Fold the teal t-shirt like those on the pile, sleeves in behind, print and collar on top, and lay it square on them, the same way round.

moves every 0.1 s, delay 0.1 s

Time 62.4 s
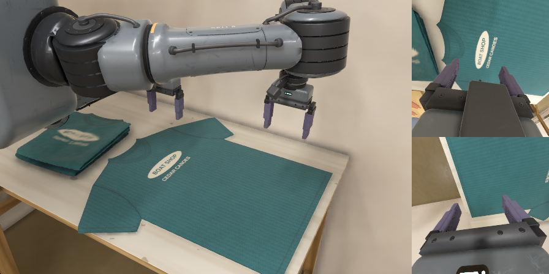C532 R555628457500600500414500551094e542547387 L470648516500600500586500449094e393622478

hold
R500501498500499500500
R500502496500497500500
R501504493500494500500e500497493
R502505490500492500495e499492493
R502507488500490500500e499494490
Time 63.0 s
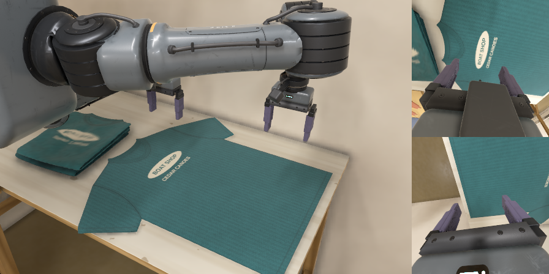C532 R555630454500600500410500544094e542545385 L470648516500600500586500449094e393622478

R501509485500487500492e499497487
R502511482500485500500e499500485
R502512480500484500492
R502514479500483500500
R502515479500482500496
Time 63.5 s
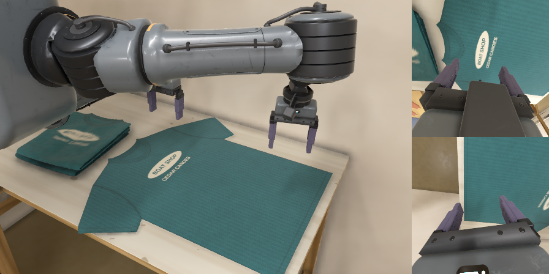C532 R556636444500600500401500516084e541546376 L470648516500600500586500449094e393622478

R502516479500481500500
R502516479500481500497
R501516480500482500500
R501517481500482500497
R501518481500482500500
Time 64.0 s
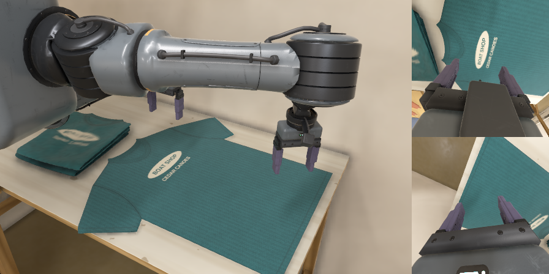C532 R557645433500600500402500480074e540551367 L470648516500600500586500449094e393622478

R501518482500482500497
R500519483500482500500
R500520483500482500497
R500520483500481500500
R500521484500481500497
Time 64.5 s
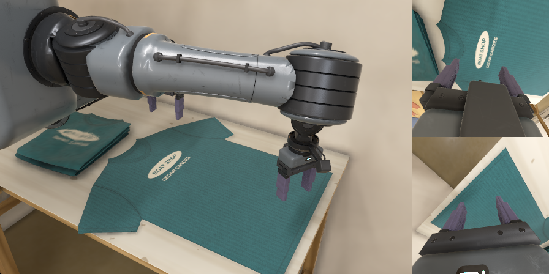C532 R557656423500600500416499446068e538554361 L470648516500600500586500449094e393622478

R499521486500482500500
R499521487500483500500
R499520488501484500500
R499518490501485499496
R499516492500487499500
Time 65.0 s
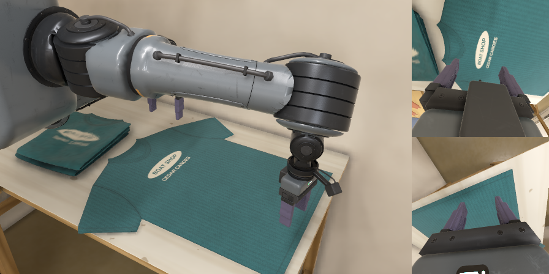C532 R556668416500600500437500422061e537556358 L470648516500600500586500449094e393622478

R499514494500489500500
R499510496500492500500
R499507497500494500500
R500504498
R500502499500499500500
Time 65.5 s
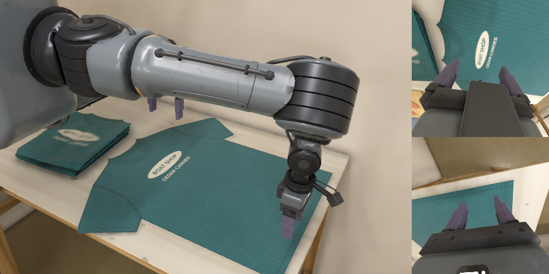C532 R556673414500600500449500414061e537557359 L470648516500600500586500449094e393622478

Re498503499
hold
hold
hold
hold
hold
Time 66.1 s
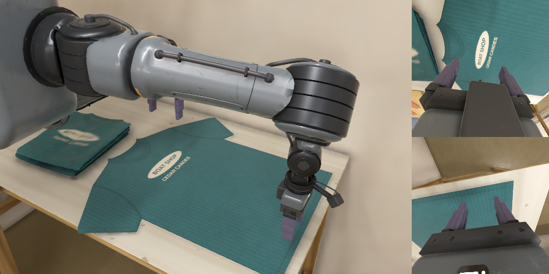C532 R556673414500600500449500414061e537558358 L470648516500600500586500449094e393622478

L502498501502501499500
L508494504506502498500
L515489508511505496500
L522483510516508494500
L529477509520510492500
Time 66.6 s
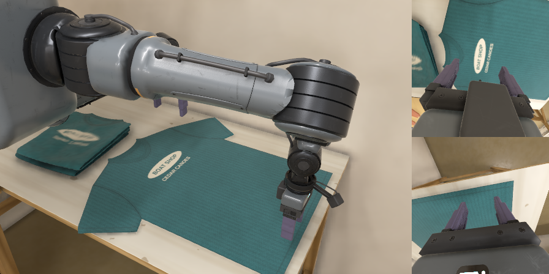C532 R556673414500600500449500414061e537558359 L476643519506599516582504443094e393621481

L538471505523513489500e499493513
L544467496525518486500e498493515
L548464484526523484500e496491520
L548464474526527484500e495487526
L543466468526531485500e492481535
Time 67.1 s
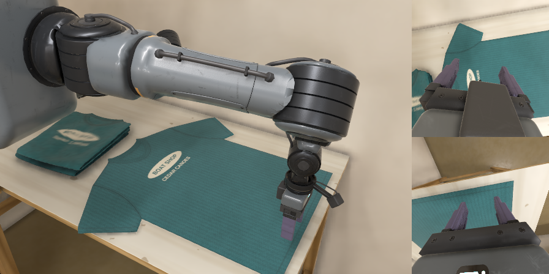C532 R556673414500600500449500414061e537558359 L502623511548572550555520419094e392615492

L533475461523534487500e488474542
L520491451517536492500e488470541
L505512442512536499500e489468537
L487533443507535506500e489466534
L467550452503533513500e487464532
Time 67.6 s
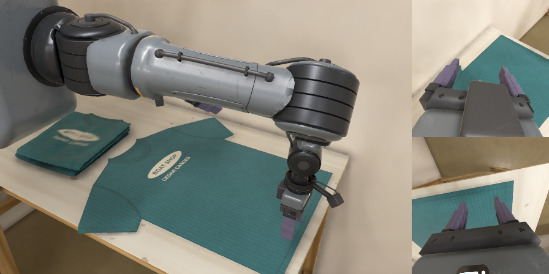C532 R556673414500600500449500414061e537558359 L507625486577557527503540408094e387598514

L447561467501528520500e486463530
L430565483499522525500e485463526
L417563498498516529500e484464523
L410555510497511531500e485464519
L408544519498506530500e485466516
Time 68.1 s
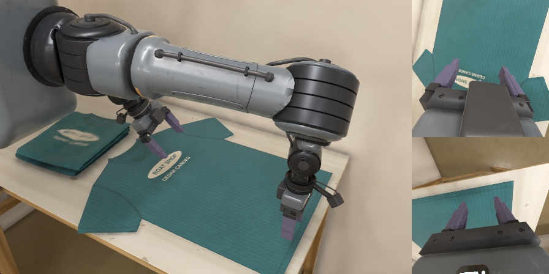C532 R555673414500600500449500414061e537558359 L468658479548587500452527416094e379579527

L411533523499501529500e487469513
L418523523499498526500e489473509
L431513521499497522500e489479507
L445507517500497518500e493483505
L461503512500497513500e497489502
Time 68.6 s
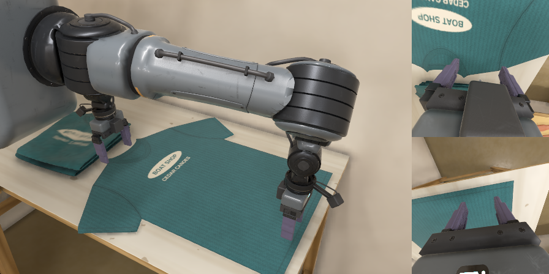C532 R555673414500600500449500414061e537558359 L427669491507600500448503415094e372565533

L479501506500498508500e499492502
L492500502
hold
R500500500
hold
R500501500 L500501500500500500496
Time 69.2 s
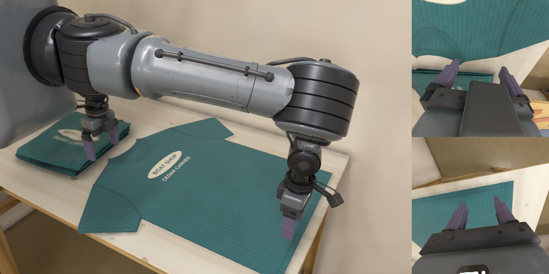C532 R555673414500600500449500414061e537558359 L421669493500600500449500414094e371563533

R500505500 L500505500
R500509500 L500511500500500500488
R500511500 L500514499
R500513499 L501515500500500500490
R499514499 L501516500
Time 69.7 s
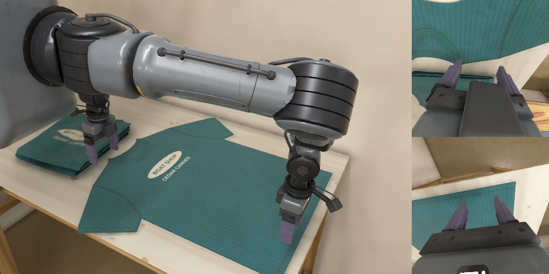C532 R556678414500600500449500414061e538559361 L421675493500600500449500414072e372567532

R499514500e500508504 L501517500500500500492
R500514500e501507505 L501517500
R500515499e501505506 L501518499501500499496
R500514500 L500517500
R500514499 L500516500
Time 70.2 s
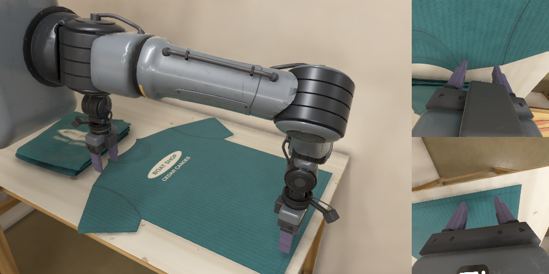C532 R555686413500600500449500414061e539562365 L422685493500600500449500414060e373574530

R500512500 L500515500
R500511500 L500513500
R500510499 L500511500
R500508500 L500510500
R500505500 L500507500
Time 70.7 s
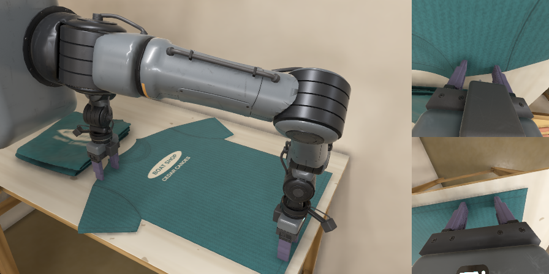C532 R555692413500600500449500414061e539565369 L421692493500600500449500414060e374579529

R500503500500500500497 L501503500
L500502500
hold
R500503500500500500496
hold
R499502499500500500503
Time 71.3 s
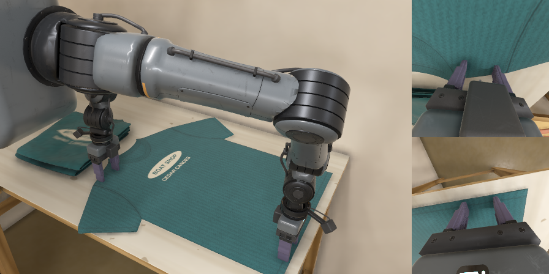C532 R555692414500600500449500414057e539565369 L422692493500600500449500414060e374579529

hold
hold
R499502499500500500497 L500502500500500500493
hold
hold
R499502499500500500493 L500502500500500500504
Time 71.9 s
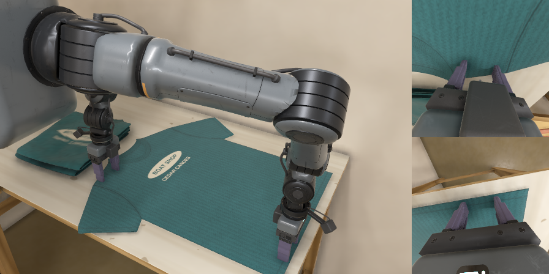C532 R555692414500600500449500414060e539565369 L422692493500600500449500414059e374579529

R499502499500500500504
hold
R500502500500500501495 L500502500500500500495
R500502501 L500502501
R501502502500500500490 L501502502500500500490
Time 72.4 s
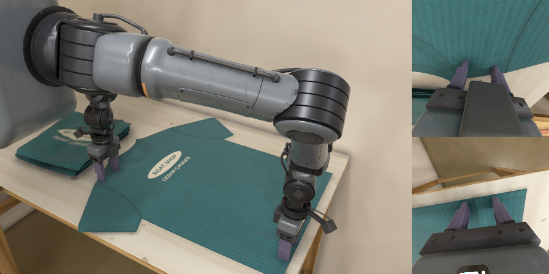C532 R555692414500600500449500414054e539565369 L422692493500600500449500414054e374579529

R501502503 L501502503
R501502503500500500490 L500502502500500501492
R500502502500500500493 L501502503
R501502502500500500490 L500502502500500500496
R501502503 L501502503
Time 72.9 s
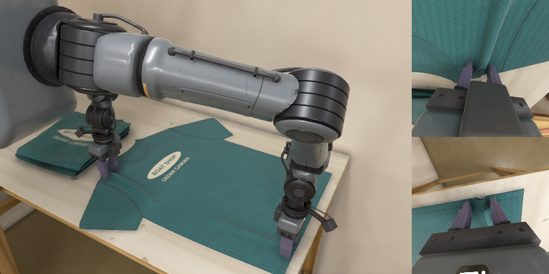C532 R556692415500600500449500414044e540565370 L423692494500600500449500414032e374579529

R501502503500500500490 L501502503500500500493
R501502503 L501502504
R501502502500500500490 L500502502500500500496e503497500
R501502503500500500490 L500502503e503497500
R501502502500500500490 L500502503500500501493e501500500
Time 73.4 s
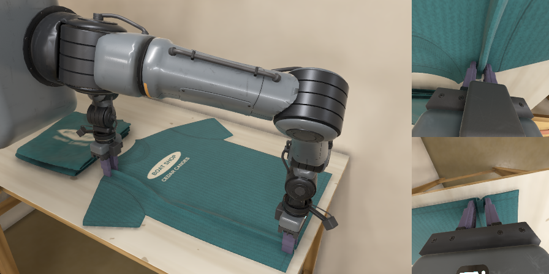C532 R557692416500600500449500414024e540566371 L424692496501600500449500414021e374578529

R501502503500500500490 L500501503e500501500
R501502502500500500496 L500502502500500500496e501500500
R501502503 L501502503e501500500
R501502503500500500496 L501501503500500500496
R502502504 L501501504
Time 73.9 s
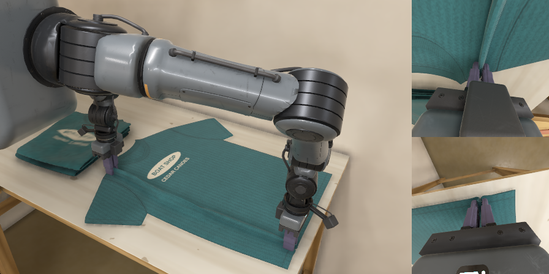C532 R558692417500600500449500414006e540566372 L424692497501600500449500414006e375577529

R501502503 L500502503
R501502503 L501502503
R502502503 L501501504
R502502503 L501501504
R501502503 L500502503
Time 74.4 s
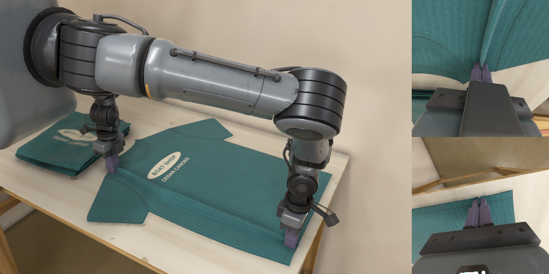C532 R559692419500600499449499414006e540566374 L425692498501600500449500414006e375577529

hold
hold
hold
R501499502 L500499503
R502496504 L501496504
R503493506501499500495 L503492506
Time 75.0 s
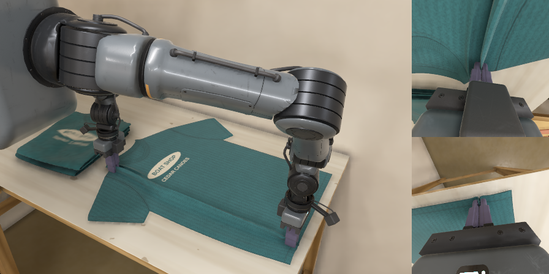C532 R559692420500600500449500414005e540566374 L425692499500600500449500414005e374577529

R504489507 L504489507
R505487508500500500500e501494502 L504487509
R506485510e502492506 L505485510
R507482512e502493506 L507482512
R508480513 L508480514
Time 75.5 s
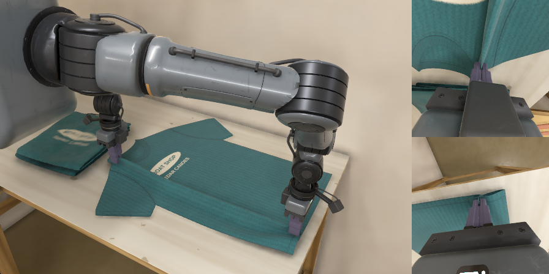C532 R562684425500600500449500414004e541563375 L428684504501600500449500414005e374571531

R509479515 L508479516
R510478517 L508478517
R510478517 L509478517
R511478517 L509478517500500501500
R510479517 L509478518
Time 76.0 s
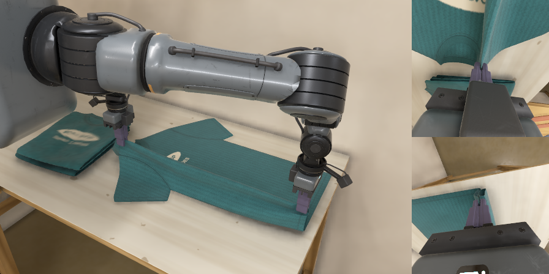C532 R568671434500600500450500414004e542560378 L433671513500600500449500414005e374563532

R510479517 L510479518
R510479518 L510479518e504483500
R511479517 L510479518
R511479518 L510479518
R511480518 L510480518
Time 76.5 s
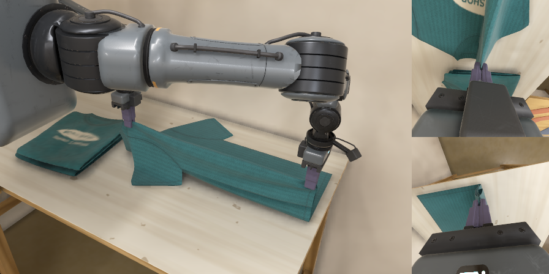C532 R574660443500600500449500414004e542556386 L439660523500600500449500414005e375555532

R511480519 L510480518
R511480518 L510479519
R510480518 L511480519
R511480519 L511480519
R511480519 L510480519
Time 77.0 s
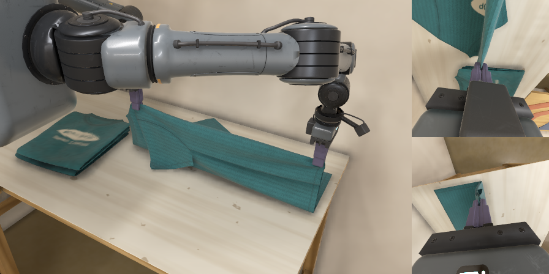C532 R580648453500600500449500414004e542553396 L445648533500600500449500414005e378549531

R511481519 L510480519
R510482518 L510481518
R510483517 L510483517
R509484515 L509485516
R508486513 L508487514
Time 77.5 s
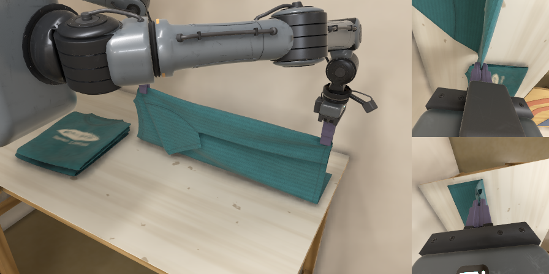C532 R586637464500600500449500414004e540550409 L451637544500600500449500414005e383544529

R507489511 L506489511
R506492509 L505491509
R504494507 L504493507
R503495505 L502495505
L501497503
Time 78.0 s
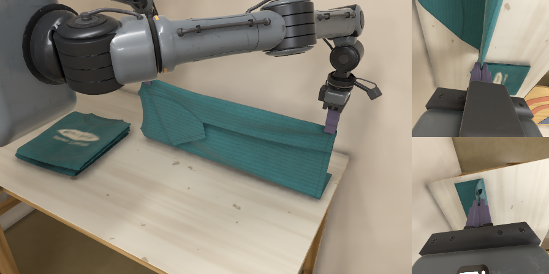C532 R588634468500600500449500414004e537549417 L453634548500600500449500414005e386542528

R500499501
hold
hold
hold
hold
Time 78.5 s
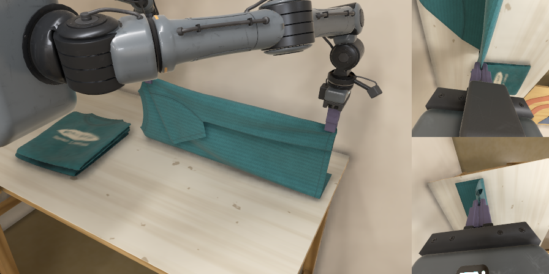C532 R588633468500600500449500414004e537549418 L453633548500600500449500414005e386542528

hold
hold
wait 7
R500502498 L499502499
R499504497 L498504497501500500500
R497506495 L497505495e496499501
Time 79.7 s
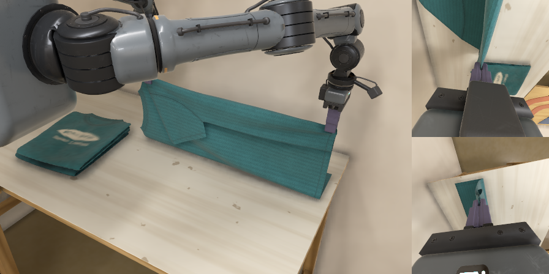C532 R588634467500600500449500414004e538549417 L453634547500600500449500414005e386542528

R496507494501500499500e505499484 L497506495501500499500e493500502
R496508493 L496508493e493502503
R495509492 L495510491
R494512490501500500500 L494513490501500500500
R494514488502500499500 L493514489502500499500
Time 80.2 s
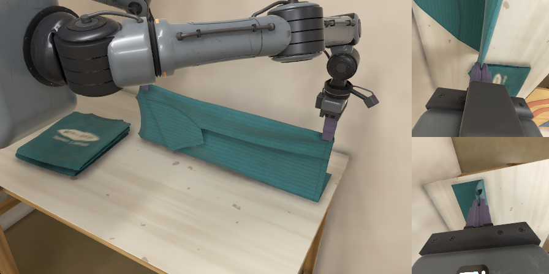C532 R585639463501600501449502414004e540550407 L450639543501600502449502414005e382544529

R493515487502500499500 L493515488
R492516487502500499500 L492516487501500499500
R493516487 L492516487502500499500
R493516487501500500500 L492516487
R493516487502500499500 L493516487501500499500
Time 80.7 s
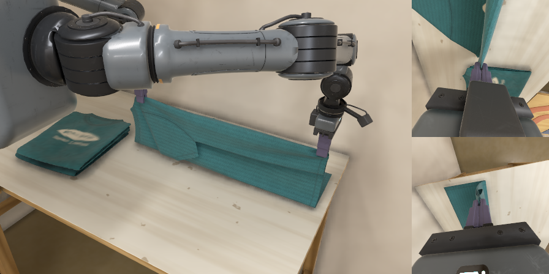C532 R581648456503600504449505414004e542553395 L446648536503600505449506414005e378548532

R493516487502500499500 L493516487502500499500
R492516486503500499500 L492516487503499499500
R492515487504500498500 L492515487504500498500
R492515486504500497500 L492515486504500497500
R493516486505500497500 L492516486504500497500e496505501
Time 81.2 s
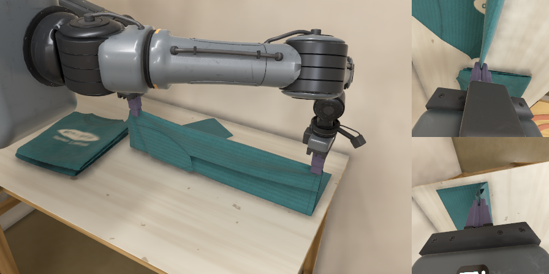C532 R577657448506599510450512414004e542556382 L442657528506599511450513414005e374553533

R493516486505500498500 L492516487504500498500e497506501
R493515486504500498500 L493515486504500498500e497509501
R492515487504500497500 L492516487504500498500e497510501
R492516486505500497500 L492516487504500497500e498509500
R492516486505500498500 L492515486504500497500e499511499
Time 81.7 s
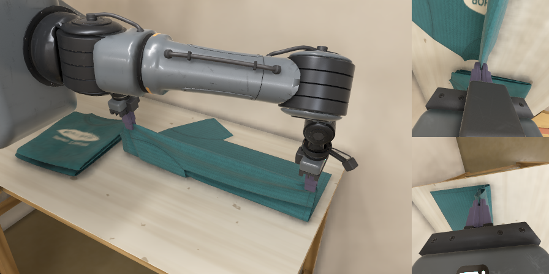C532 R572666441511598518450521416004e540559370 L437666521511598518450522416005e373558533

R493515486504500498500 L492515486505500498500
R493515487505500497500 L492515486505500498500
R492515486506500497500 L492515486505500497500
R492515485507500496500 L491515485506500496500
R492514485507500496500 L492514486507500496500
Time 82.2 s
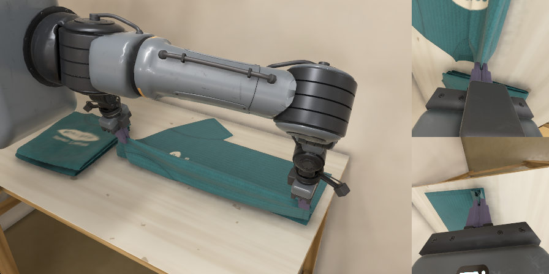C532 R568675433516595528452532418004e537560360 L433674513517595528452533418005e373565532

R492514485507500496500 L491514485507500496500
R492514485507500496500 L492514485507500496500
R491513484507500496500 L491514485507500496500
R491513484507500496500 L492513485507500496500
R492512485507500496500 L491512485506500497500e497526494
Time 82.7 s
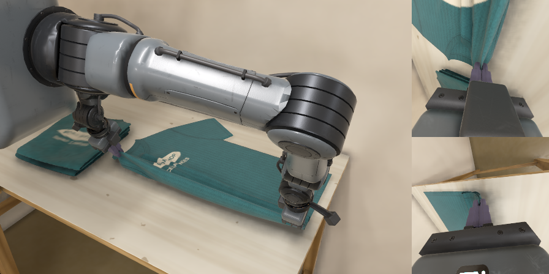C532 R563682425523589539455546423004e534561352 L428682505524588540455547424005e376575529

R492510485506500496500 L491510485505500497500e495526493
R492509487505500497500 L492509487505500497500
R493507489504500498500 L494508489505500498500
R495506491504500498500 L495507491504500498500
R496506492503500498500 L495506492503500498500
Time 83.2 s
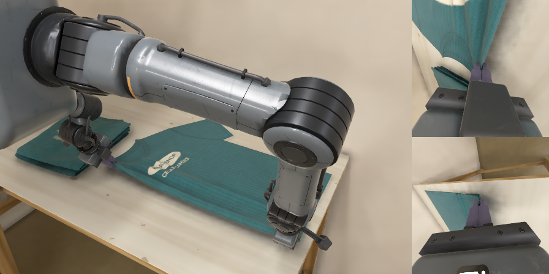C532 R559687418528584547457555428004e533561350 L424687498528583548458555428005e376587525

R496505494502500498500 L496504494
R498502496502500499500 L497503496501500499500
R499501497
hold
L500500500
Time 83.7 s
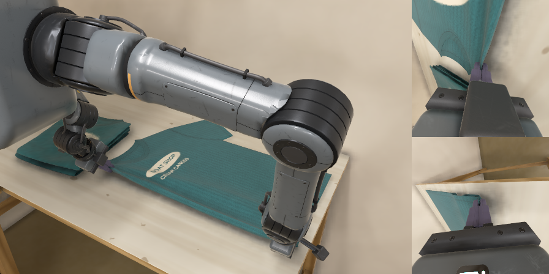C532 R558688416529582549458557429004e533562350 L423688496530582549459558429005e376589524

hold
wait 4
R499500498 L499500498
R498501496 L498500496
R497501494 L497501495
R497500495500500500515 L497501495500500500512
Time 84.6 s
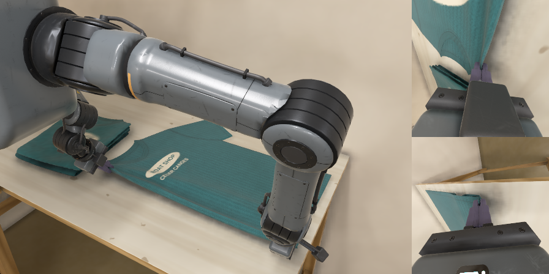C532 R557689415529582549458557429004e533562350 L422689495530582549459557429005e375591523

R498500497500500500513 L497501496
R499500498500500500530 L498500498500500500529
hold
R500500499
L500500500
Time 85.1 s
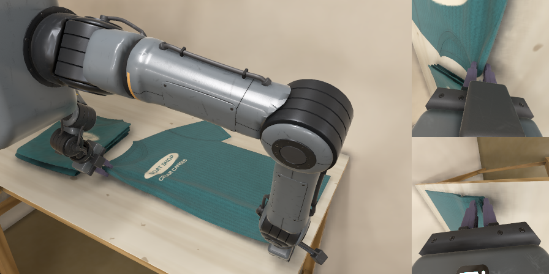C532 R556689413529582549458557429027e533562349 L421689494530582549459557429034e374592523

hold
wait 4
R499499500 L500499499
R499499498500500500504 L499499498
R498499496499500500500 L498499496499500501500
R497498495498500501500 L497498495498500502503e495505498
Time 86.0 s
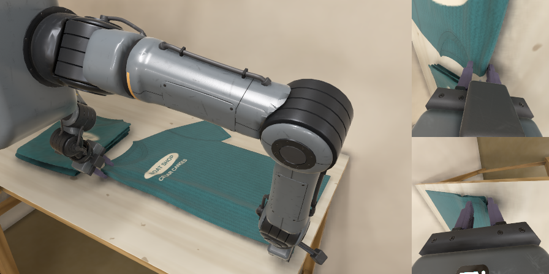C532 R556688413529582549458557429034e532561348 L421688493529582549458557429034e373594523

R496495494496500502500 L496496493496500502500
R495493492495500503503 L495493491495500503506
R494490490493500504500 L494490490493500504500
R493487489492500505503e494487488 L494488489492500505510e494501501
R495485491491500505500 L495485493492500505500e502492504
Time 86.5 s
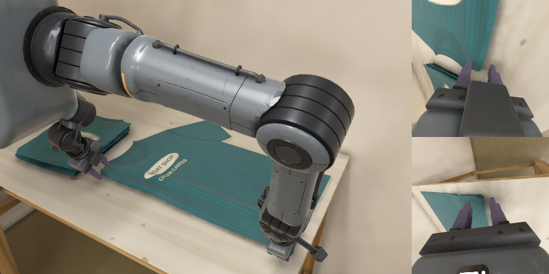C532 R553684408524588541455547424044e529556342 L418684488524588540455547424044e368595523

R497484493491500505503 L497484494492500505503e508482508
R499482498492500505500 L498482497491500505500e508473510
R500483501491500506504 L500482499491500505503e507469512
R501483504491500506500 L501483503491500505500e504468511
R502484505491500505503 L503484504491500505504e502467510
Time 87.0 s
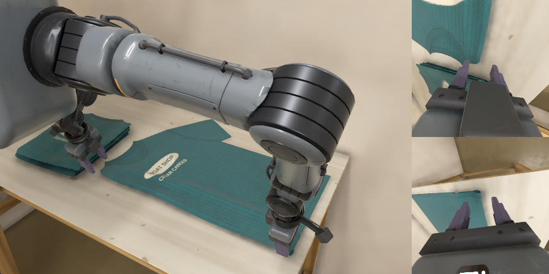C532 R552675406515596525451529418051e527553340 L417675486515595526451530418050e372581529

R504485507491500505500 L504485506491500506500e500469509
R505486510491499505503 L505486508491500506503e499470508
R505487511491500505500 L506487510491500505500e495476506
R505489511491500505500 L506488510492500504500
R505492510492500504500 L505491509493500504500
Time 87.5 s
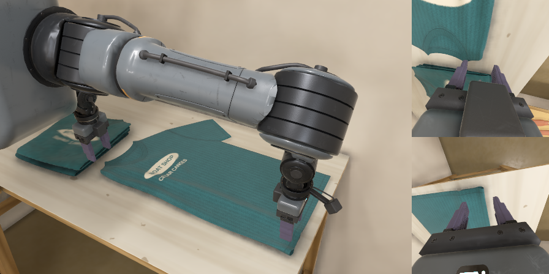C532 R554667411505599509449511414057e532556348 L419667490505599509449511414057e370567533

R505494509494500503503 L505494508494500504503
R503496506496500503500 L504496506495500502500
R502497505497500502500 L502497504497500501500
hold
hold
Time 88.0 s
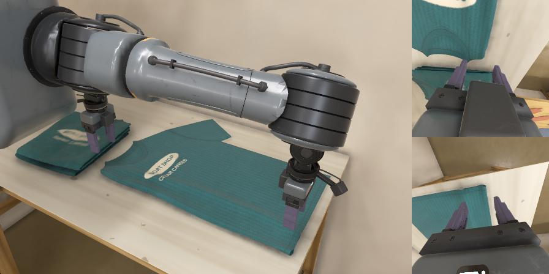C532 R556664414500600500449500414060e535558354 L421664494500600500449501414060e368565533

R500500499
hold
R500500501 L501500501
R502500504 L503500504
R505500509 L506499509
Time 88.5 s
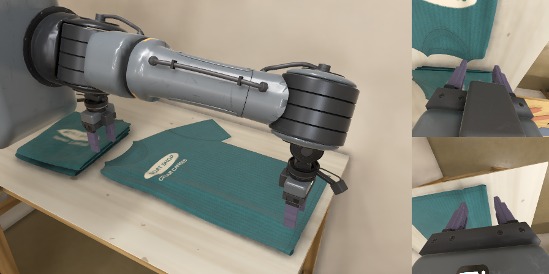C532 R557664416500600500449500414060e535558355 L422664495501600501449501414060e368565533

R509500515 L509499516
R512499520 L512500521
R514499526 L515500526
R516500529 L518500530
R518501532 L519501533e508494499
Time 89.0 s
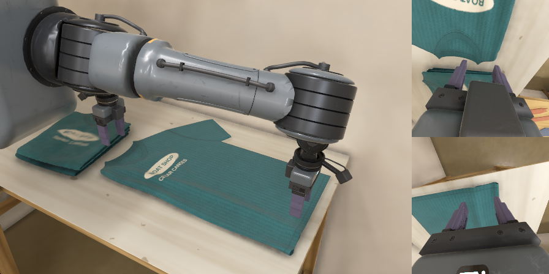C532 R563664427500600500449500414060e539562366 L429664507500600500449501414060e369564533

R519501532 L519502533500500500500
R518502532 L520503533
R517503532 L520504533
R518503532 L519504533
R519503533 L519505533500500500500
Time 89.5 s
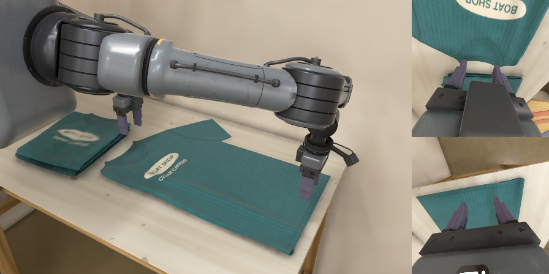C532 R574665445500600500449500414060e541567386 L441666525500600500449500414060e376563532

R518504532 L519507532
R518506531 L519508532
R517508530 L519509531
R517508529 L518510530e527505488
R514508524499500500500 L515509524
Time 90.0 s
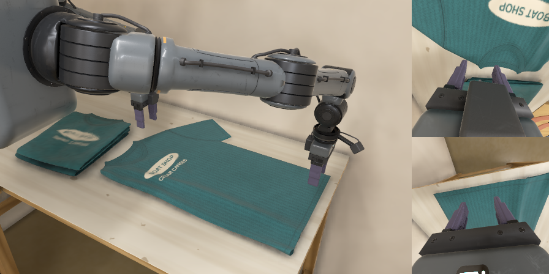C532 R584669462500600500449500414060e537572413 L451671542500600500449500414060e389566526

R510509517e473510557 L511507519
R508507513500501499500e472511546 L508507515
R509504511e478512530 L507507511
R507501508500500499500e486509514 L505504507
R503499504e495503506
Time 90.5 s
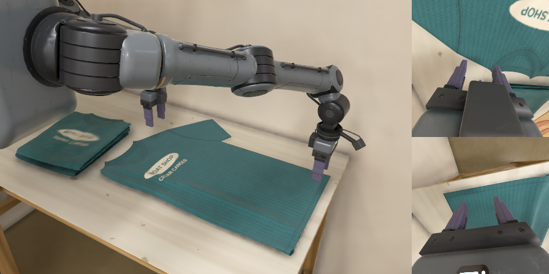C532 R588672469500600500449500414060e525578434 L456674550500600500449500414060e397570520

R501500501e499501501
hold
L500500500
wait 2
R498500500 L498500500 B501499500
R496500500 L496500500 B502497500
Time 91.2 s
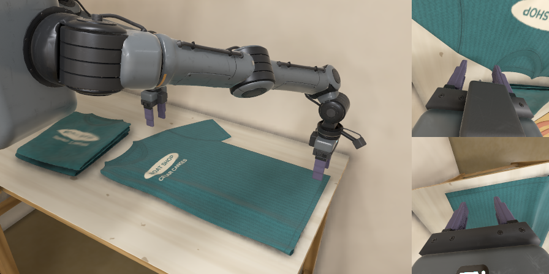C532 R588672469500600500449500414060e525578435 L456674550500600500449500414060e397570521

R495500500 L495500500 B503495500
R495499500e491506508 L494500499 B503494500
R494500499e487508512 L494500500 B503494500
R493501500e488507511 L495500501 B503495500
R496500500e493504507 L496500500
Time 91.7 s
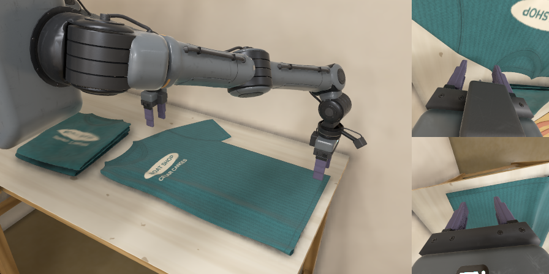C532 R588672469500600500449500414060e523581439 L456674550500600500449500414060e397569523

R498500500e498501502
hold
hold
hold
hold
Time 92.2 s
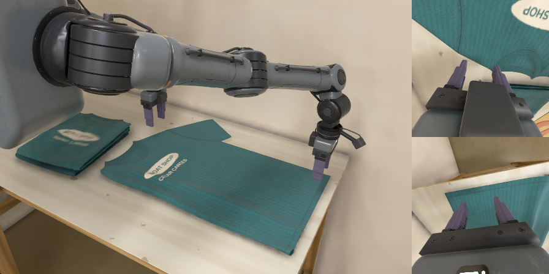C532 R588672469500600500449500414060e523581440 L456674550500600500449500414060e397569523

R501500501
R502499501
R504499501
R504499502500500499500e515489487
R503499502e517487484 L500500500
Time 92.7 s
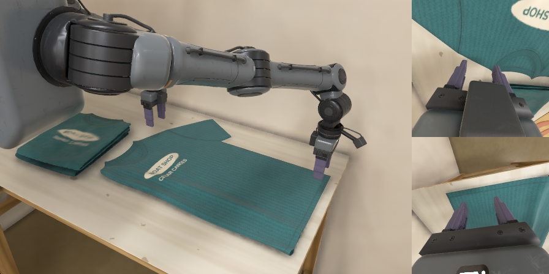C532 R589672470500600499449500414060e527578436 L456674550500600500449500414060e397569523

R501499501e517487482
R498501498e517488482
R497501498500500501500e512488484
R496501498e509490489
R496500499e505495492
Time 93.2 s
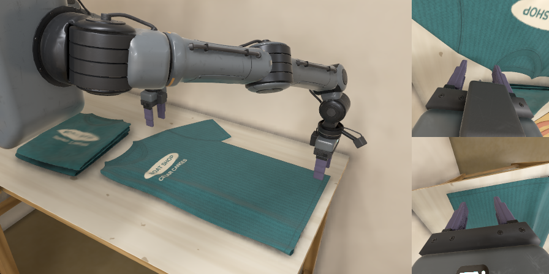C532 R589672470500600499449500414060e534572427 L456674550500600500449500414060e396569523

hold
hold
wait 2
L499500500
R499500500 L498500500 B501499500
R497500500 L497500500 B501498500
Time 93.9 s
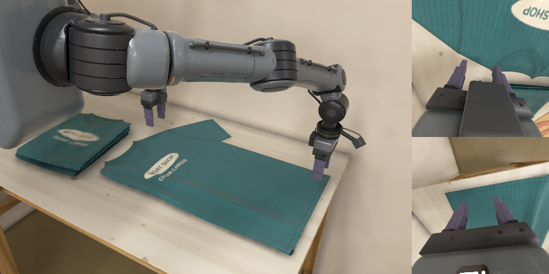C532 R588672470500600500449500414060e535571426 L455674550500600500449500414060e396569524

R497500500 L497500500 B502497500
R495500499 L496500500 B502496500
R494500500 L494500501 B503495500
R494500500 L493500500 B504494500
R493500500 L493500500 B504493500
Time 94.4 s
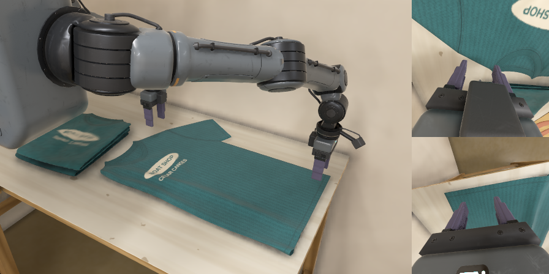C532 R588672470500600499449500414060e540570423 L455674550500600500449500414060e396568526

R492499500 L492499500 B504492500
R490500499 L490500499 B504492500
R489500500 L489500500 B505491500
R488500501 L489500500 B506491500
R489500500 L489500500 B506490500
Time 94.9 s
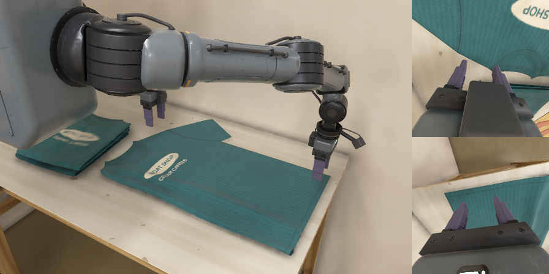C532 R588672469500600500449500414060e548568417 L455674550500600500449500414060e395567528

R488500500 L488500500 B506489500
R487500499 L487500500 B507488500
R486500499 L487500499 B507488500
R486500500 L486500500 B507488500
R485500499 L484500500 B508487500
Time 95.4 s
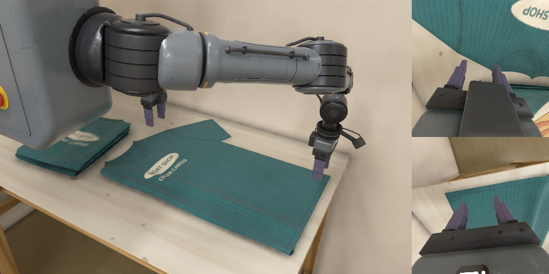C532 R588672469500600500449500414060e557567412 L456674550500600500449500414060e395566531

R484500500 L484500500 B508487500
R485500500 L485500500 B508487500
R483501499 L484500500 B508486500
R483500499 L483500500 B508486500
R484499500 L484500500 B508486500
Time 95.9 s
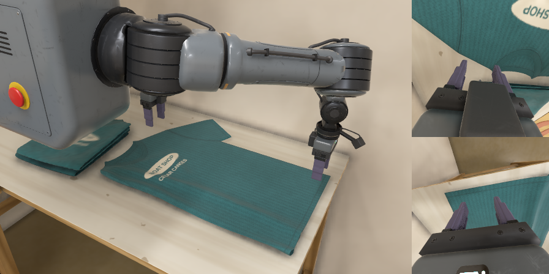C532 R588672469500600499449500414060e567567408 L455674550500600500449500414060e395565534

R483500500 L483500500 B508485500
R483501500 L483500500e485494502 B509485500
R484500500 L484500499 B509485500
R483500501 L484500500 B508486500
R483500499 L483501499 B508486500
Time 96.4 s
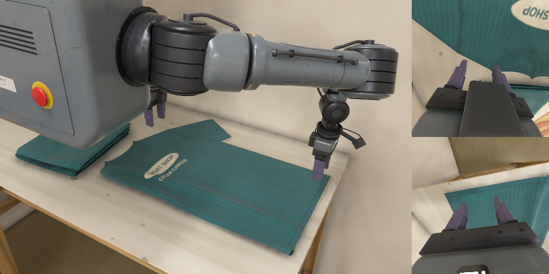C532 R588672470500600500449500414060e577567406 L456674550500600500449500414060e396563535

R483500499 L482500499 B508486500
R485500501 L484500501 B508486500
R485500500 L485500501 B508486500
R484500499 L484500499 B508487500
R485500499 L485500499 B508487500
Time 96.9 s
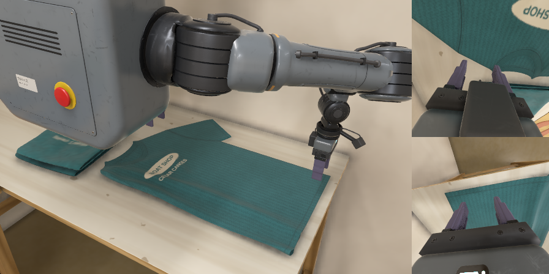C532 R588672469500600500449500414060e586567405 L456674550500600500449500414060e396563535

R485500500 L485500500 B508487500
R486500500 L487500500 B507488500
R487500500 L487500500 B506489500
R487501500 L486500500 B506489500
R487500500 L488500500 B506489500
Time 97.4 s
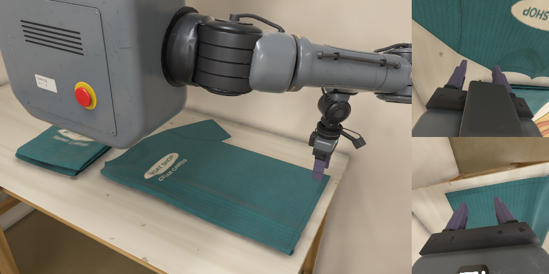C532 R588672469500600500449500414060e594568405 L455674550500600500449500414060e397562535

R489499500 L489500500 B506490500
R490500500e500498502 L490500500 B505491500
R490501500e500497503 L490500500 B505492500
R491500500 L491500500 B505493500
R493500500 L492500500e496496500 B504493500
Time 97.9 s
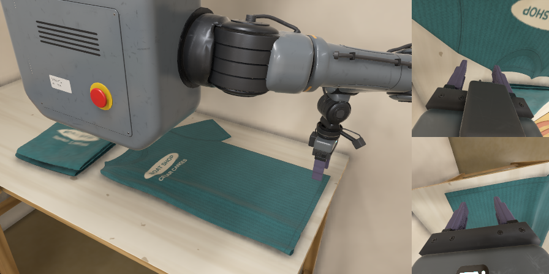C532 R588672469500600500449500414060e600567406 L456674550500600500449500414060e398562534

R493500500 L493500500 B503494500
R494500499 L495500499 B503495500
R495500500 L495500500 B503496500
R497500501 L497500501 B502497500
R497500500 L497500500 B501498500
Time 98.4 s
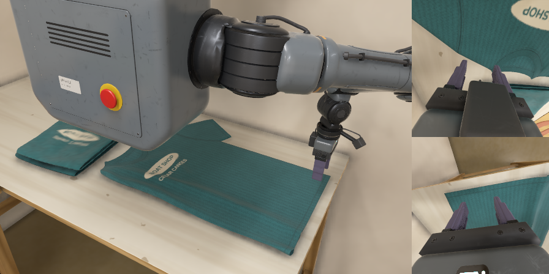C532 R588672469500600500449500414060e603568407 L456674550500600500449500414060e399560534

B501498500
hold
hold
hold
hold
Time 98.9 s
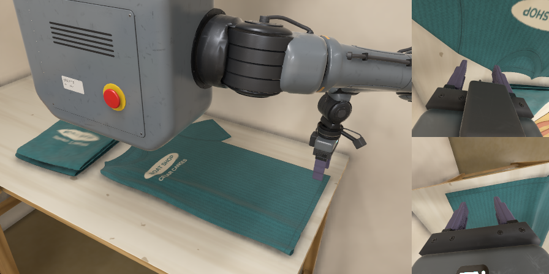C532 R588672469500600500449500414060e603568407 L456674550500600500449500414060e399560534

hold
R501506501 L500505500
R501512501 L500510500
R501515502 L500514500
R502515503 L501515501
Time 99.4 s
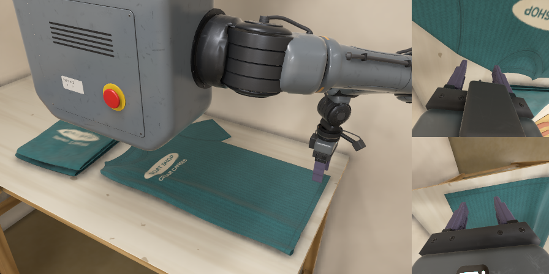C532 R588675470500600499449499414060e602570408 L456677550500600500449500414060e400563534

R502517504 L501515501
R502518503 L500515500
R501517503 L500515500
R502517502 L500516501
R502516502501500500500 L501515500
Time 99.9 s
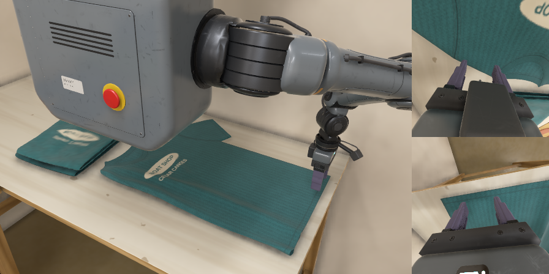C532 R589685471500600499449499414060e600575412 L456686550500600500449500414060e403568534

R500515500 L500513500
R500513500 L500511500
R500511500 L500510500
R500507500 L500507500
R500504500 L500504500
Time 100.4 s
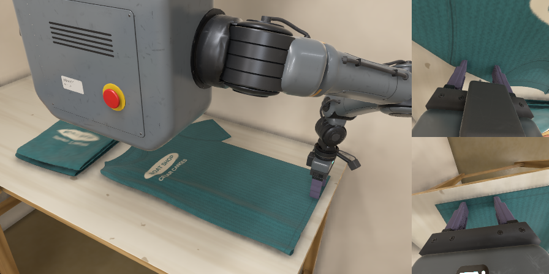C532 R590692472500600500449500414060e599579413 L456692550500600500449500414060e405572533

hold
R500502500
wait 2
R500502499500500500493 L499502499500500500493
R499502499500500500490 L499502499500500500490
R499502498 L498502498
R498502497 L498502497500500500490
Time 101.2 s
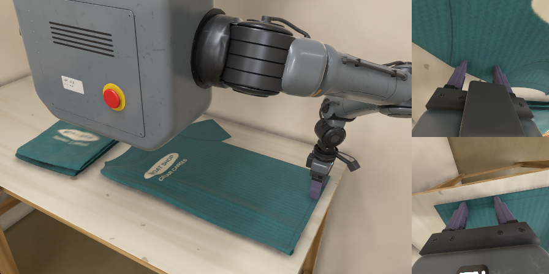C532 R590692472500600500449500414060e599579413 L456692550500600500449500414060e405572533

R497502495 L497502496
R498502495500500500490 L497502496500500500490
R498502495500500500490 L497502495500500500490
R498502496500500500490 L497502496500500500490
R497502495499500500490 L497502495500500500490
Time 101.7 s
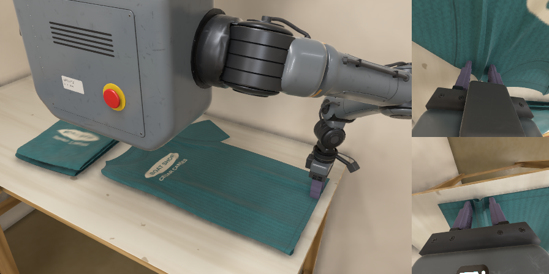C532 R589692470500600500449501414031e599579411 L455692549500600500449500414031e404571533

R498502495500500500495 L497502496500500500495
R498502495 L497502496e502498501
R498502495499500501495 L497502496500500501494
R497502495 L497502495
R497502495500500500494 L497502495499500500495
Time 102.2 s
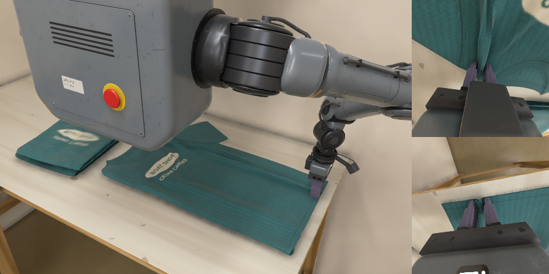C532 R588692469500600500449500414021e599579411 L455692548500600501449501414021e404571533

R497502495 L496502495
R498502495499500500494 L497502496500499500494
R498502495 L497502496
R498502495500500500497 L497502496500500500497
R497502494 L496502495
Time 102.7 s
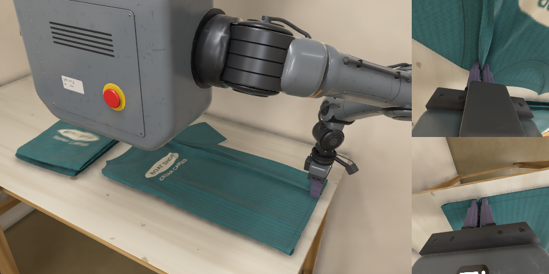C532 R587692468501600501449501414005e600579409 L454692546501600501449501414007e402570533

R497502494 L496502495
R498502495 L497502495499500501500
hold
hold
R499502497
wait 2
R498499495499500501500 L497499496
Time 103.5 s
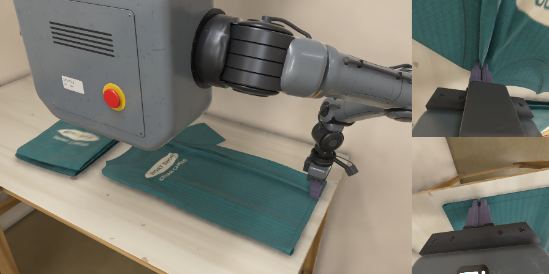C532 R587692467501600501449501414005e600579408 L453692545500600500449500414007e402570533

R498497494e502495499 L496496495
R497493493 L496493494
R497489494499500500500 L496490494499500501500
R496487492498500501500 L494487493498500501500
R495485490498500501500 L494484491498500501500
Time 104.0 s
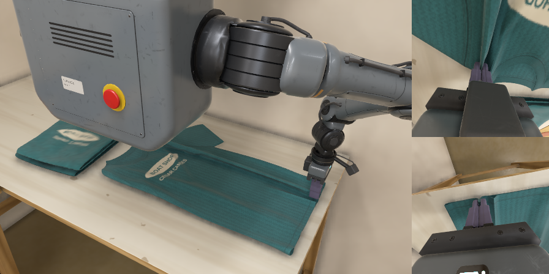C532 R585689463500600499449499414005e602576406 L451689542499600499449499414006e398568533

R494483487497500502500 L492483488497500502500
R493482486496500503500 L491482486496500502500
R492481485495500503500 L491481486495500503500
R491481485495500502500 L491481485495500503500
R493481485495500502500 L491481486495500503500
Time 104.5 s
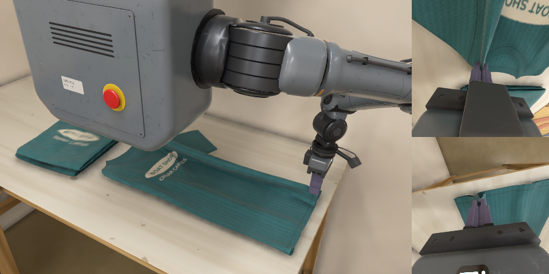C532 R581677455495600492449490414005e604571401 L446677534495600491449490414006e392562532

R492481484495500503500 L490482485495500503500e494490499
R491481485495500503500 L491482485496500503495e494488499
R491482485495500503500 L491482484495500503500
R491483484495500503500e503486495 L491482484495500503500
R492482484496500502500e503482496 L491482484496500502500
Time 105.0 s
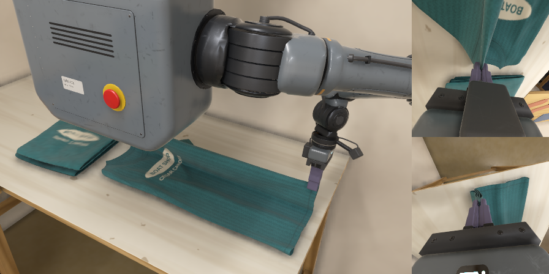C532 R576668447490598484450481415005e605566398 L441668527491598483450481415005e388557531

R491482484496500502500e502484498 L490482484496500502500
R490483483495500503500e502483497 L490482484495500503500
R491482484495500503500e501483497 L491483485496500503500
R491482484496500502500e501484497 L491482484496500503500e492493498
R491483484496500502500e501483496 L490482484496500503500
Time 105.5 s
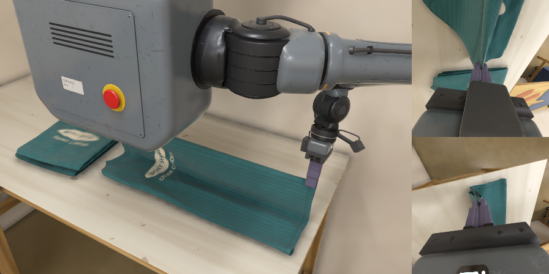C532 R571657438486596476451472417005e606556396 L436658518486596477451473417004e383552529

R491483483495500502500 L490483483495500503500
R491481484496500502500e500487494 L492481484496500502500
R491482484497500502500e500484493 L491482485497500501500
R491482484498500502500e500486491 L490483484497500502500e492489495
R491482484498500501500e500491489 L490483483497500502500e493485496
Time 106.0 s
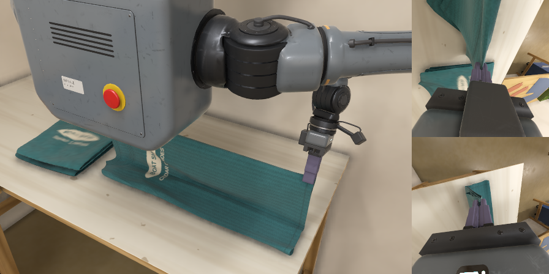C532 R566648429482594471452466419005e606549391 L431648509483594470453466419004e377549527

R491482484497500501500e501494488 L491482484
R491483484497500501500 L491482485498500502500
R491485485498500501500 L491484485497500502500
R493486487498500501500e499492492 L493486487
R494488489498500501500e499491494 L494489490498500501500
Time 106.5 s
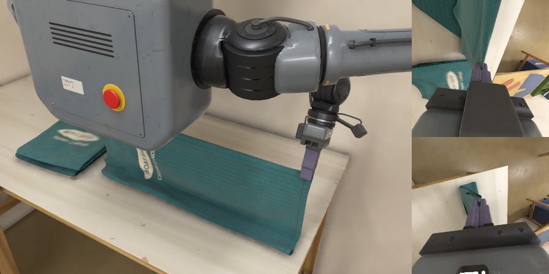C532 R561639421481593467453462421005e606545385 L426638500481592467453462420004e372546523

R496490492498500501500e499493495 L495491492e498492498
R497493494e499497496 L496493493498500501500e499491499
R497495496e500498498 L497495496e500494498
R498497497e500498498 L498497498
hold
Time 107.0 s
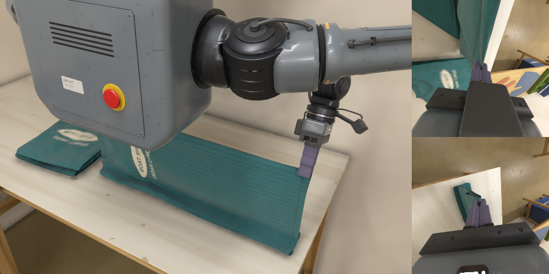C532 R558634417480592465453460421005e606543383 L424634497480591465454459421004e371542522

hold
hold
hold
hold
hold
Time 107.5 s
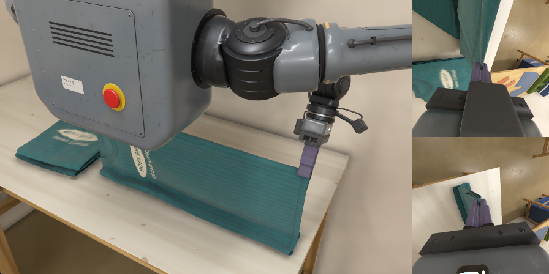C532 R558634417480592465453460421005e606543383 L424634497480591465454459421004e371542522

hold
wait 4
R501502502 L501501501
R502504503 L502503503
R503505504 L502506505
R503507505 L503508505
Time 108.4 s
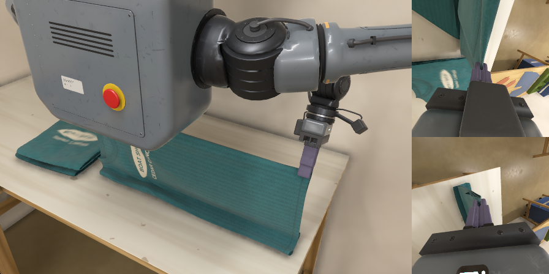C532 R559635418480591465453460421005e606544384 L424635498480591465454459421004e372543523

R504509507 L504509507
R506511509 L505510509
R506512511 L505512510
R506514511 L506514511
R507515512 L507516512
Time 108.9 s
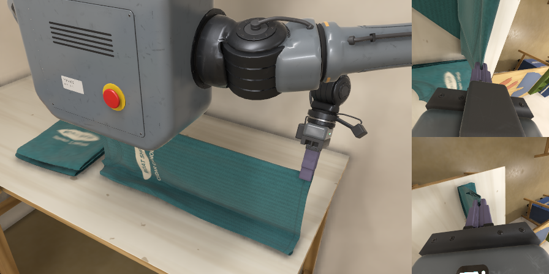C532 R562641423479591465453459421005e606545390 L427641502480591465454459421004e377545526

R508516513 L508516513
R508516514 L507516513
R507516513 L507516513
R508516513 L507516513
R508516513 L508516513
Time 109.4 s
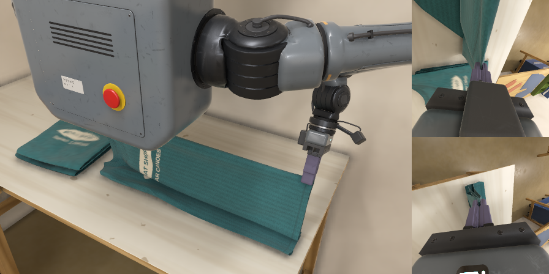C532 R566650430479591465453459422005e606548399 L431650509480591465454459421004e384548530

R508516513500500500500e497503517 L508516514e517504506
R508516514 L508515514e517502506
R508515514500500500500 L508515515500500500500
R508515514 L507516514
R508515514500500500500 L508516513
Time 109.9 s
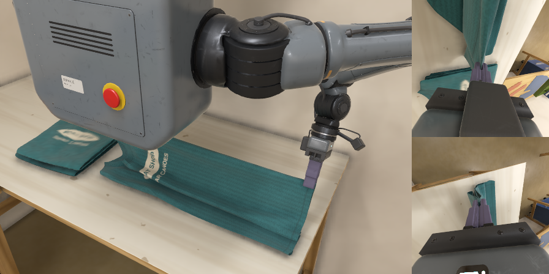C532 R570659437479591465453459422005e604551408 L435659517479591464454459421004e394551533

R508515514 L508515513
R508516514 L508515514
R508516514499500500500 L508515514499500501500
R508515514 L508515514
R509515514 L508515515e511516500
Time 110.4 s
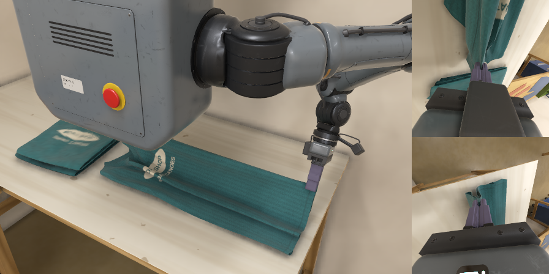C532 R575668445479591463454458422005e601557417 L440668524479591463454458422004e403556535

R509515514 L508515514
R508514515 L508515514
R509513516500500501500e493516513 L510513516500501500500
R509513515 L509513516499500500500
R509514514499500500500 L509514515
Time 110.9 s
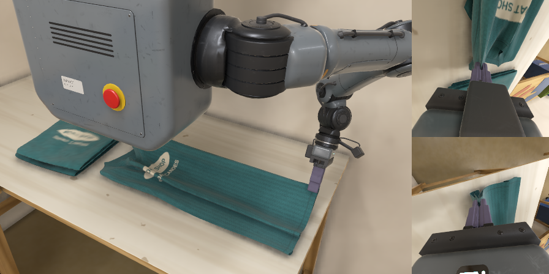C532 R580676454478590463454457422005e597564425 L445676533478590463454457422004e412563535

R509513516 L508514515
R509513516 L509512516500500501500
R510512516 L509512516
R509511515 L509512515
R508510515 L508510515
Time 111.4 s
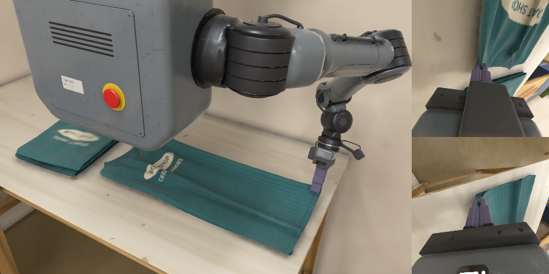C532 R585683462478590462454456423005e590570435 L450683541478590462455456422004e424570533

R508510513 L508509514
R507508512 L507508512
R506507510 L505507509
R505506508 L504505508
R504504506 L503504507
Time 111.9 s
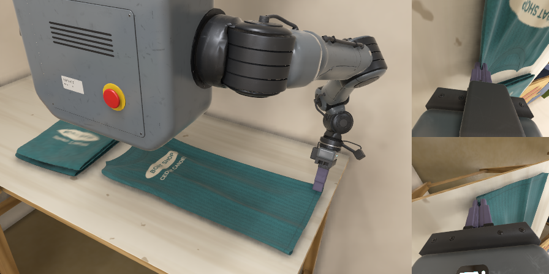C532 R589688469478590463454456423005e583576443 L454688548478590462455456422004e434576531

R503502504 L503503504e508509496
R502501502
R500501501 L500500501
hold
L500500500
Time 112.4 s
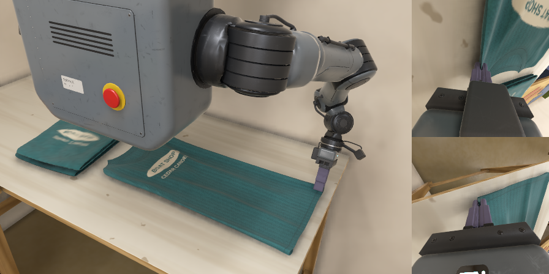C532 R590689470478590463454456423005e581577444 L455689550478590462455456422004e436578529

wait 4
R500500500500500500512 L500500500500500500515
L500500500500500500513
hold
hold
hold
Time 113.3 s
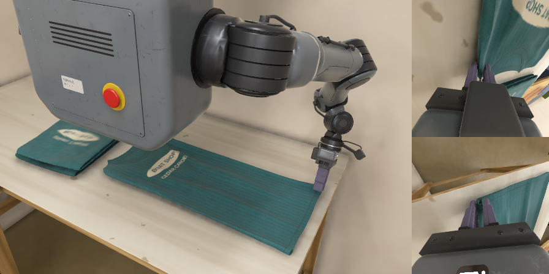C532 R590689470478590463454457423017e581577444 L455689550478590463455456422017e436578529

hold
R500500500500500500517 L500500500499500500517
R500499500
hold
hold
hold
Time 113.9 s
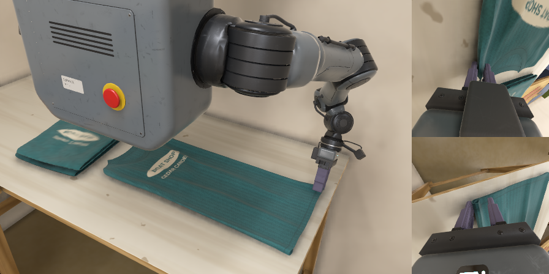C532 R590689470478590463454457423034e581577444 L455689550478590462455456423031e437578529

hold
hold
R500500501 L500499501501500500500
R501500502 L501499502
R501500502501500499500 L501499503501500499500
R503499503502500499505 L502499503502500499505
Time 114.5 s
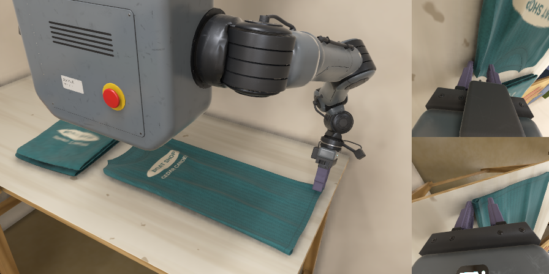C532 R590689471478590463454457422034e581577444 L455689550478590463454457422034e436578529

R504498506503500499500 L503498506503500498500
R505496508505500497504 L505496508505500497504
R505493510507500496500 L506493511507500496500
R506489510507500496506 L506490510507500496500
R506486509507500495500 L505487509508500496500
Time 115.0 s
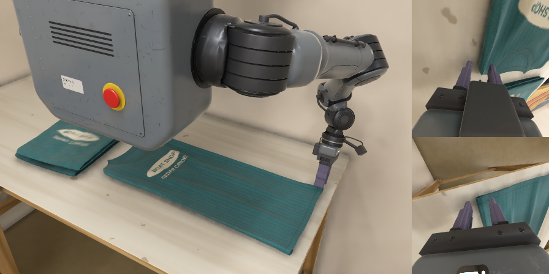C532 R593685475483595472452468419038e587572439 L458686555484595472452468418038e429573532

R505484508508500495504 L505483508508500495503
R503482506508500496500 L503481506508500495500
R501480504507498497506 L503480502506498496506
R498480503504495499500 L503479497503495498500
R494481504502492500503 L505479491502493500506
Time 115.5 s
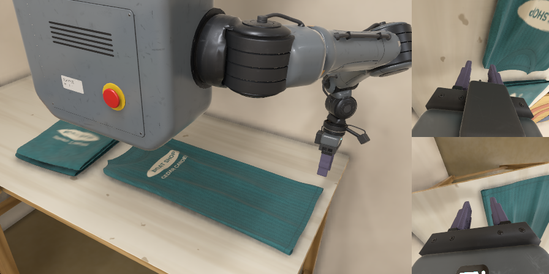C532 R594675478491598484453482414044e595562430 L460675556491598484453482413044e415564535

R489482508502491500500 L508481484502491500500
R484484510502490500503 L510484478502490500504
R480487512502489500500 L512487474502490500500
R478489514502489500503 L514490471502489500503
R477491515502489500500 L514492470502488500500e497497500
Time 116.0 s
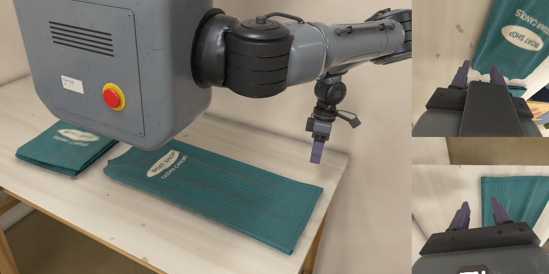C532 R585667484494599487471486405053e594557432 L466667544494599487471486405054e409560535

R476493515502489500504 L514494469502489500503
R476495516503489500500 L515495470502489500500
R476496516503489500503 L515497470502489500504
R476497516502489500500 L515498469502489500500
R475498516502489500503 L515498469502489499503
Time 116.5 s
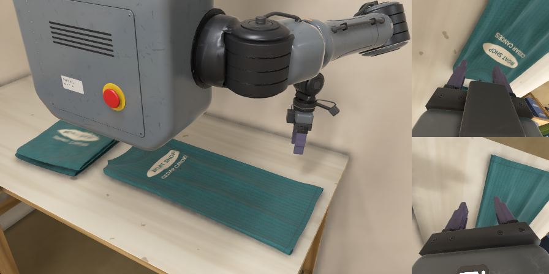C532 R571664493497599490492490401060e589555440 L474664527497600491492491401061e411562535

R475498516503488500500e489496516 L515498469502489499500
R475499515503488500504e488496515 L515499469502488500503
R476499515503489500500e486498515 L515500469502488500500
R475500516502489500503 L515500469502489500504
R475501517503489500500 L515500470502489500500
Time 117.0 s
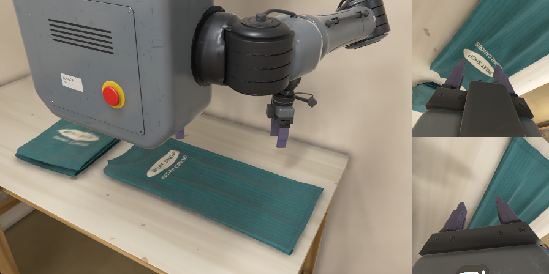C532 R558663502499600495514495401070e581554448 L482663510499600495514495401071e420564534

R476502515503489500503 L514501470502489500503
R477500514502490500500 L514500471502490500500e526500499
R480500513502491499500e486500512 L512501475502491500500e529495498
R483500511502492499500e487498510 L509500480502492500500e523497497
R487500509502494500503e491498508 L508500484501494500503
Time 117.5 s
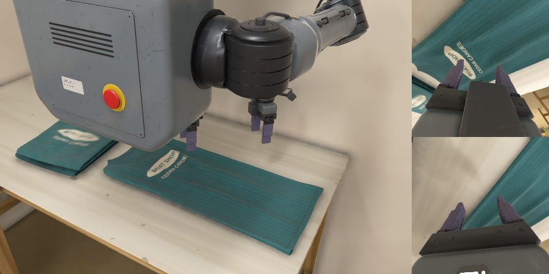C532 R546664510500600499532499405073e574555455 L489664495500600499533499405074e433565533

R490502506501496501500 L506501488501496500500
R494500504501497500500 L504501492500497500500
R497500502
R499500501500500500500 L500500500500500500500
hold
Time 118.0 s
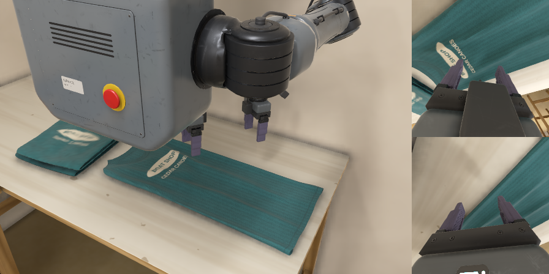C532 R543664512500600500537500407076e572555457 L490664491500600500537500407077e437567532

hold
B499498503
B497493512
B495485524
B492476536
B490469548
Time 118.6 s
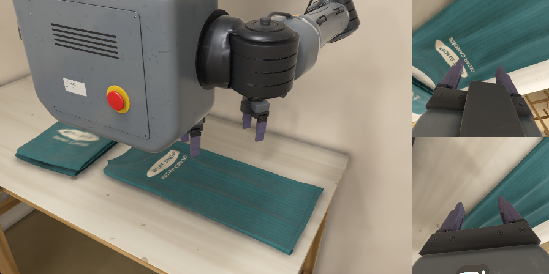C532 R541664513500600500541500409076e573555459 L489664489500600500541500409077e433567525

B489463557
B488458564
B487454570
B486452573
B486452574
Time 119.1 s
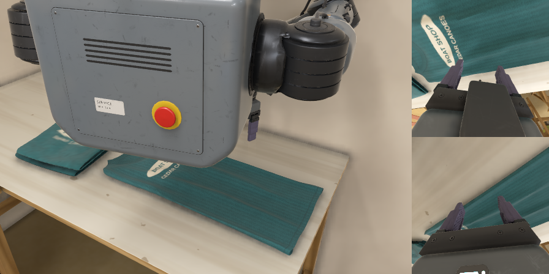C532 R531664512500600500562500421076e575555468 L487664477500600500562500422077e423567497

B486453573
B487455569
B488459563
B489465555
B491471546
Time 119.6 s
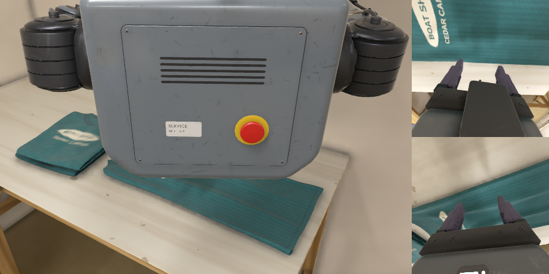C532 R522664508500600500580500440076e575555477 L488664463500600500580500441077e421567467

B493478535
B495485522
B498493510
hold
hold
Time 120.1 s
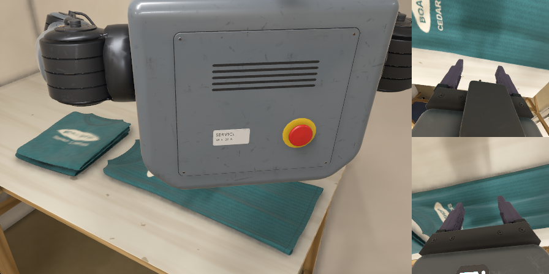C532 R518664507500600500586500448076e574555480 L489664458500600500586500449077e422567458

hold
hold
hold
hold
R500506500 L500506500
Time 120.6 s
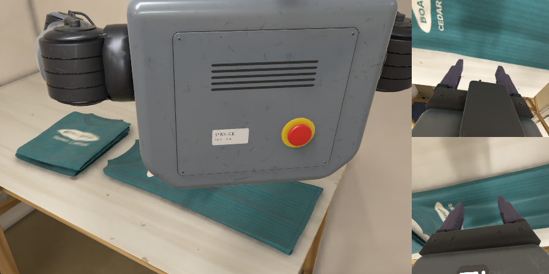C532 R518664507500600500586500448076e574555480 L489664459500600500586500448077e422567458

R500512500 L501512500
R500515499 L501515501
R501515500 L502515501
R501517500 L502517502
R500518500500499500500 L502518502
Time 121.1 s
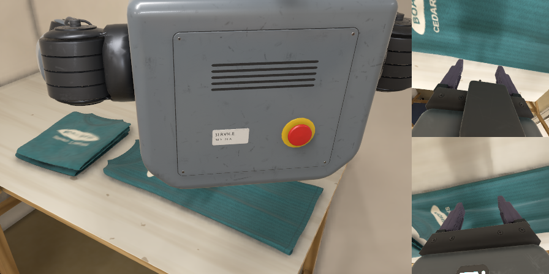C532 R518673507500600500586500448076e573560480 L490673459500600500586500448077e424572458

R500518500 L502518501500499500500
R500518499 L503518502
R501518500 L502518502
R500518500 L501518501
R500518500 L501517500e505508499
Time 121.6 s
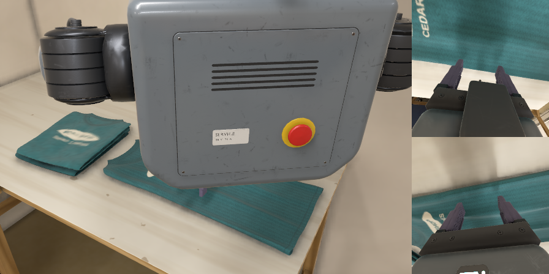C532 R518682507500600500586500449076e570567479 L491682460500600499586500449077e426578457

R500517499 L501516500e505506500
R500514500 L501515501
R500513500 L500514500
R500511500 L500511500
R500509500 L499509500
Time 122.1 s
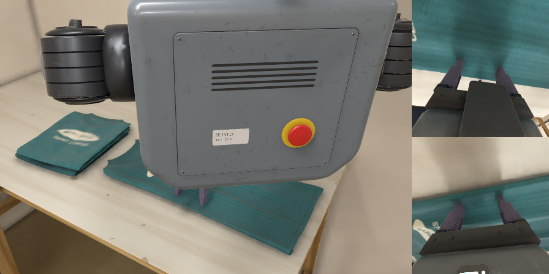C532 R518690507500600500586500449076e567573478 L491690460500600500586500449077e428582456

R500506501 L500506500
R500504500 L500504500
hold
hold
R500502499500500500492 L500502500500500500492
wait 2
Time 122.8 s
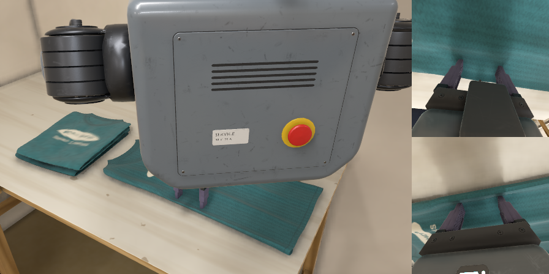C532 R518692507500600500586500449076e567574477 L491692460500600500586500449077e429583456

hold
R501502499
hold
R501502499500500500495 L500502499500500500494
hold
hold
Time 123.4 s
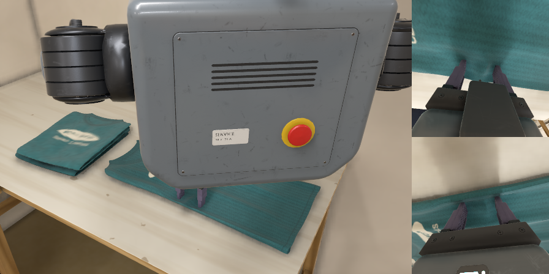C532 R518692507500600500586500449064e567574477 L491692460500600500586500449063e429583456

R501502499500500500494 L499502499500500500494
hold
hold
R501502499500500500493 L499502499500500500494
hold
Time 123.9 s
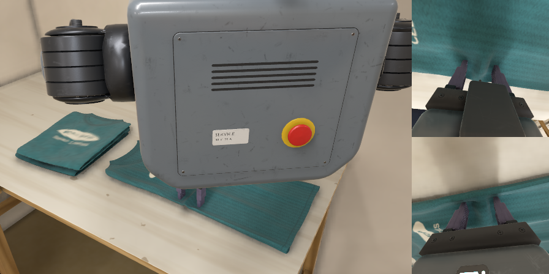C532 R518692507500600500586500449052e567574477 L491692460500600500586500449052e428583456

hold
hold
R501502499500500500494 L500502499500500500494
hold
R501502499500500500494 L499502499500500500493
hold
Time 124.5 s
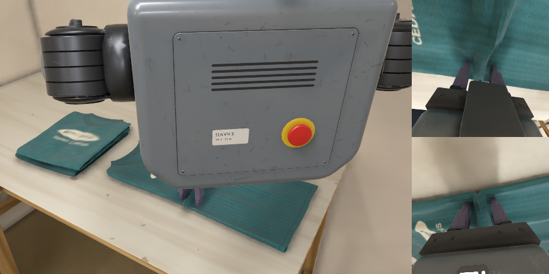C532 R518692507500600500586501449040e567574477 L491692460500600501586500449040e428583456

hold
hold
R501502498499500499494 L499502499499500500494
hold
R500502499500500500500
L500502499
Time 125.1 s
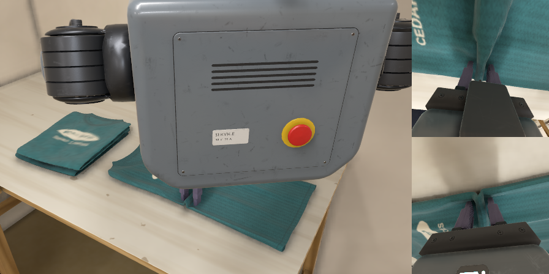C532 R518692507500600500586500449034e567574477 L491692460500600500586500449034e428583456

R501502498500500500494 L500502499500500501494
hold
hold
hold
R501502499500500500493 L499502499500499500494
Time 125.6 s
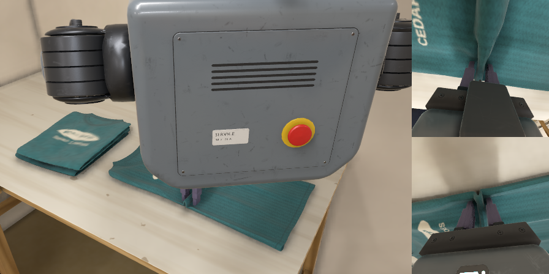C532 R518692507500600500586500449029e567574477 L491692460500600500586500449028e429583456

hold
L499502499500500500500
hold
R501502499499500500494 L499502499500500500494
hold
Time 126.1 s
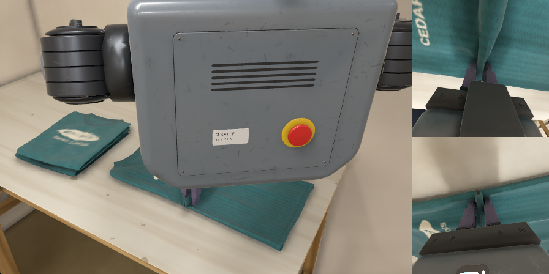C532 R518692507500600500586500449017e567574477 L491692460500600500586500449018e428583456

hold
hold
R501502498500500499493 L499502499500500500493
hold
R501503498
hold
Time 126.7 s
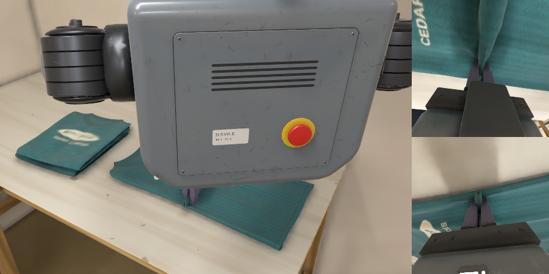C532 R518692507500600500586500449011e567574477 L491692460500600501586500449012e428583456

R501503498500500500496 L499502499499500501495
hold
L500502499500500500500
hold
L499503499500500500495
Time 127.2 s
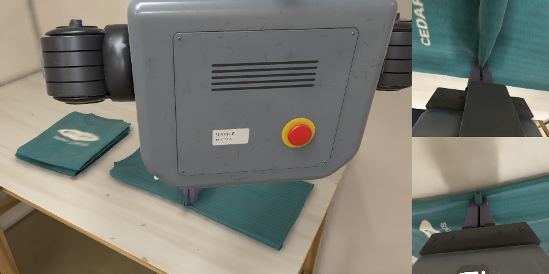C532 R518692507500600500586500449009e567574477 L491692460500600500586500449009e428583456

hold
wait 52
R501501499 L500501499
R501497499e498493500 L500497499e502494501
R501490499e498487500 L500491499e502488501
R500483499e499482500 L499484500e500483500
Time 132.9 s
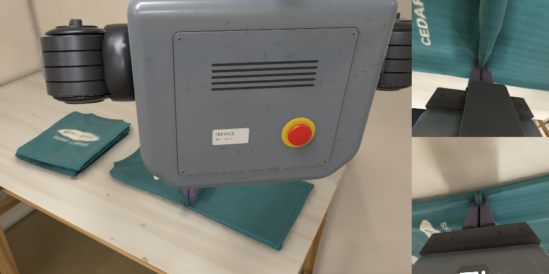C532 R518690507500600500586500449008e567571478 L491690460500600500586500449008e429581456

R500479500e501479500 L499479500e499480500
R500476500e502477501 L500475500e499478500
R500478501e501479500 L500477500e500479500
R500479501e500479500 L500479500e500479500
R500479499e500479500 L500480499e500480500
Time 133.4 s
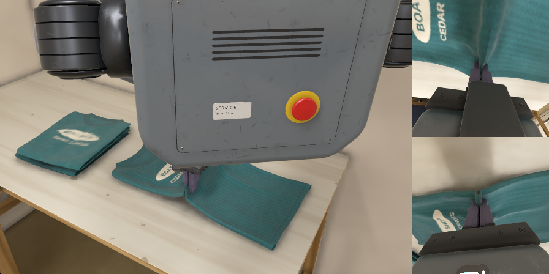C532 R518677507500600500586500449008e567559478 L491677460500600500586500449008e428569456

R500479500e500479500 L500480500e500480500
R500481500e499481500 L501481500e501481500
R500481500e500481500 L500481500e501481500
R500482500e500482500 L500482500e500481500
R500481500e500482500 L500482500e500481500
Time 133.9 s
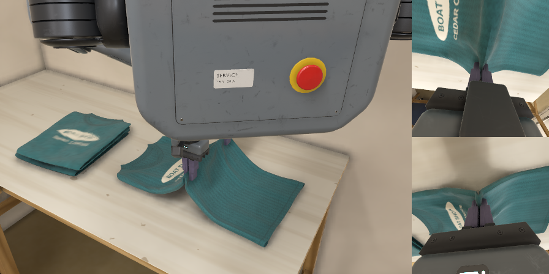C532 R518666507500600500586500449008e567548478 L491666460500600500586500449008e428558456

R500481500e500481500 L500481500e500481500
R500481500e499481500 L500481500e500481500
R500481500e499481500 L500481500e500481500
R500481500e500481500 L500481500e500481500
R500482500e500482500 L500482500e500482500
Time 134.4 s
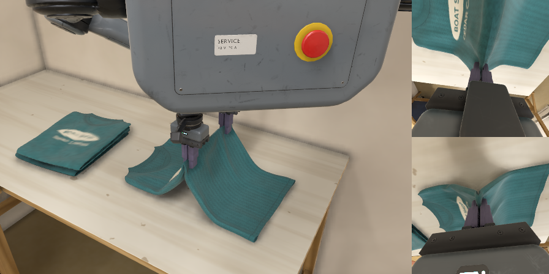C532 R518656507500600500586500449008e567537478 L491656460500600500586500449008e428547456

R500483500e499483500 L500483500e500482500
R500485500e498484499 L500485500e501483499
R500489500e497487498 L500489500e502486499
R500495500 L500495500
hold
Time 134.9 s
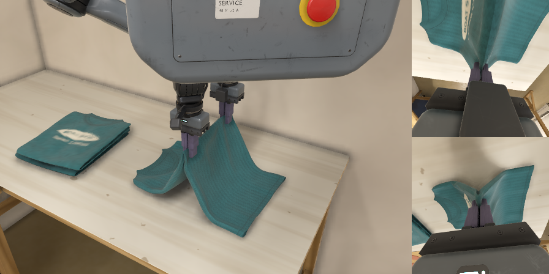C532 R518648507500600500586500449008e566530477 L491649460500600500586500449008e429540456

hold
hold
hold
hold
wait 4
R500497500500499500500 L500497499
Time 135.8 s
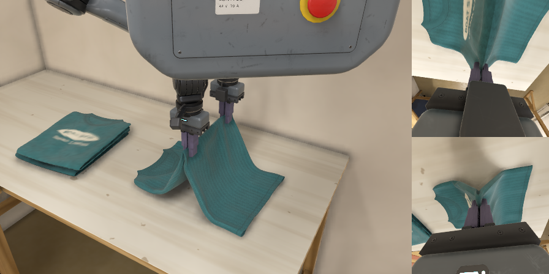C532 R518649507500600500586500449008e567530477 L491649460500600500586500449008e429540456

R500494500 L500493499
R500491500 L500490500
R500488501 L500488500
R500484501 L500485500
R500481500 L500482500
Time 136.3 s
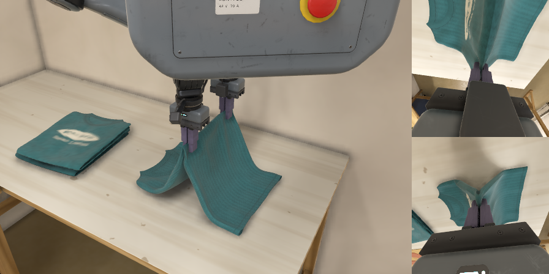C532 R518643507500600500586500450008e569526479 L491643460500600500586500449008e427537457

R500479500 L500479500
R501478501 L499478499
R500477501 L499477500e498483504
R500476500 L500476500e498483504
R500476500 L500476500
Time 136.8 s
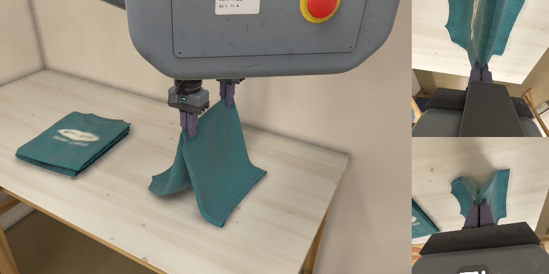C532 R518631507500600501586500450008e573518480 L491630460500600500586500449008e425529458

R500477500499500500500 L499477499
R501477501 L500477499
R501476501 L500477500
R500476500e503482500 L500477500e501476504
R499477500 L500477500e503469505
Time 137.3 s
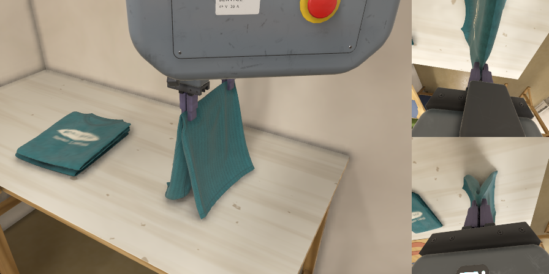C532 R518617507500600500586500450008e576509480 L491618459500600500586500449008e423520459

R500477501 L500476501
R501477500 L500476500
R500476500e503492499 L500477500e500478500
R500477500e504485499 L500478500e503471500
R500479500 L500479500e501476499
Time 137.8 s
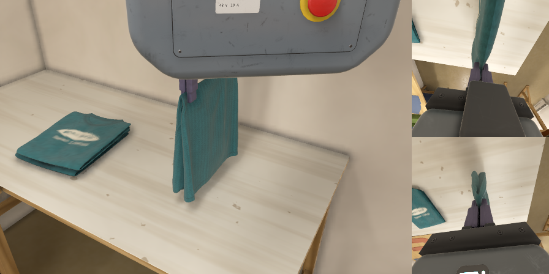C532 R518604507500600500586500449008e578501480 L491605460500600500586500449008e424506460

R500481500 L500481500e498484498
R500484500 L500483500
R500486501 L500486500
R501491499 L500491499
R500493500 L500493500e502488499
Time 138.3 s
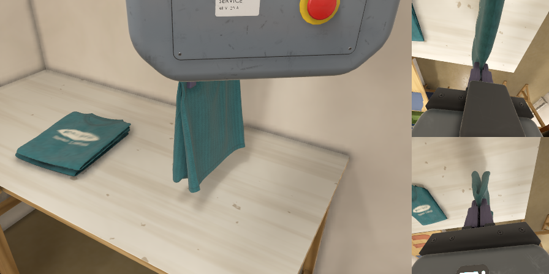C532 R519596507500600500586500449008e580496479 L491596459500600500586500449008e423500459

hold
L500499501500501500500
R500500499
hold
hold
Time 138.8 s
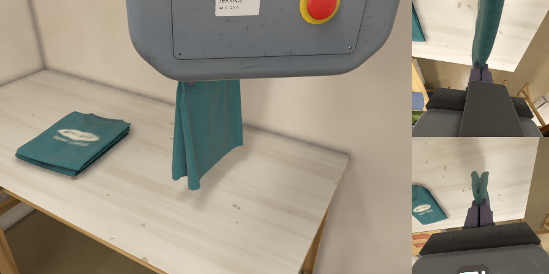C532 R519595507500600500586500450008e580496479 L491595460500600500586500449008e423498459

hold
hold
hold
hold
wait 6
R501500502500501500500 L499500502500501500500
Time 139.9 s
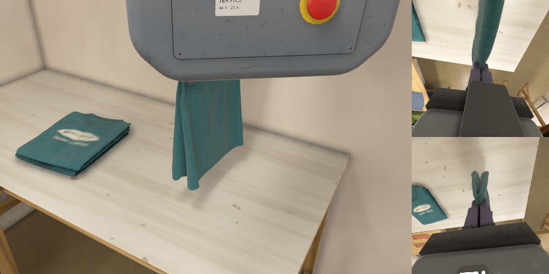C532 R519595507500600500586500449008e580496479 L490595460500600500586500449008e423498459

R501500503500503500500 L497500505500502500500
R502500504500504500500 L495499509500504500500
R503499506500505500500 L494499511500506500500
R504499507500507500500 L494500513500507500500
R504500508500508500500 L493500516500507500500
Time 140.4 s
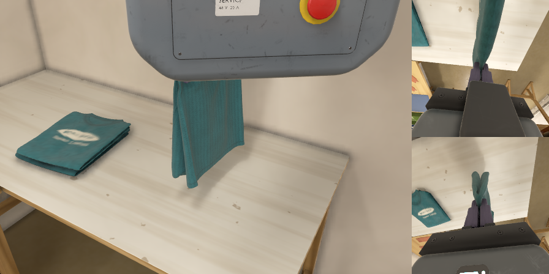C532 R520595510500600500581500442008e580496479 L488595465500600500581500442008e421497458

R504500509500509500500 L491500519500509500500
R505499510500510500500 L490500522501511500500
R506499510500511500500 L489499525501512500500
R506500511500512500500 L489499528500512500500e500494499
R505500511500513500500 L488500530500513500500e502495500
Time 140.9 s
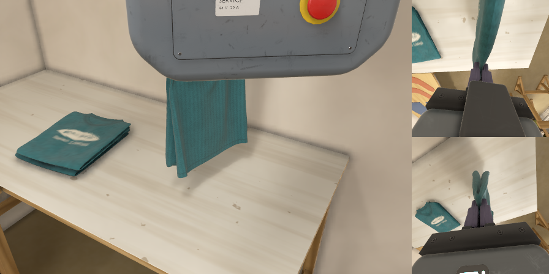C532 R523595515500600500568500427008e581498479 L482595478500600500568500427008e419496457

R504500511500513500500 L489500530500513500500e501495500
R504500510500513499500 L489500529500513500500
R504500510500513499500 L490499530501513500500
R503500510500513500500 L491500531501513500500
R502500509501513500500 L491500532501514500500
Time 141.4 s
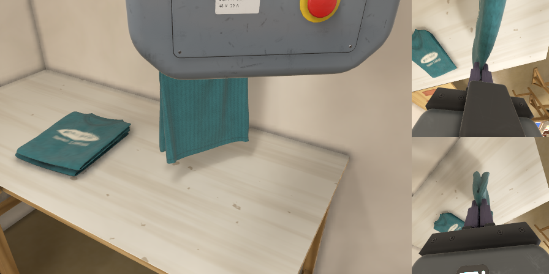C532 R525595521500600499548499412008e580500480 L477595495500600500548500412008e421495457

R502499509501513500500 L491499531500514500500
R501499508500513500500 L492499530500513501500
R501500508500512500500 L494500529501511501500e515497505
R501500507500511500500 L494500526501511500500e515498505
R500500506500509500500 L495499523500510500500e513500504
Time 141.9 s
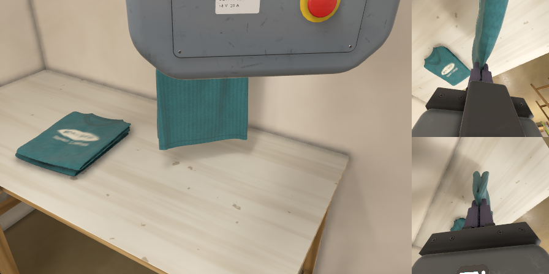C532 R526595525500600500526500403008e579502480 L473595511500600500526500403008e429494460

R499500505500508500500 L496499520500508500500e513501504
R500500504500507500500 L497500517500507500500
R500500503500506500500 L498500514501506500500
R500499503500504500500 L499500511501505500500
R499499502500503500500 L499500508500503500500
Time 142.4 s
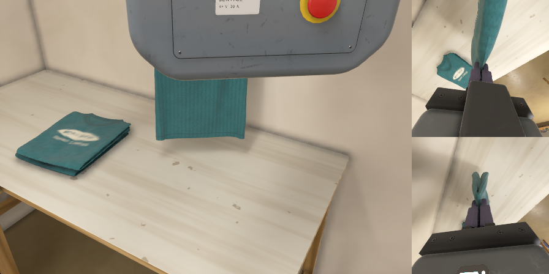C532 R526595527500600500514500401008e577503480 L471595520500600500513500401008e435495462

L500500504500502500500
L500500501
hold
hold
B500501499
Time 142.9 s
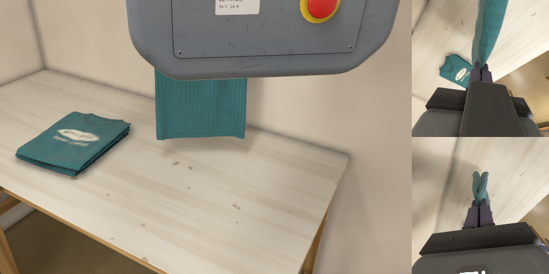C532 R526595528500600500513500401008e577503480 L471595521500600500512500401008e436495462

B502505498
B503511496
B505517493
B507522491
B508528489
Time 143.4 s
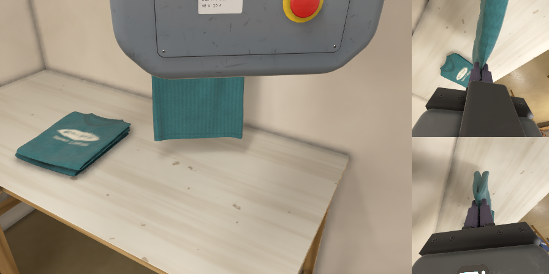C532 R522595529500600500511500401008e572503480 L467595523500600500510500400008e430495465

B510533487
B512538485
R500500501 B513542483
B514547481
B516551479
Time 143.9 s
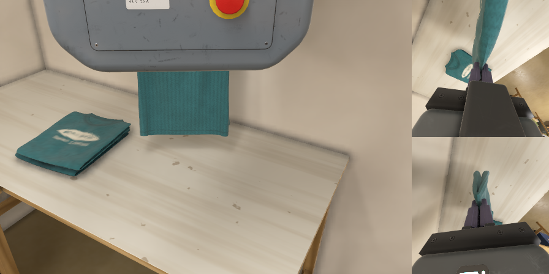C532 R508596532500600500505500400008e555504481 L454595530500600500504500400008e413495475

B517555478
B518558476
B519560475
B520563474
B521565474
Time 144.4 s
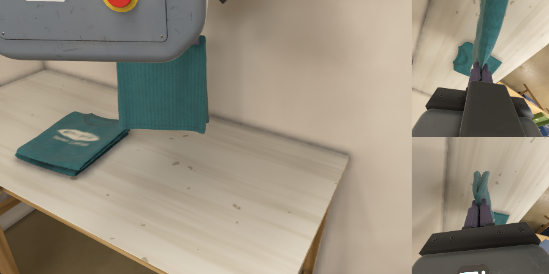C532 R489595540500600500495500400008e531504484 L435595542500600500494500400008e389495491

B522567473
B522568473
B522568472
B521568472
B521568472
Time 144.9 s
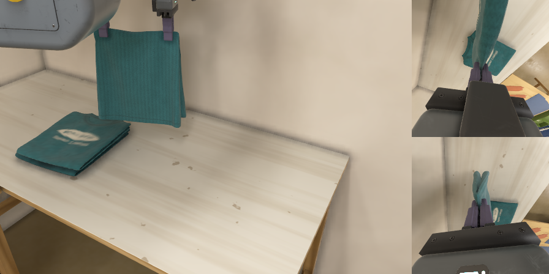C532 R468595550500600500485500401008e504504490 L414595559500600500484500401007e363495512

B521567473
B521565474
B520563475
B520561475
B519558476
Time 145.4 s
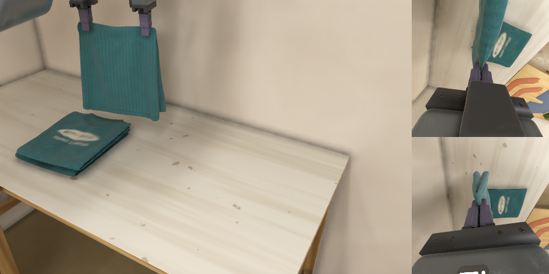C532 R448596562500600500475500403008e478504499 L396595576500600500474500403007e341495535

B517555477
B516552479
B515548481
B513543483
B511538484
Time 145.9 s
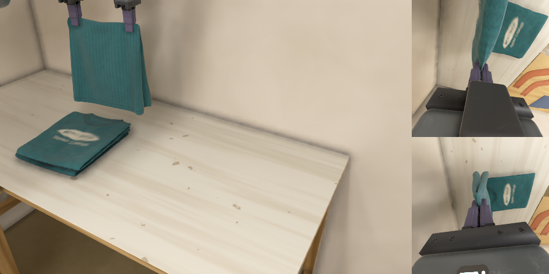C532 R435595573500600500467500406008e459504508 L383595591500600500466500406007e325495555

B510533486
B509528489
B507523491
L500500500 B505517493
B503511495
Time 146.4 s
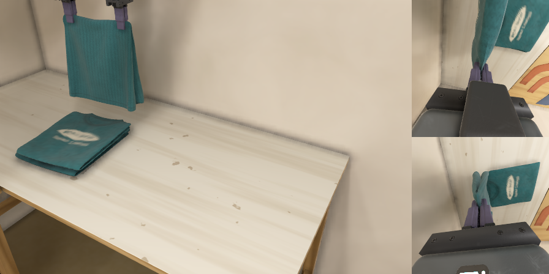C532 R428595579500600500463500407008e449504513 L377595599500600500462500407007e317495565

B502506498
hold
hold
hold
hold
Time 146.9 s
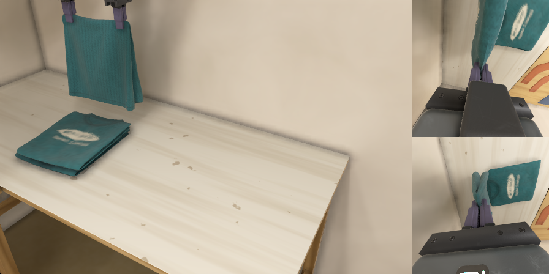C532 R427595580500600500463500407008e448504513 L376595600500600500462500407007e317495566

hold
hold
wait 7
R500503499500501500500 L501503500
R501506498 L501507499
R502510496500501500500 L501510497
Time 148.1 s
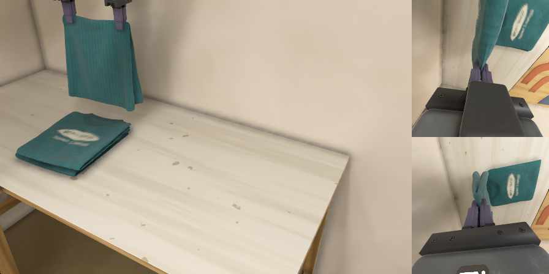C532 R427597579500600500462500407008e449504513 L376597600500600500462500407007e317496566

R502513496 L502512497
R502516495 L502516496
R501519494 L502519494
R500521492 L501521492
R499522491 L499522491
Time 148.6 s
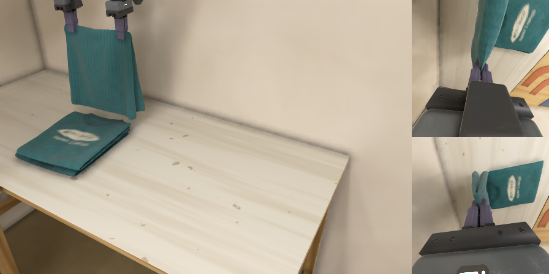C532 R428606576500600500462500408008e451510512 L377606597500600500462500407007e318502567

R497520488502500500500 L496520488501501499500
R494518485503500499500 L495518485502501499500
R494517484 L494517483502500499500
R493517483502500499500 L493516483502500499500
R493516483503500499500 L493517483503500499500e492504502
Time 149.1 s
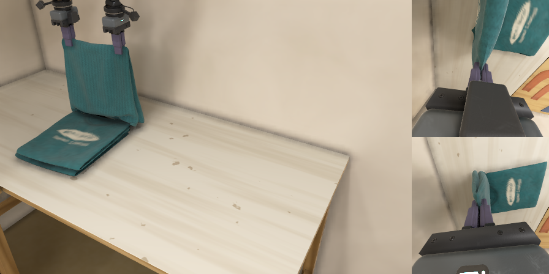C532 R425617568502600503462504408008e456515508 L374617589502600503462504408007e313507568

R493517483503500499500 L493517483503500499500
R494517483503500499500e508506493 L494516483502501499500
R493516483 L493517483502501499500e490514502
R494517483502500499500 L493517483503500499500e486519502
R493518483503500499500 L492517483503500499500e491515501
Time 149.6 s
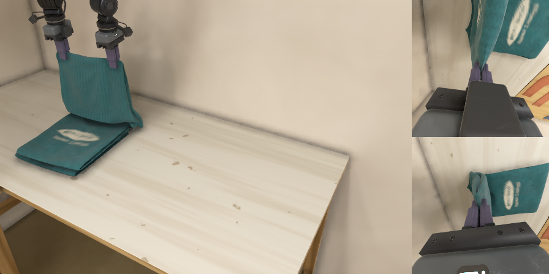C532 R421626558504600508462509408008e460520505 L370626579504600508462509408007e308513570

R493516483503501499500 L493517484503500499500e495512500
R494517483503501499500 L494517483503500499500e496511500
R493518483503500499500 L493517482503500499500e496511500
R493516483 L493516483503501499500e496509500
R493516484502500499500 L493517484502501499500e498511499
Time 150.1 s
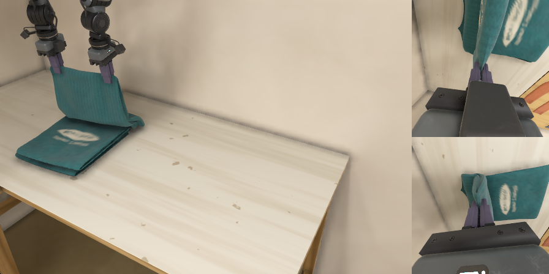C532 R417636549505599513462514409008e462526502 L366636570505599514462515409007e306519569

R494517483503500499500 L493517483502500499500
R493516483503500499500 L493516484503500499500e495517498
R494514486503500499500 L495515486503500498500e491519498
R495513488 L495512489e493515498
R497510490501500500500 L496509490502500499500e497511498
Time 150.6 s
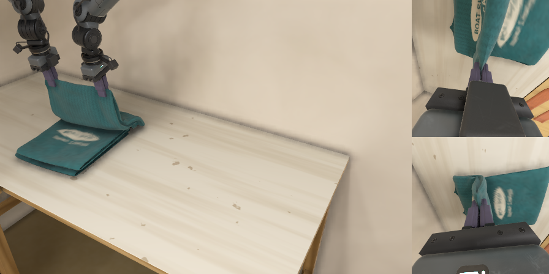C532 R414644541507598518462519409008e462532500 L363644562508598518463519409007e303528569

R497507493501500500500 L498507493
R498505495501500499500 L498505495
L499502498
R500501499 L499501499
hold
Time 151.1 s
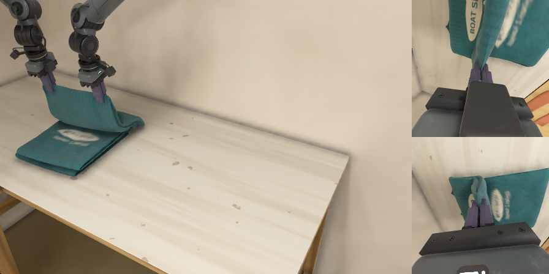C532 R413647538508598519463521410008e462534500 L362647559508598519463520409007e303530568

L500500500
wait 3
R499501498501500500500 L499501498501500500500
R498503496 L498503496502500500500
R497505493502500499500 L497505493502501499500
R496507491503500499500 L497506491503501499500
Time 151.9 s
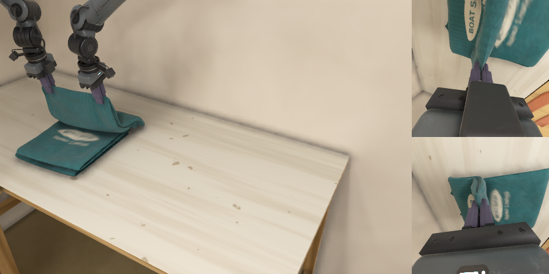C532 R412648537509597521463522410008e462535499 L361648558509597521463522410007e303531568

R495509489503500499500 L495509489503500499500e495513497
R496510487504500499500 L495511486504500498500e490519495
R494511485504500499500 L494511486504500498500e492517495
R494511484504500498500 L495511485504500498500e497515495
R493512485504500498500 L494512485505500498500e495518494
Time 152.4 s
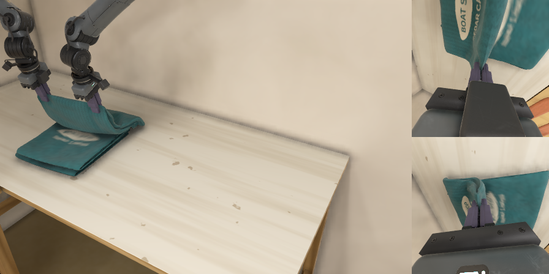C532 R409654529511596527464529412008e461540497 L358654551511596527463529412007e300540565

R494512485505500498500e498515493 L493512484505500498500e491521492
R494512485505500499500e501519488 L494512485504500498500e492518491
R494513484504500499500 L495512485504500498500
R494513485504500498500 L494513485505500498500e497516492
R494512486505500498500e496515493 L493513485505500498500e494518491
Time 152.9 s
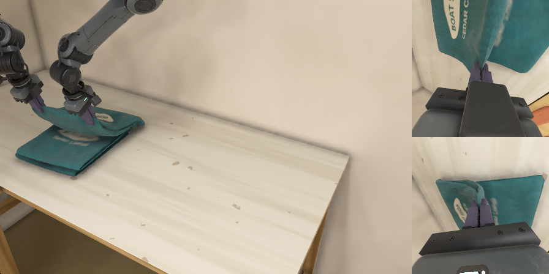C532 R406661521515593535465538414008e460549494 L355661542515593535465538414007e297550561

R494512485505500498500e498516489 L493513485504500498500e497515492
R495513484504500498500e495513494 L495512485504501498500
R494513486505500499500 L494512486505501498500
R494513486505500499500 L494513486505500498500
R494512485505500498500 L494513485505500498500
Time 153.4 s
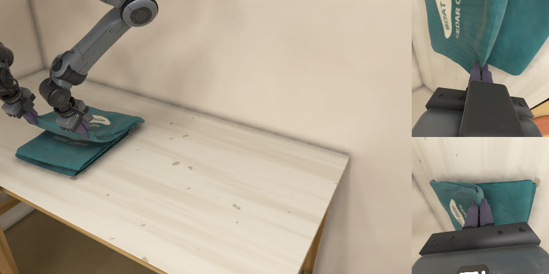C532 R402668513518589543466546418008e456556492 L351668534518589543466546418007e299556557

R493512485505500498500 L494512484505500498500
R493512485504500498500 L494512484504500498500
R494512485504500498500 L494512485504500498500
R495511486504500499500e485512500 L495511486504500499500
R494510488504500499500e497517487 L495510488504500499500
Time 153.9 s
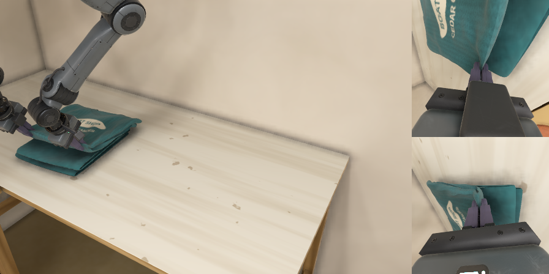C532 R399675505521584550468554422008e446562494 L348675526521584550468554422007e307562552

R494509490503500499500e504522475 L498510487503500498500e499513489
R496508490503500499500e503522472 L499509488502500498500e481518487
R498506492e500519476 L495506493503500499500e474519487
R499505494502500499500e497513484 L495503496e482515488
R500503496502500499500e495508492 L497502498502500499500e491509491
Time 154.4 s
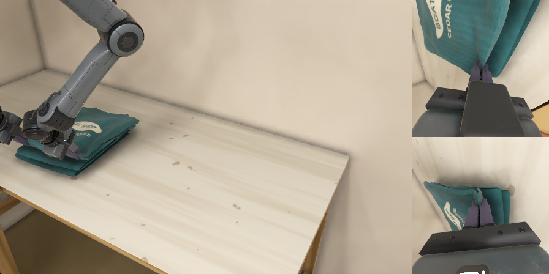C532 R397679500523582553468558425008e447572481 L346679521522582553469558425007e299571545

Re497504497 Le497505495
hold
hold
hold
hold
R499501498 L499501498
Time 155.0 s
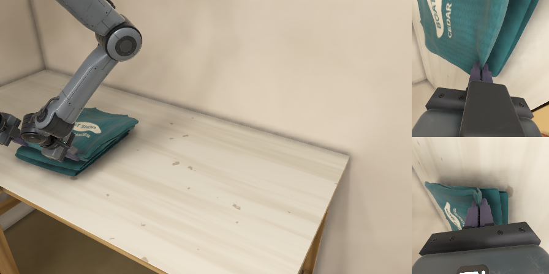C532 R397679500523581554469559425008e446573480 L346679521523581554469559425007e298572544

R497502497 L498502496e497504496
R496502495e497505495 L497502495e494506493
R496502494e498505493 L496502494e495506493
R498502494e498504495 L497502494e497505494
R498502496500500500513e498503497 L498502496500500500514
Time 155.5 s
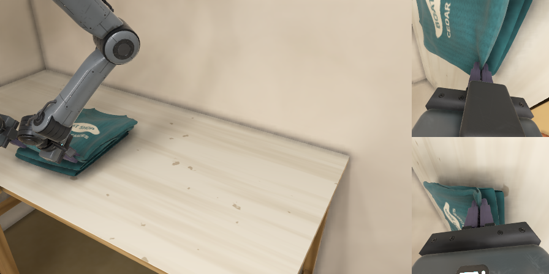C532 R395680498523581554469559425008e445575478 L345680518523581554469559425007e296575541

Re499502498 L498501498
hold
hold
R500500499 L500501499
hold
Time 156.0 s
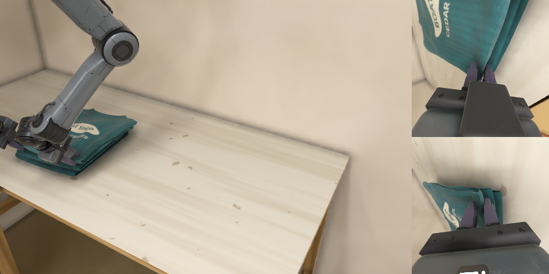C532 R395680497523581554469559425021e444576478 L344680518523581554469559425021e296576540

R500500500500500500521 L501500500500500500521
hold
L500500499
hold
L500500501
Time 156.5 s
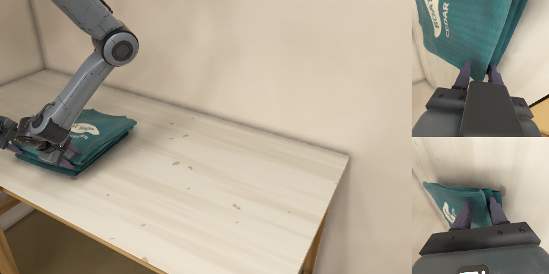C532 R395680497523581554469559425042e444576478 L344680518523581554469559425042e296575541

R500499500 L500500500
R500499499
R499500498e500502496 L499500498e497502497
R499500497e500503494 L498499497e496503496
R498499494499500501500e501502495 L497499494499500501500
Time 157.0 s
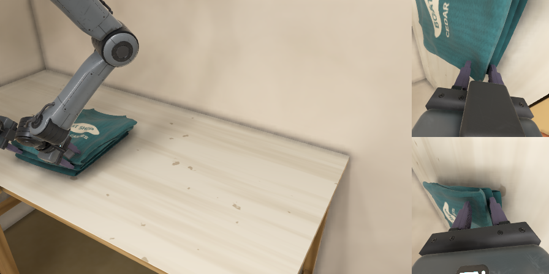C532 R394680495523581554469558425042e444577477 L344680517522581554469558425042e295576540

R497497493498500501500e503502495 L497498492498500501500
R496496490497500501500e505502491 L496496490497500501500
R495494488496499501503e507502488 L495494488496500501503
R495490488495500502500e511500486 L495491488495500502500
R496487489495500503506e514499486 L496487489494500503505
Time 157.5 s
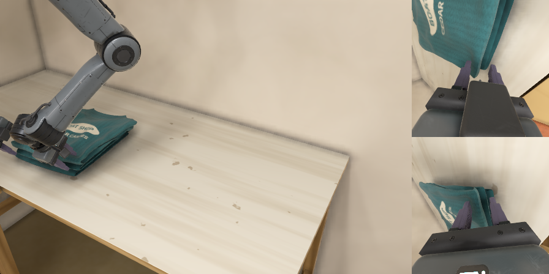C532 R392676490520586547467551421048e448577471 L341676511520586548467552421043e291576540

R497484491494500503500e516496487 L497484491494500503500
R497482493494500502503e517493490 L498482494494500502503
R499481498495500502500 L499481498495500501500
R500482500496500502503 L499481500496500501504
R501481501496500502500 L501481501496500502500
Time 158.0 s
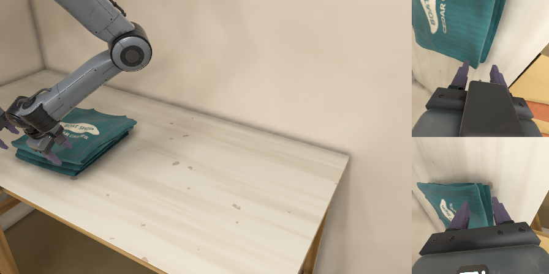C532 R391666487516591539465542416054e457574465 L340666508516591539465542416054e280572543

R500479503496500502505 L501480502495500502505
R501478504495500502500 L502478504495500502500
R502477506495500502504 L503476506495500502504
R503478508495500502500 L505477508495500502500
R503479510495500502505 L504479510495500501505
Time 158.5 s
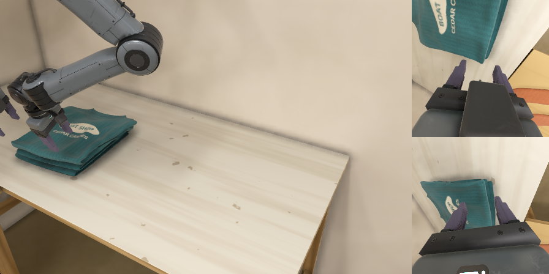C532 R392654490512594531464533413063e465572447 L342654511512594530464533413063e259573533

R504481510495500502500 L504481511496500501500
R504482512497500502500 L505482512497500501500
R505483514497500501504 L506483513496500501504
R506482517496500502500 L506482516496499502500
R507481515495501502505 L505482517496499503505e512519439
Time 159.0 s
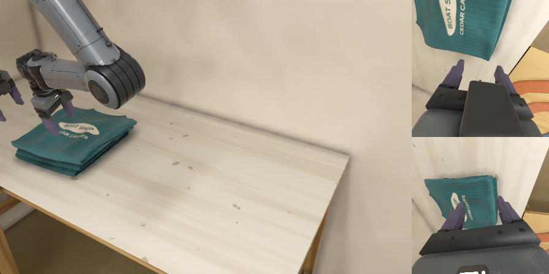C532 R394644497508597522464524410072e448581417 L344644517509597522462524410072e249582500

R509482516495501501500 L506481519495499502500e523517448
R510481520495501501504e452517494 L507481519495499502504e530516459
R508482520495501502500 L507482519496499502500
R507483520495501502505 L509483520496500502505
R507484521495500502500 L509484520495500502500
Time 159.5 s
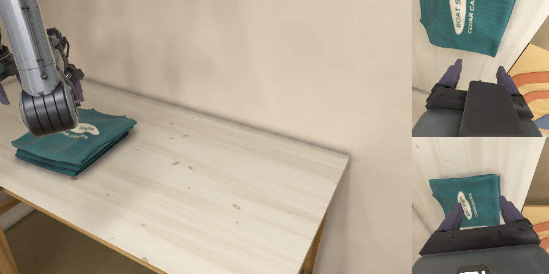C532 R399635505504599511462512408086e420590412 L348635527505599512462513409086e266590478

R508484520495500502504 L508485519495499502504
R507485519495500501500 L507486518495499503500
R506488517496500501500 L507487517496500502500
R506490515496501501500 L507489515496500501500
R504492511497500501504 L504492511497500502504
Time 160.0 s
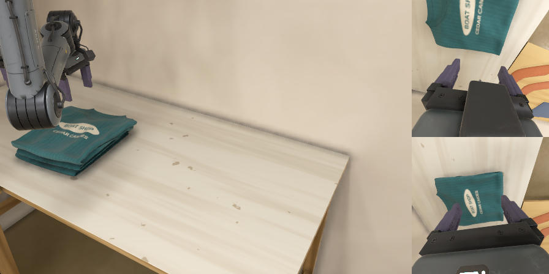C532 R402627515501600502462503408090e410594426 L352627536502600502462503408090e284594478

R503494509498500501500 L504494508498500502500
R502496506 L502496506
R501498503499500500500 L501498503499500500500
hold
hold
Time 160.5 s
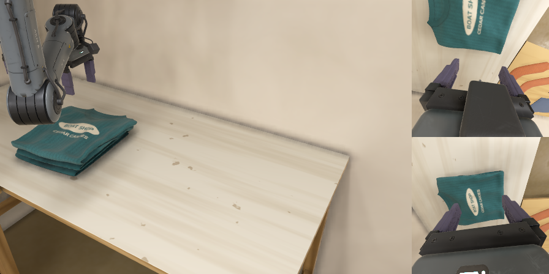C532 R404625518500600500462500408094e408595431 L353625539500600500462500408094e288595480

hold
hold
hold
hold
hold
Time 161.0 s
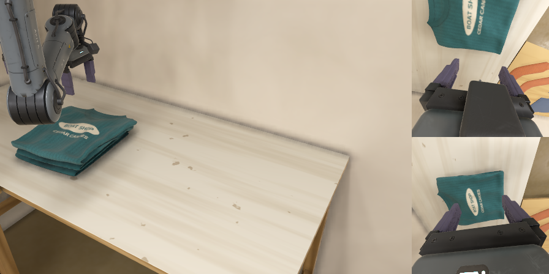C532 R404625518500600500462500408094e408595431 L353625539500600500462500408094e288595481

hold
hold
hold
hold
hold
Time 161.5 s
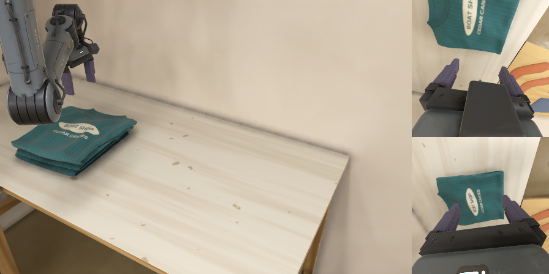C532 R404625518500600500462500408094e408595431 L353625539500600500462500408094e288595481

done
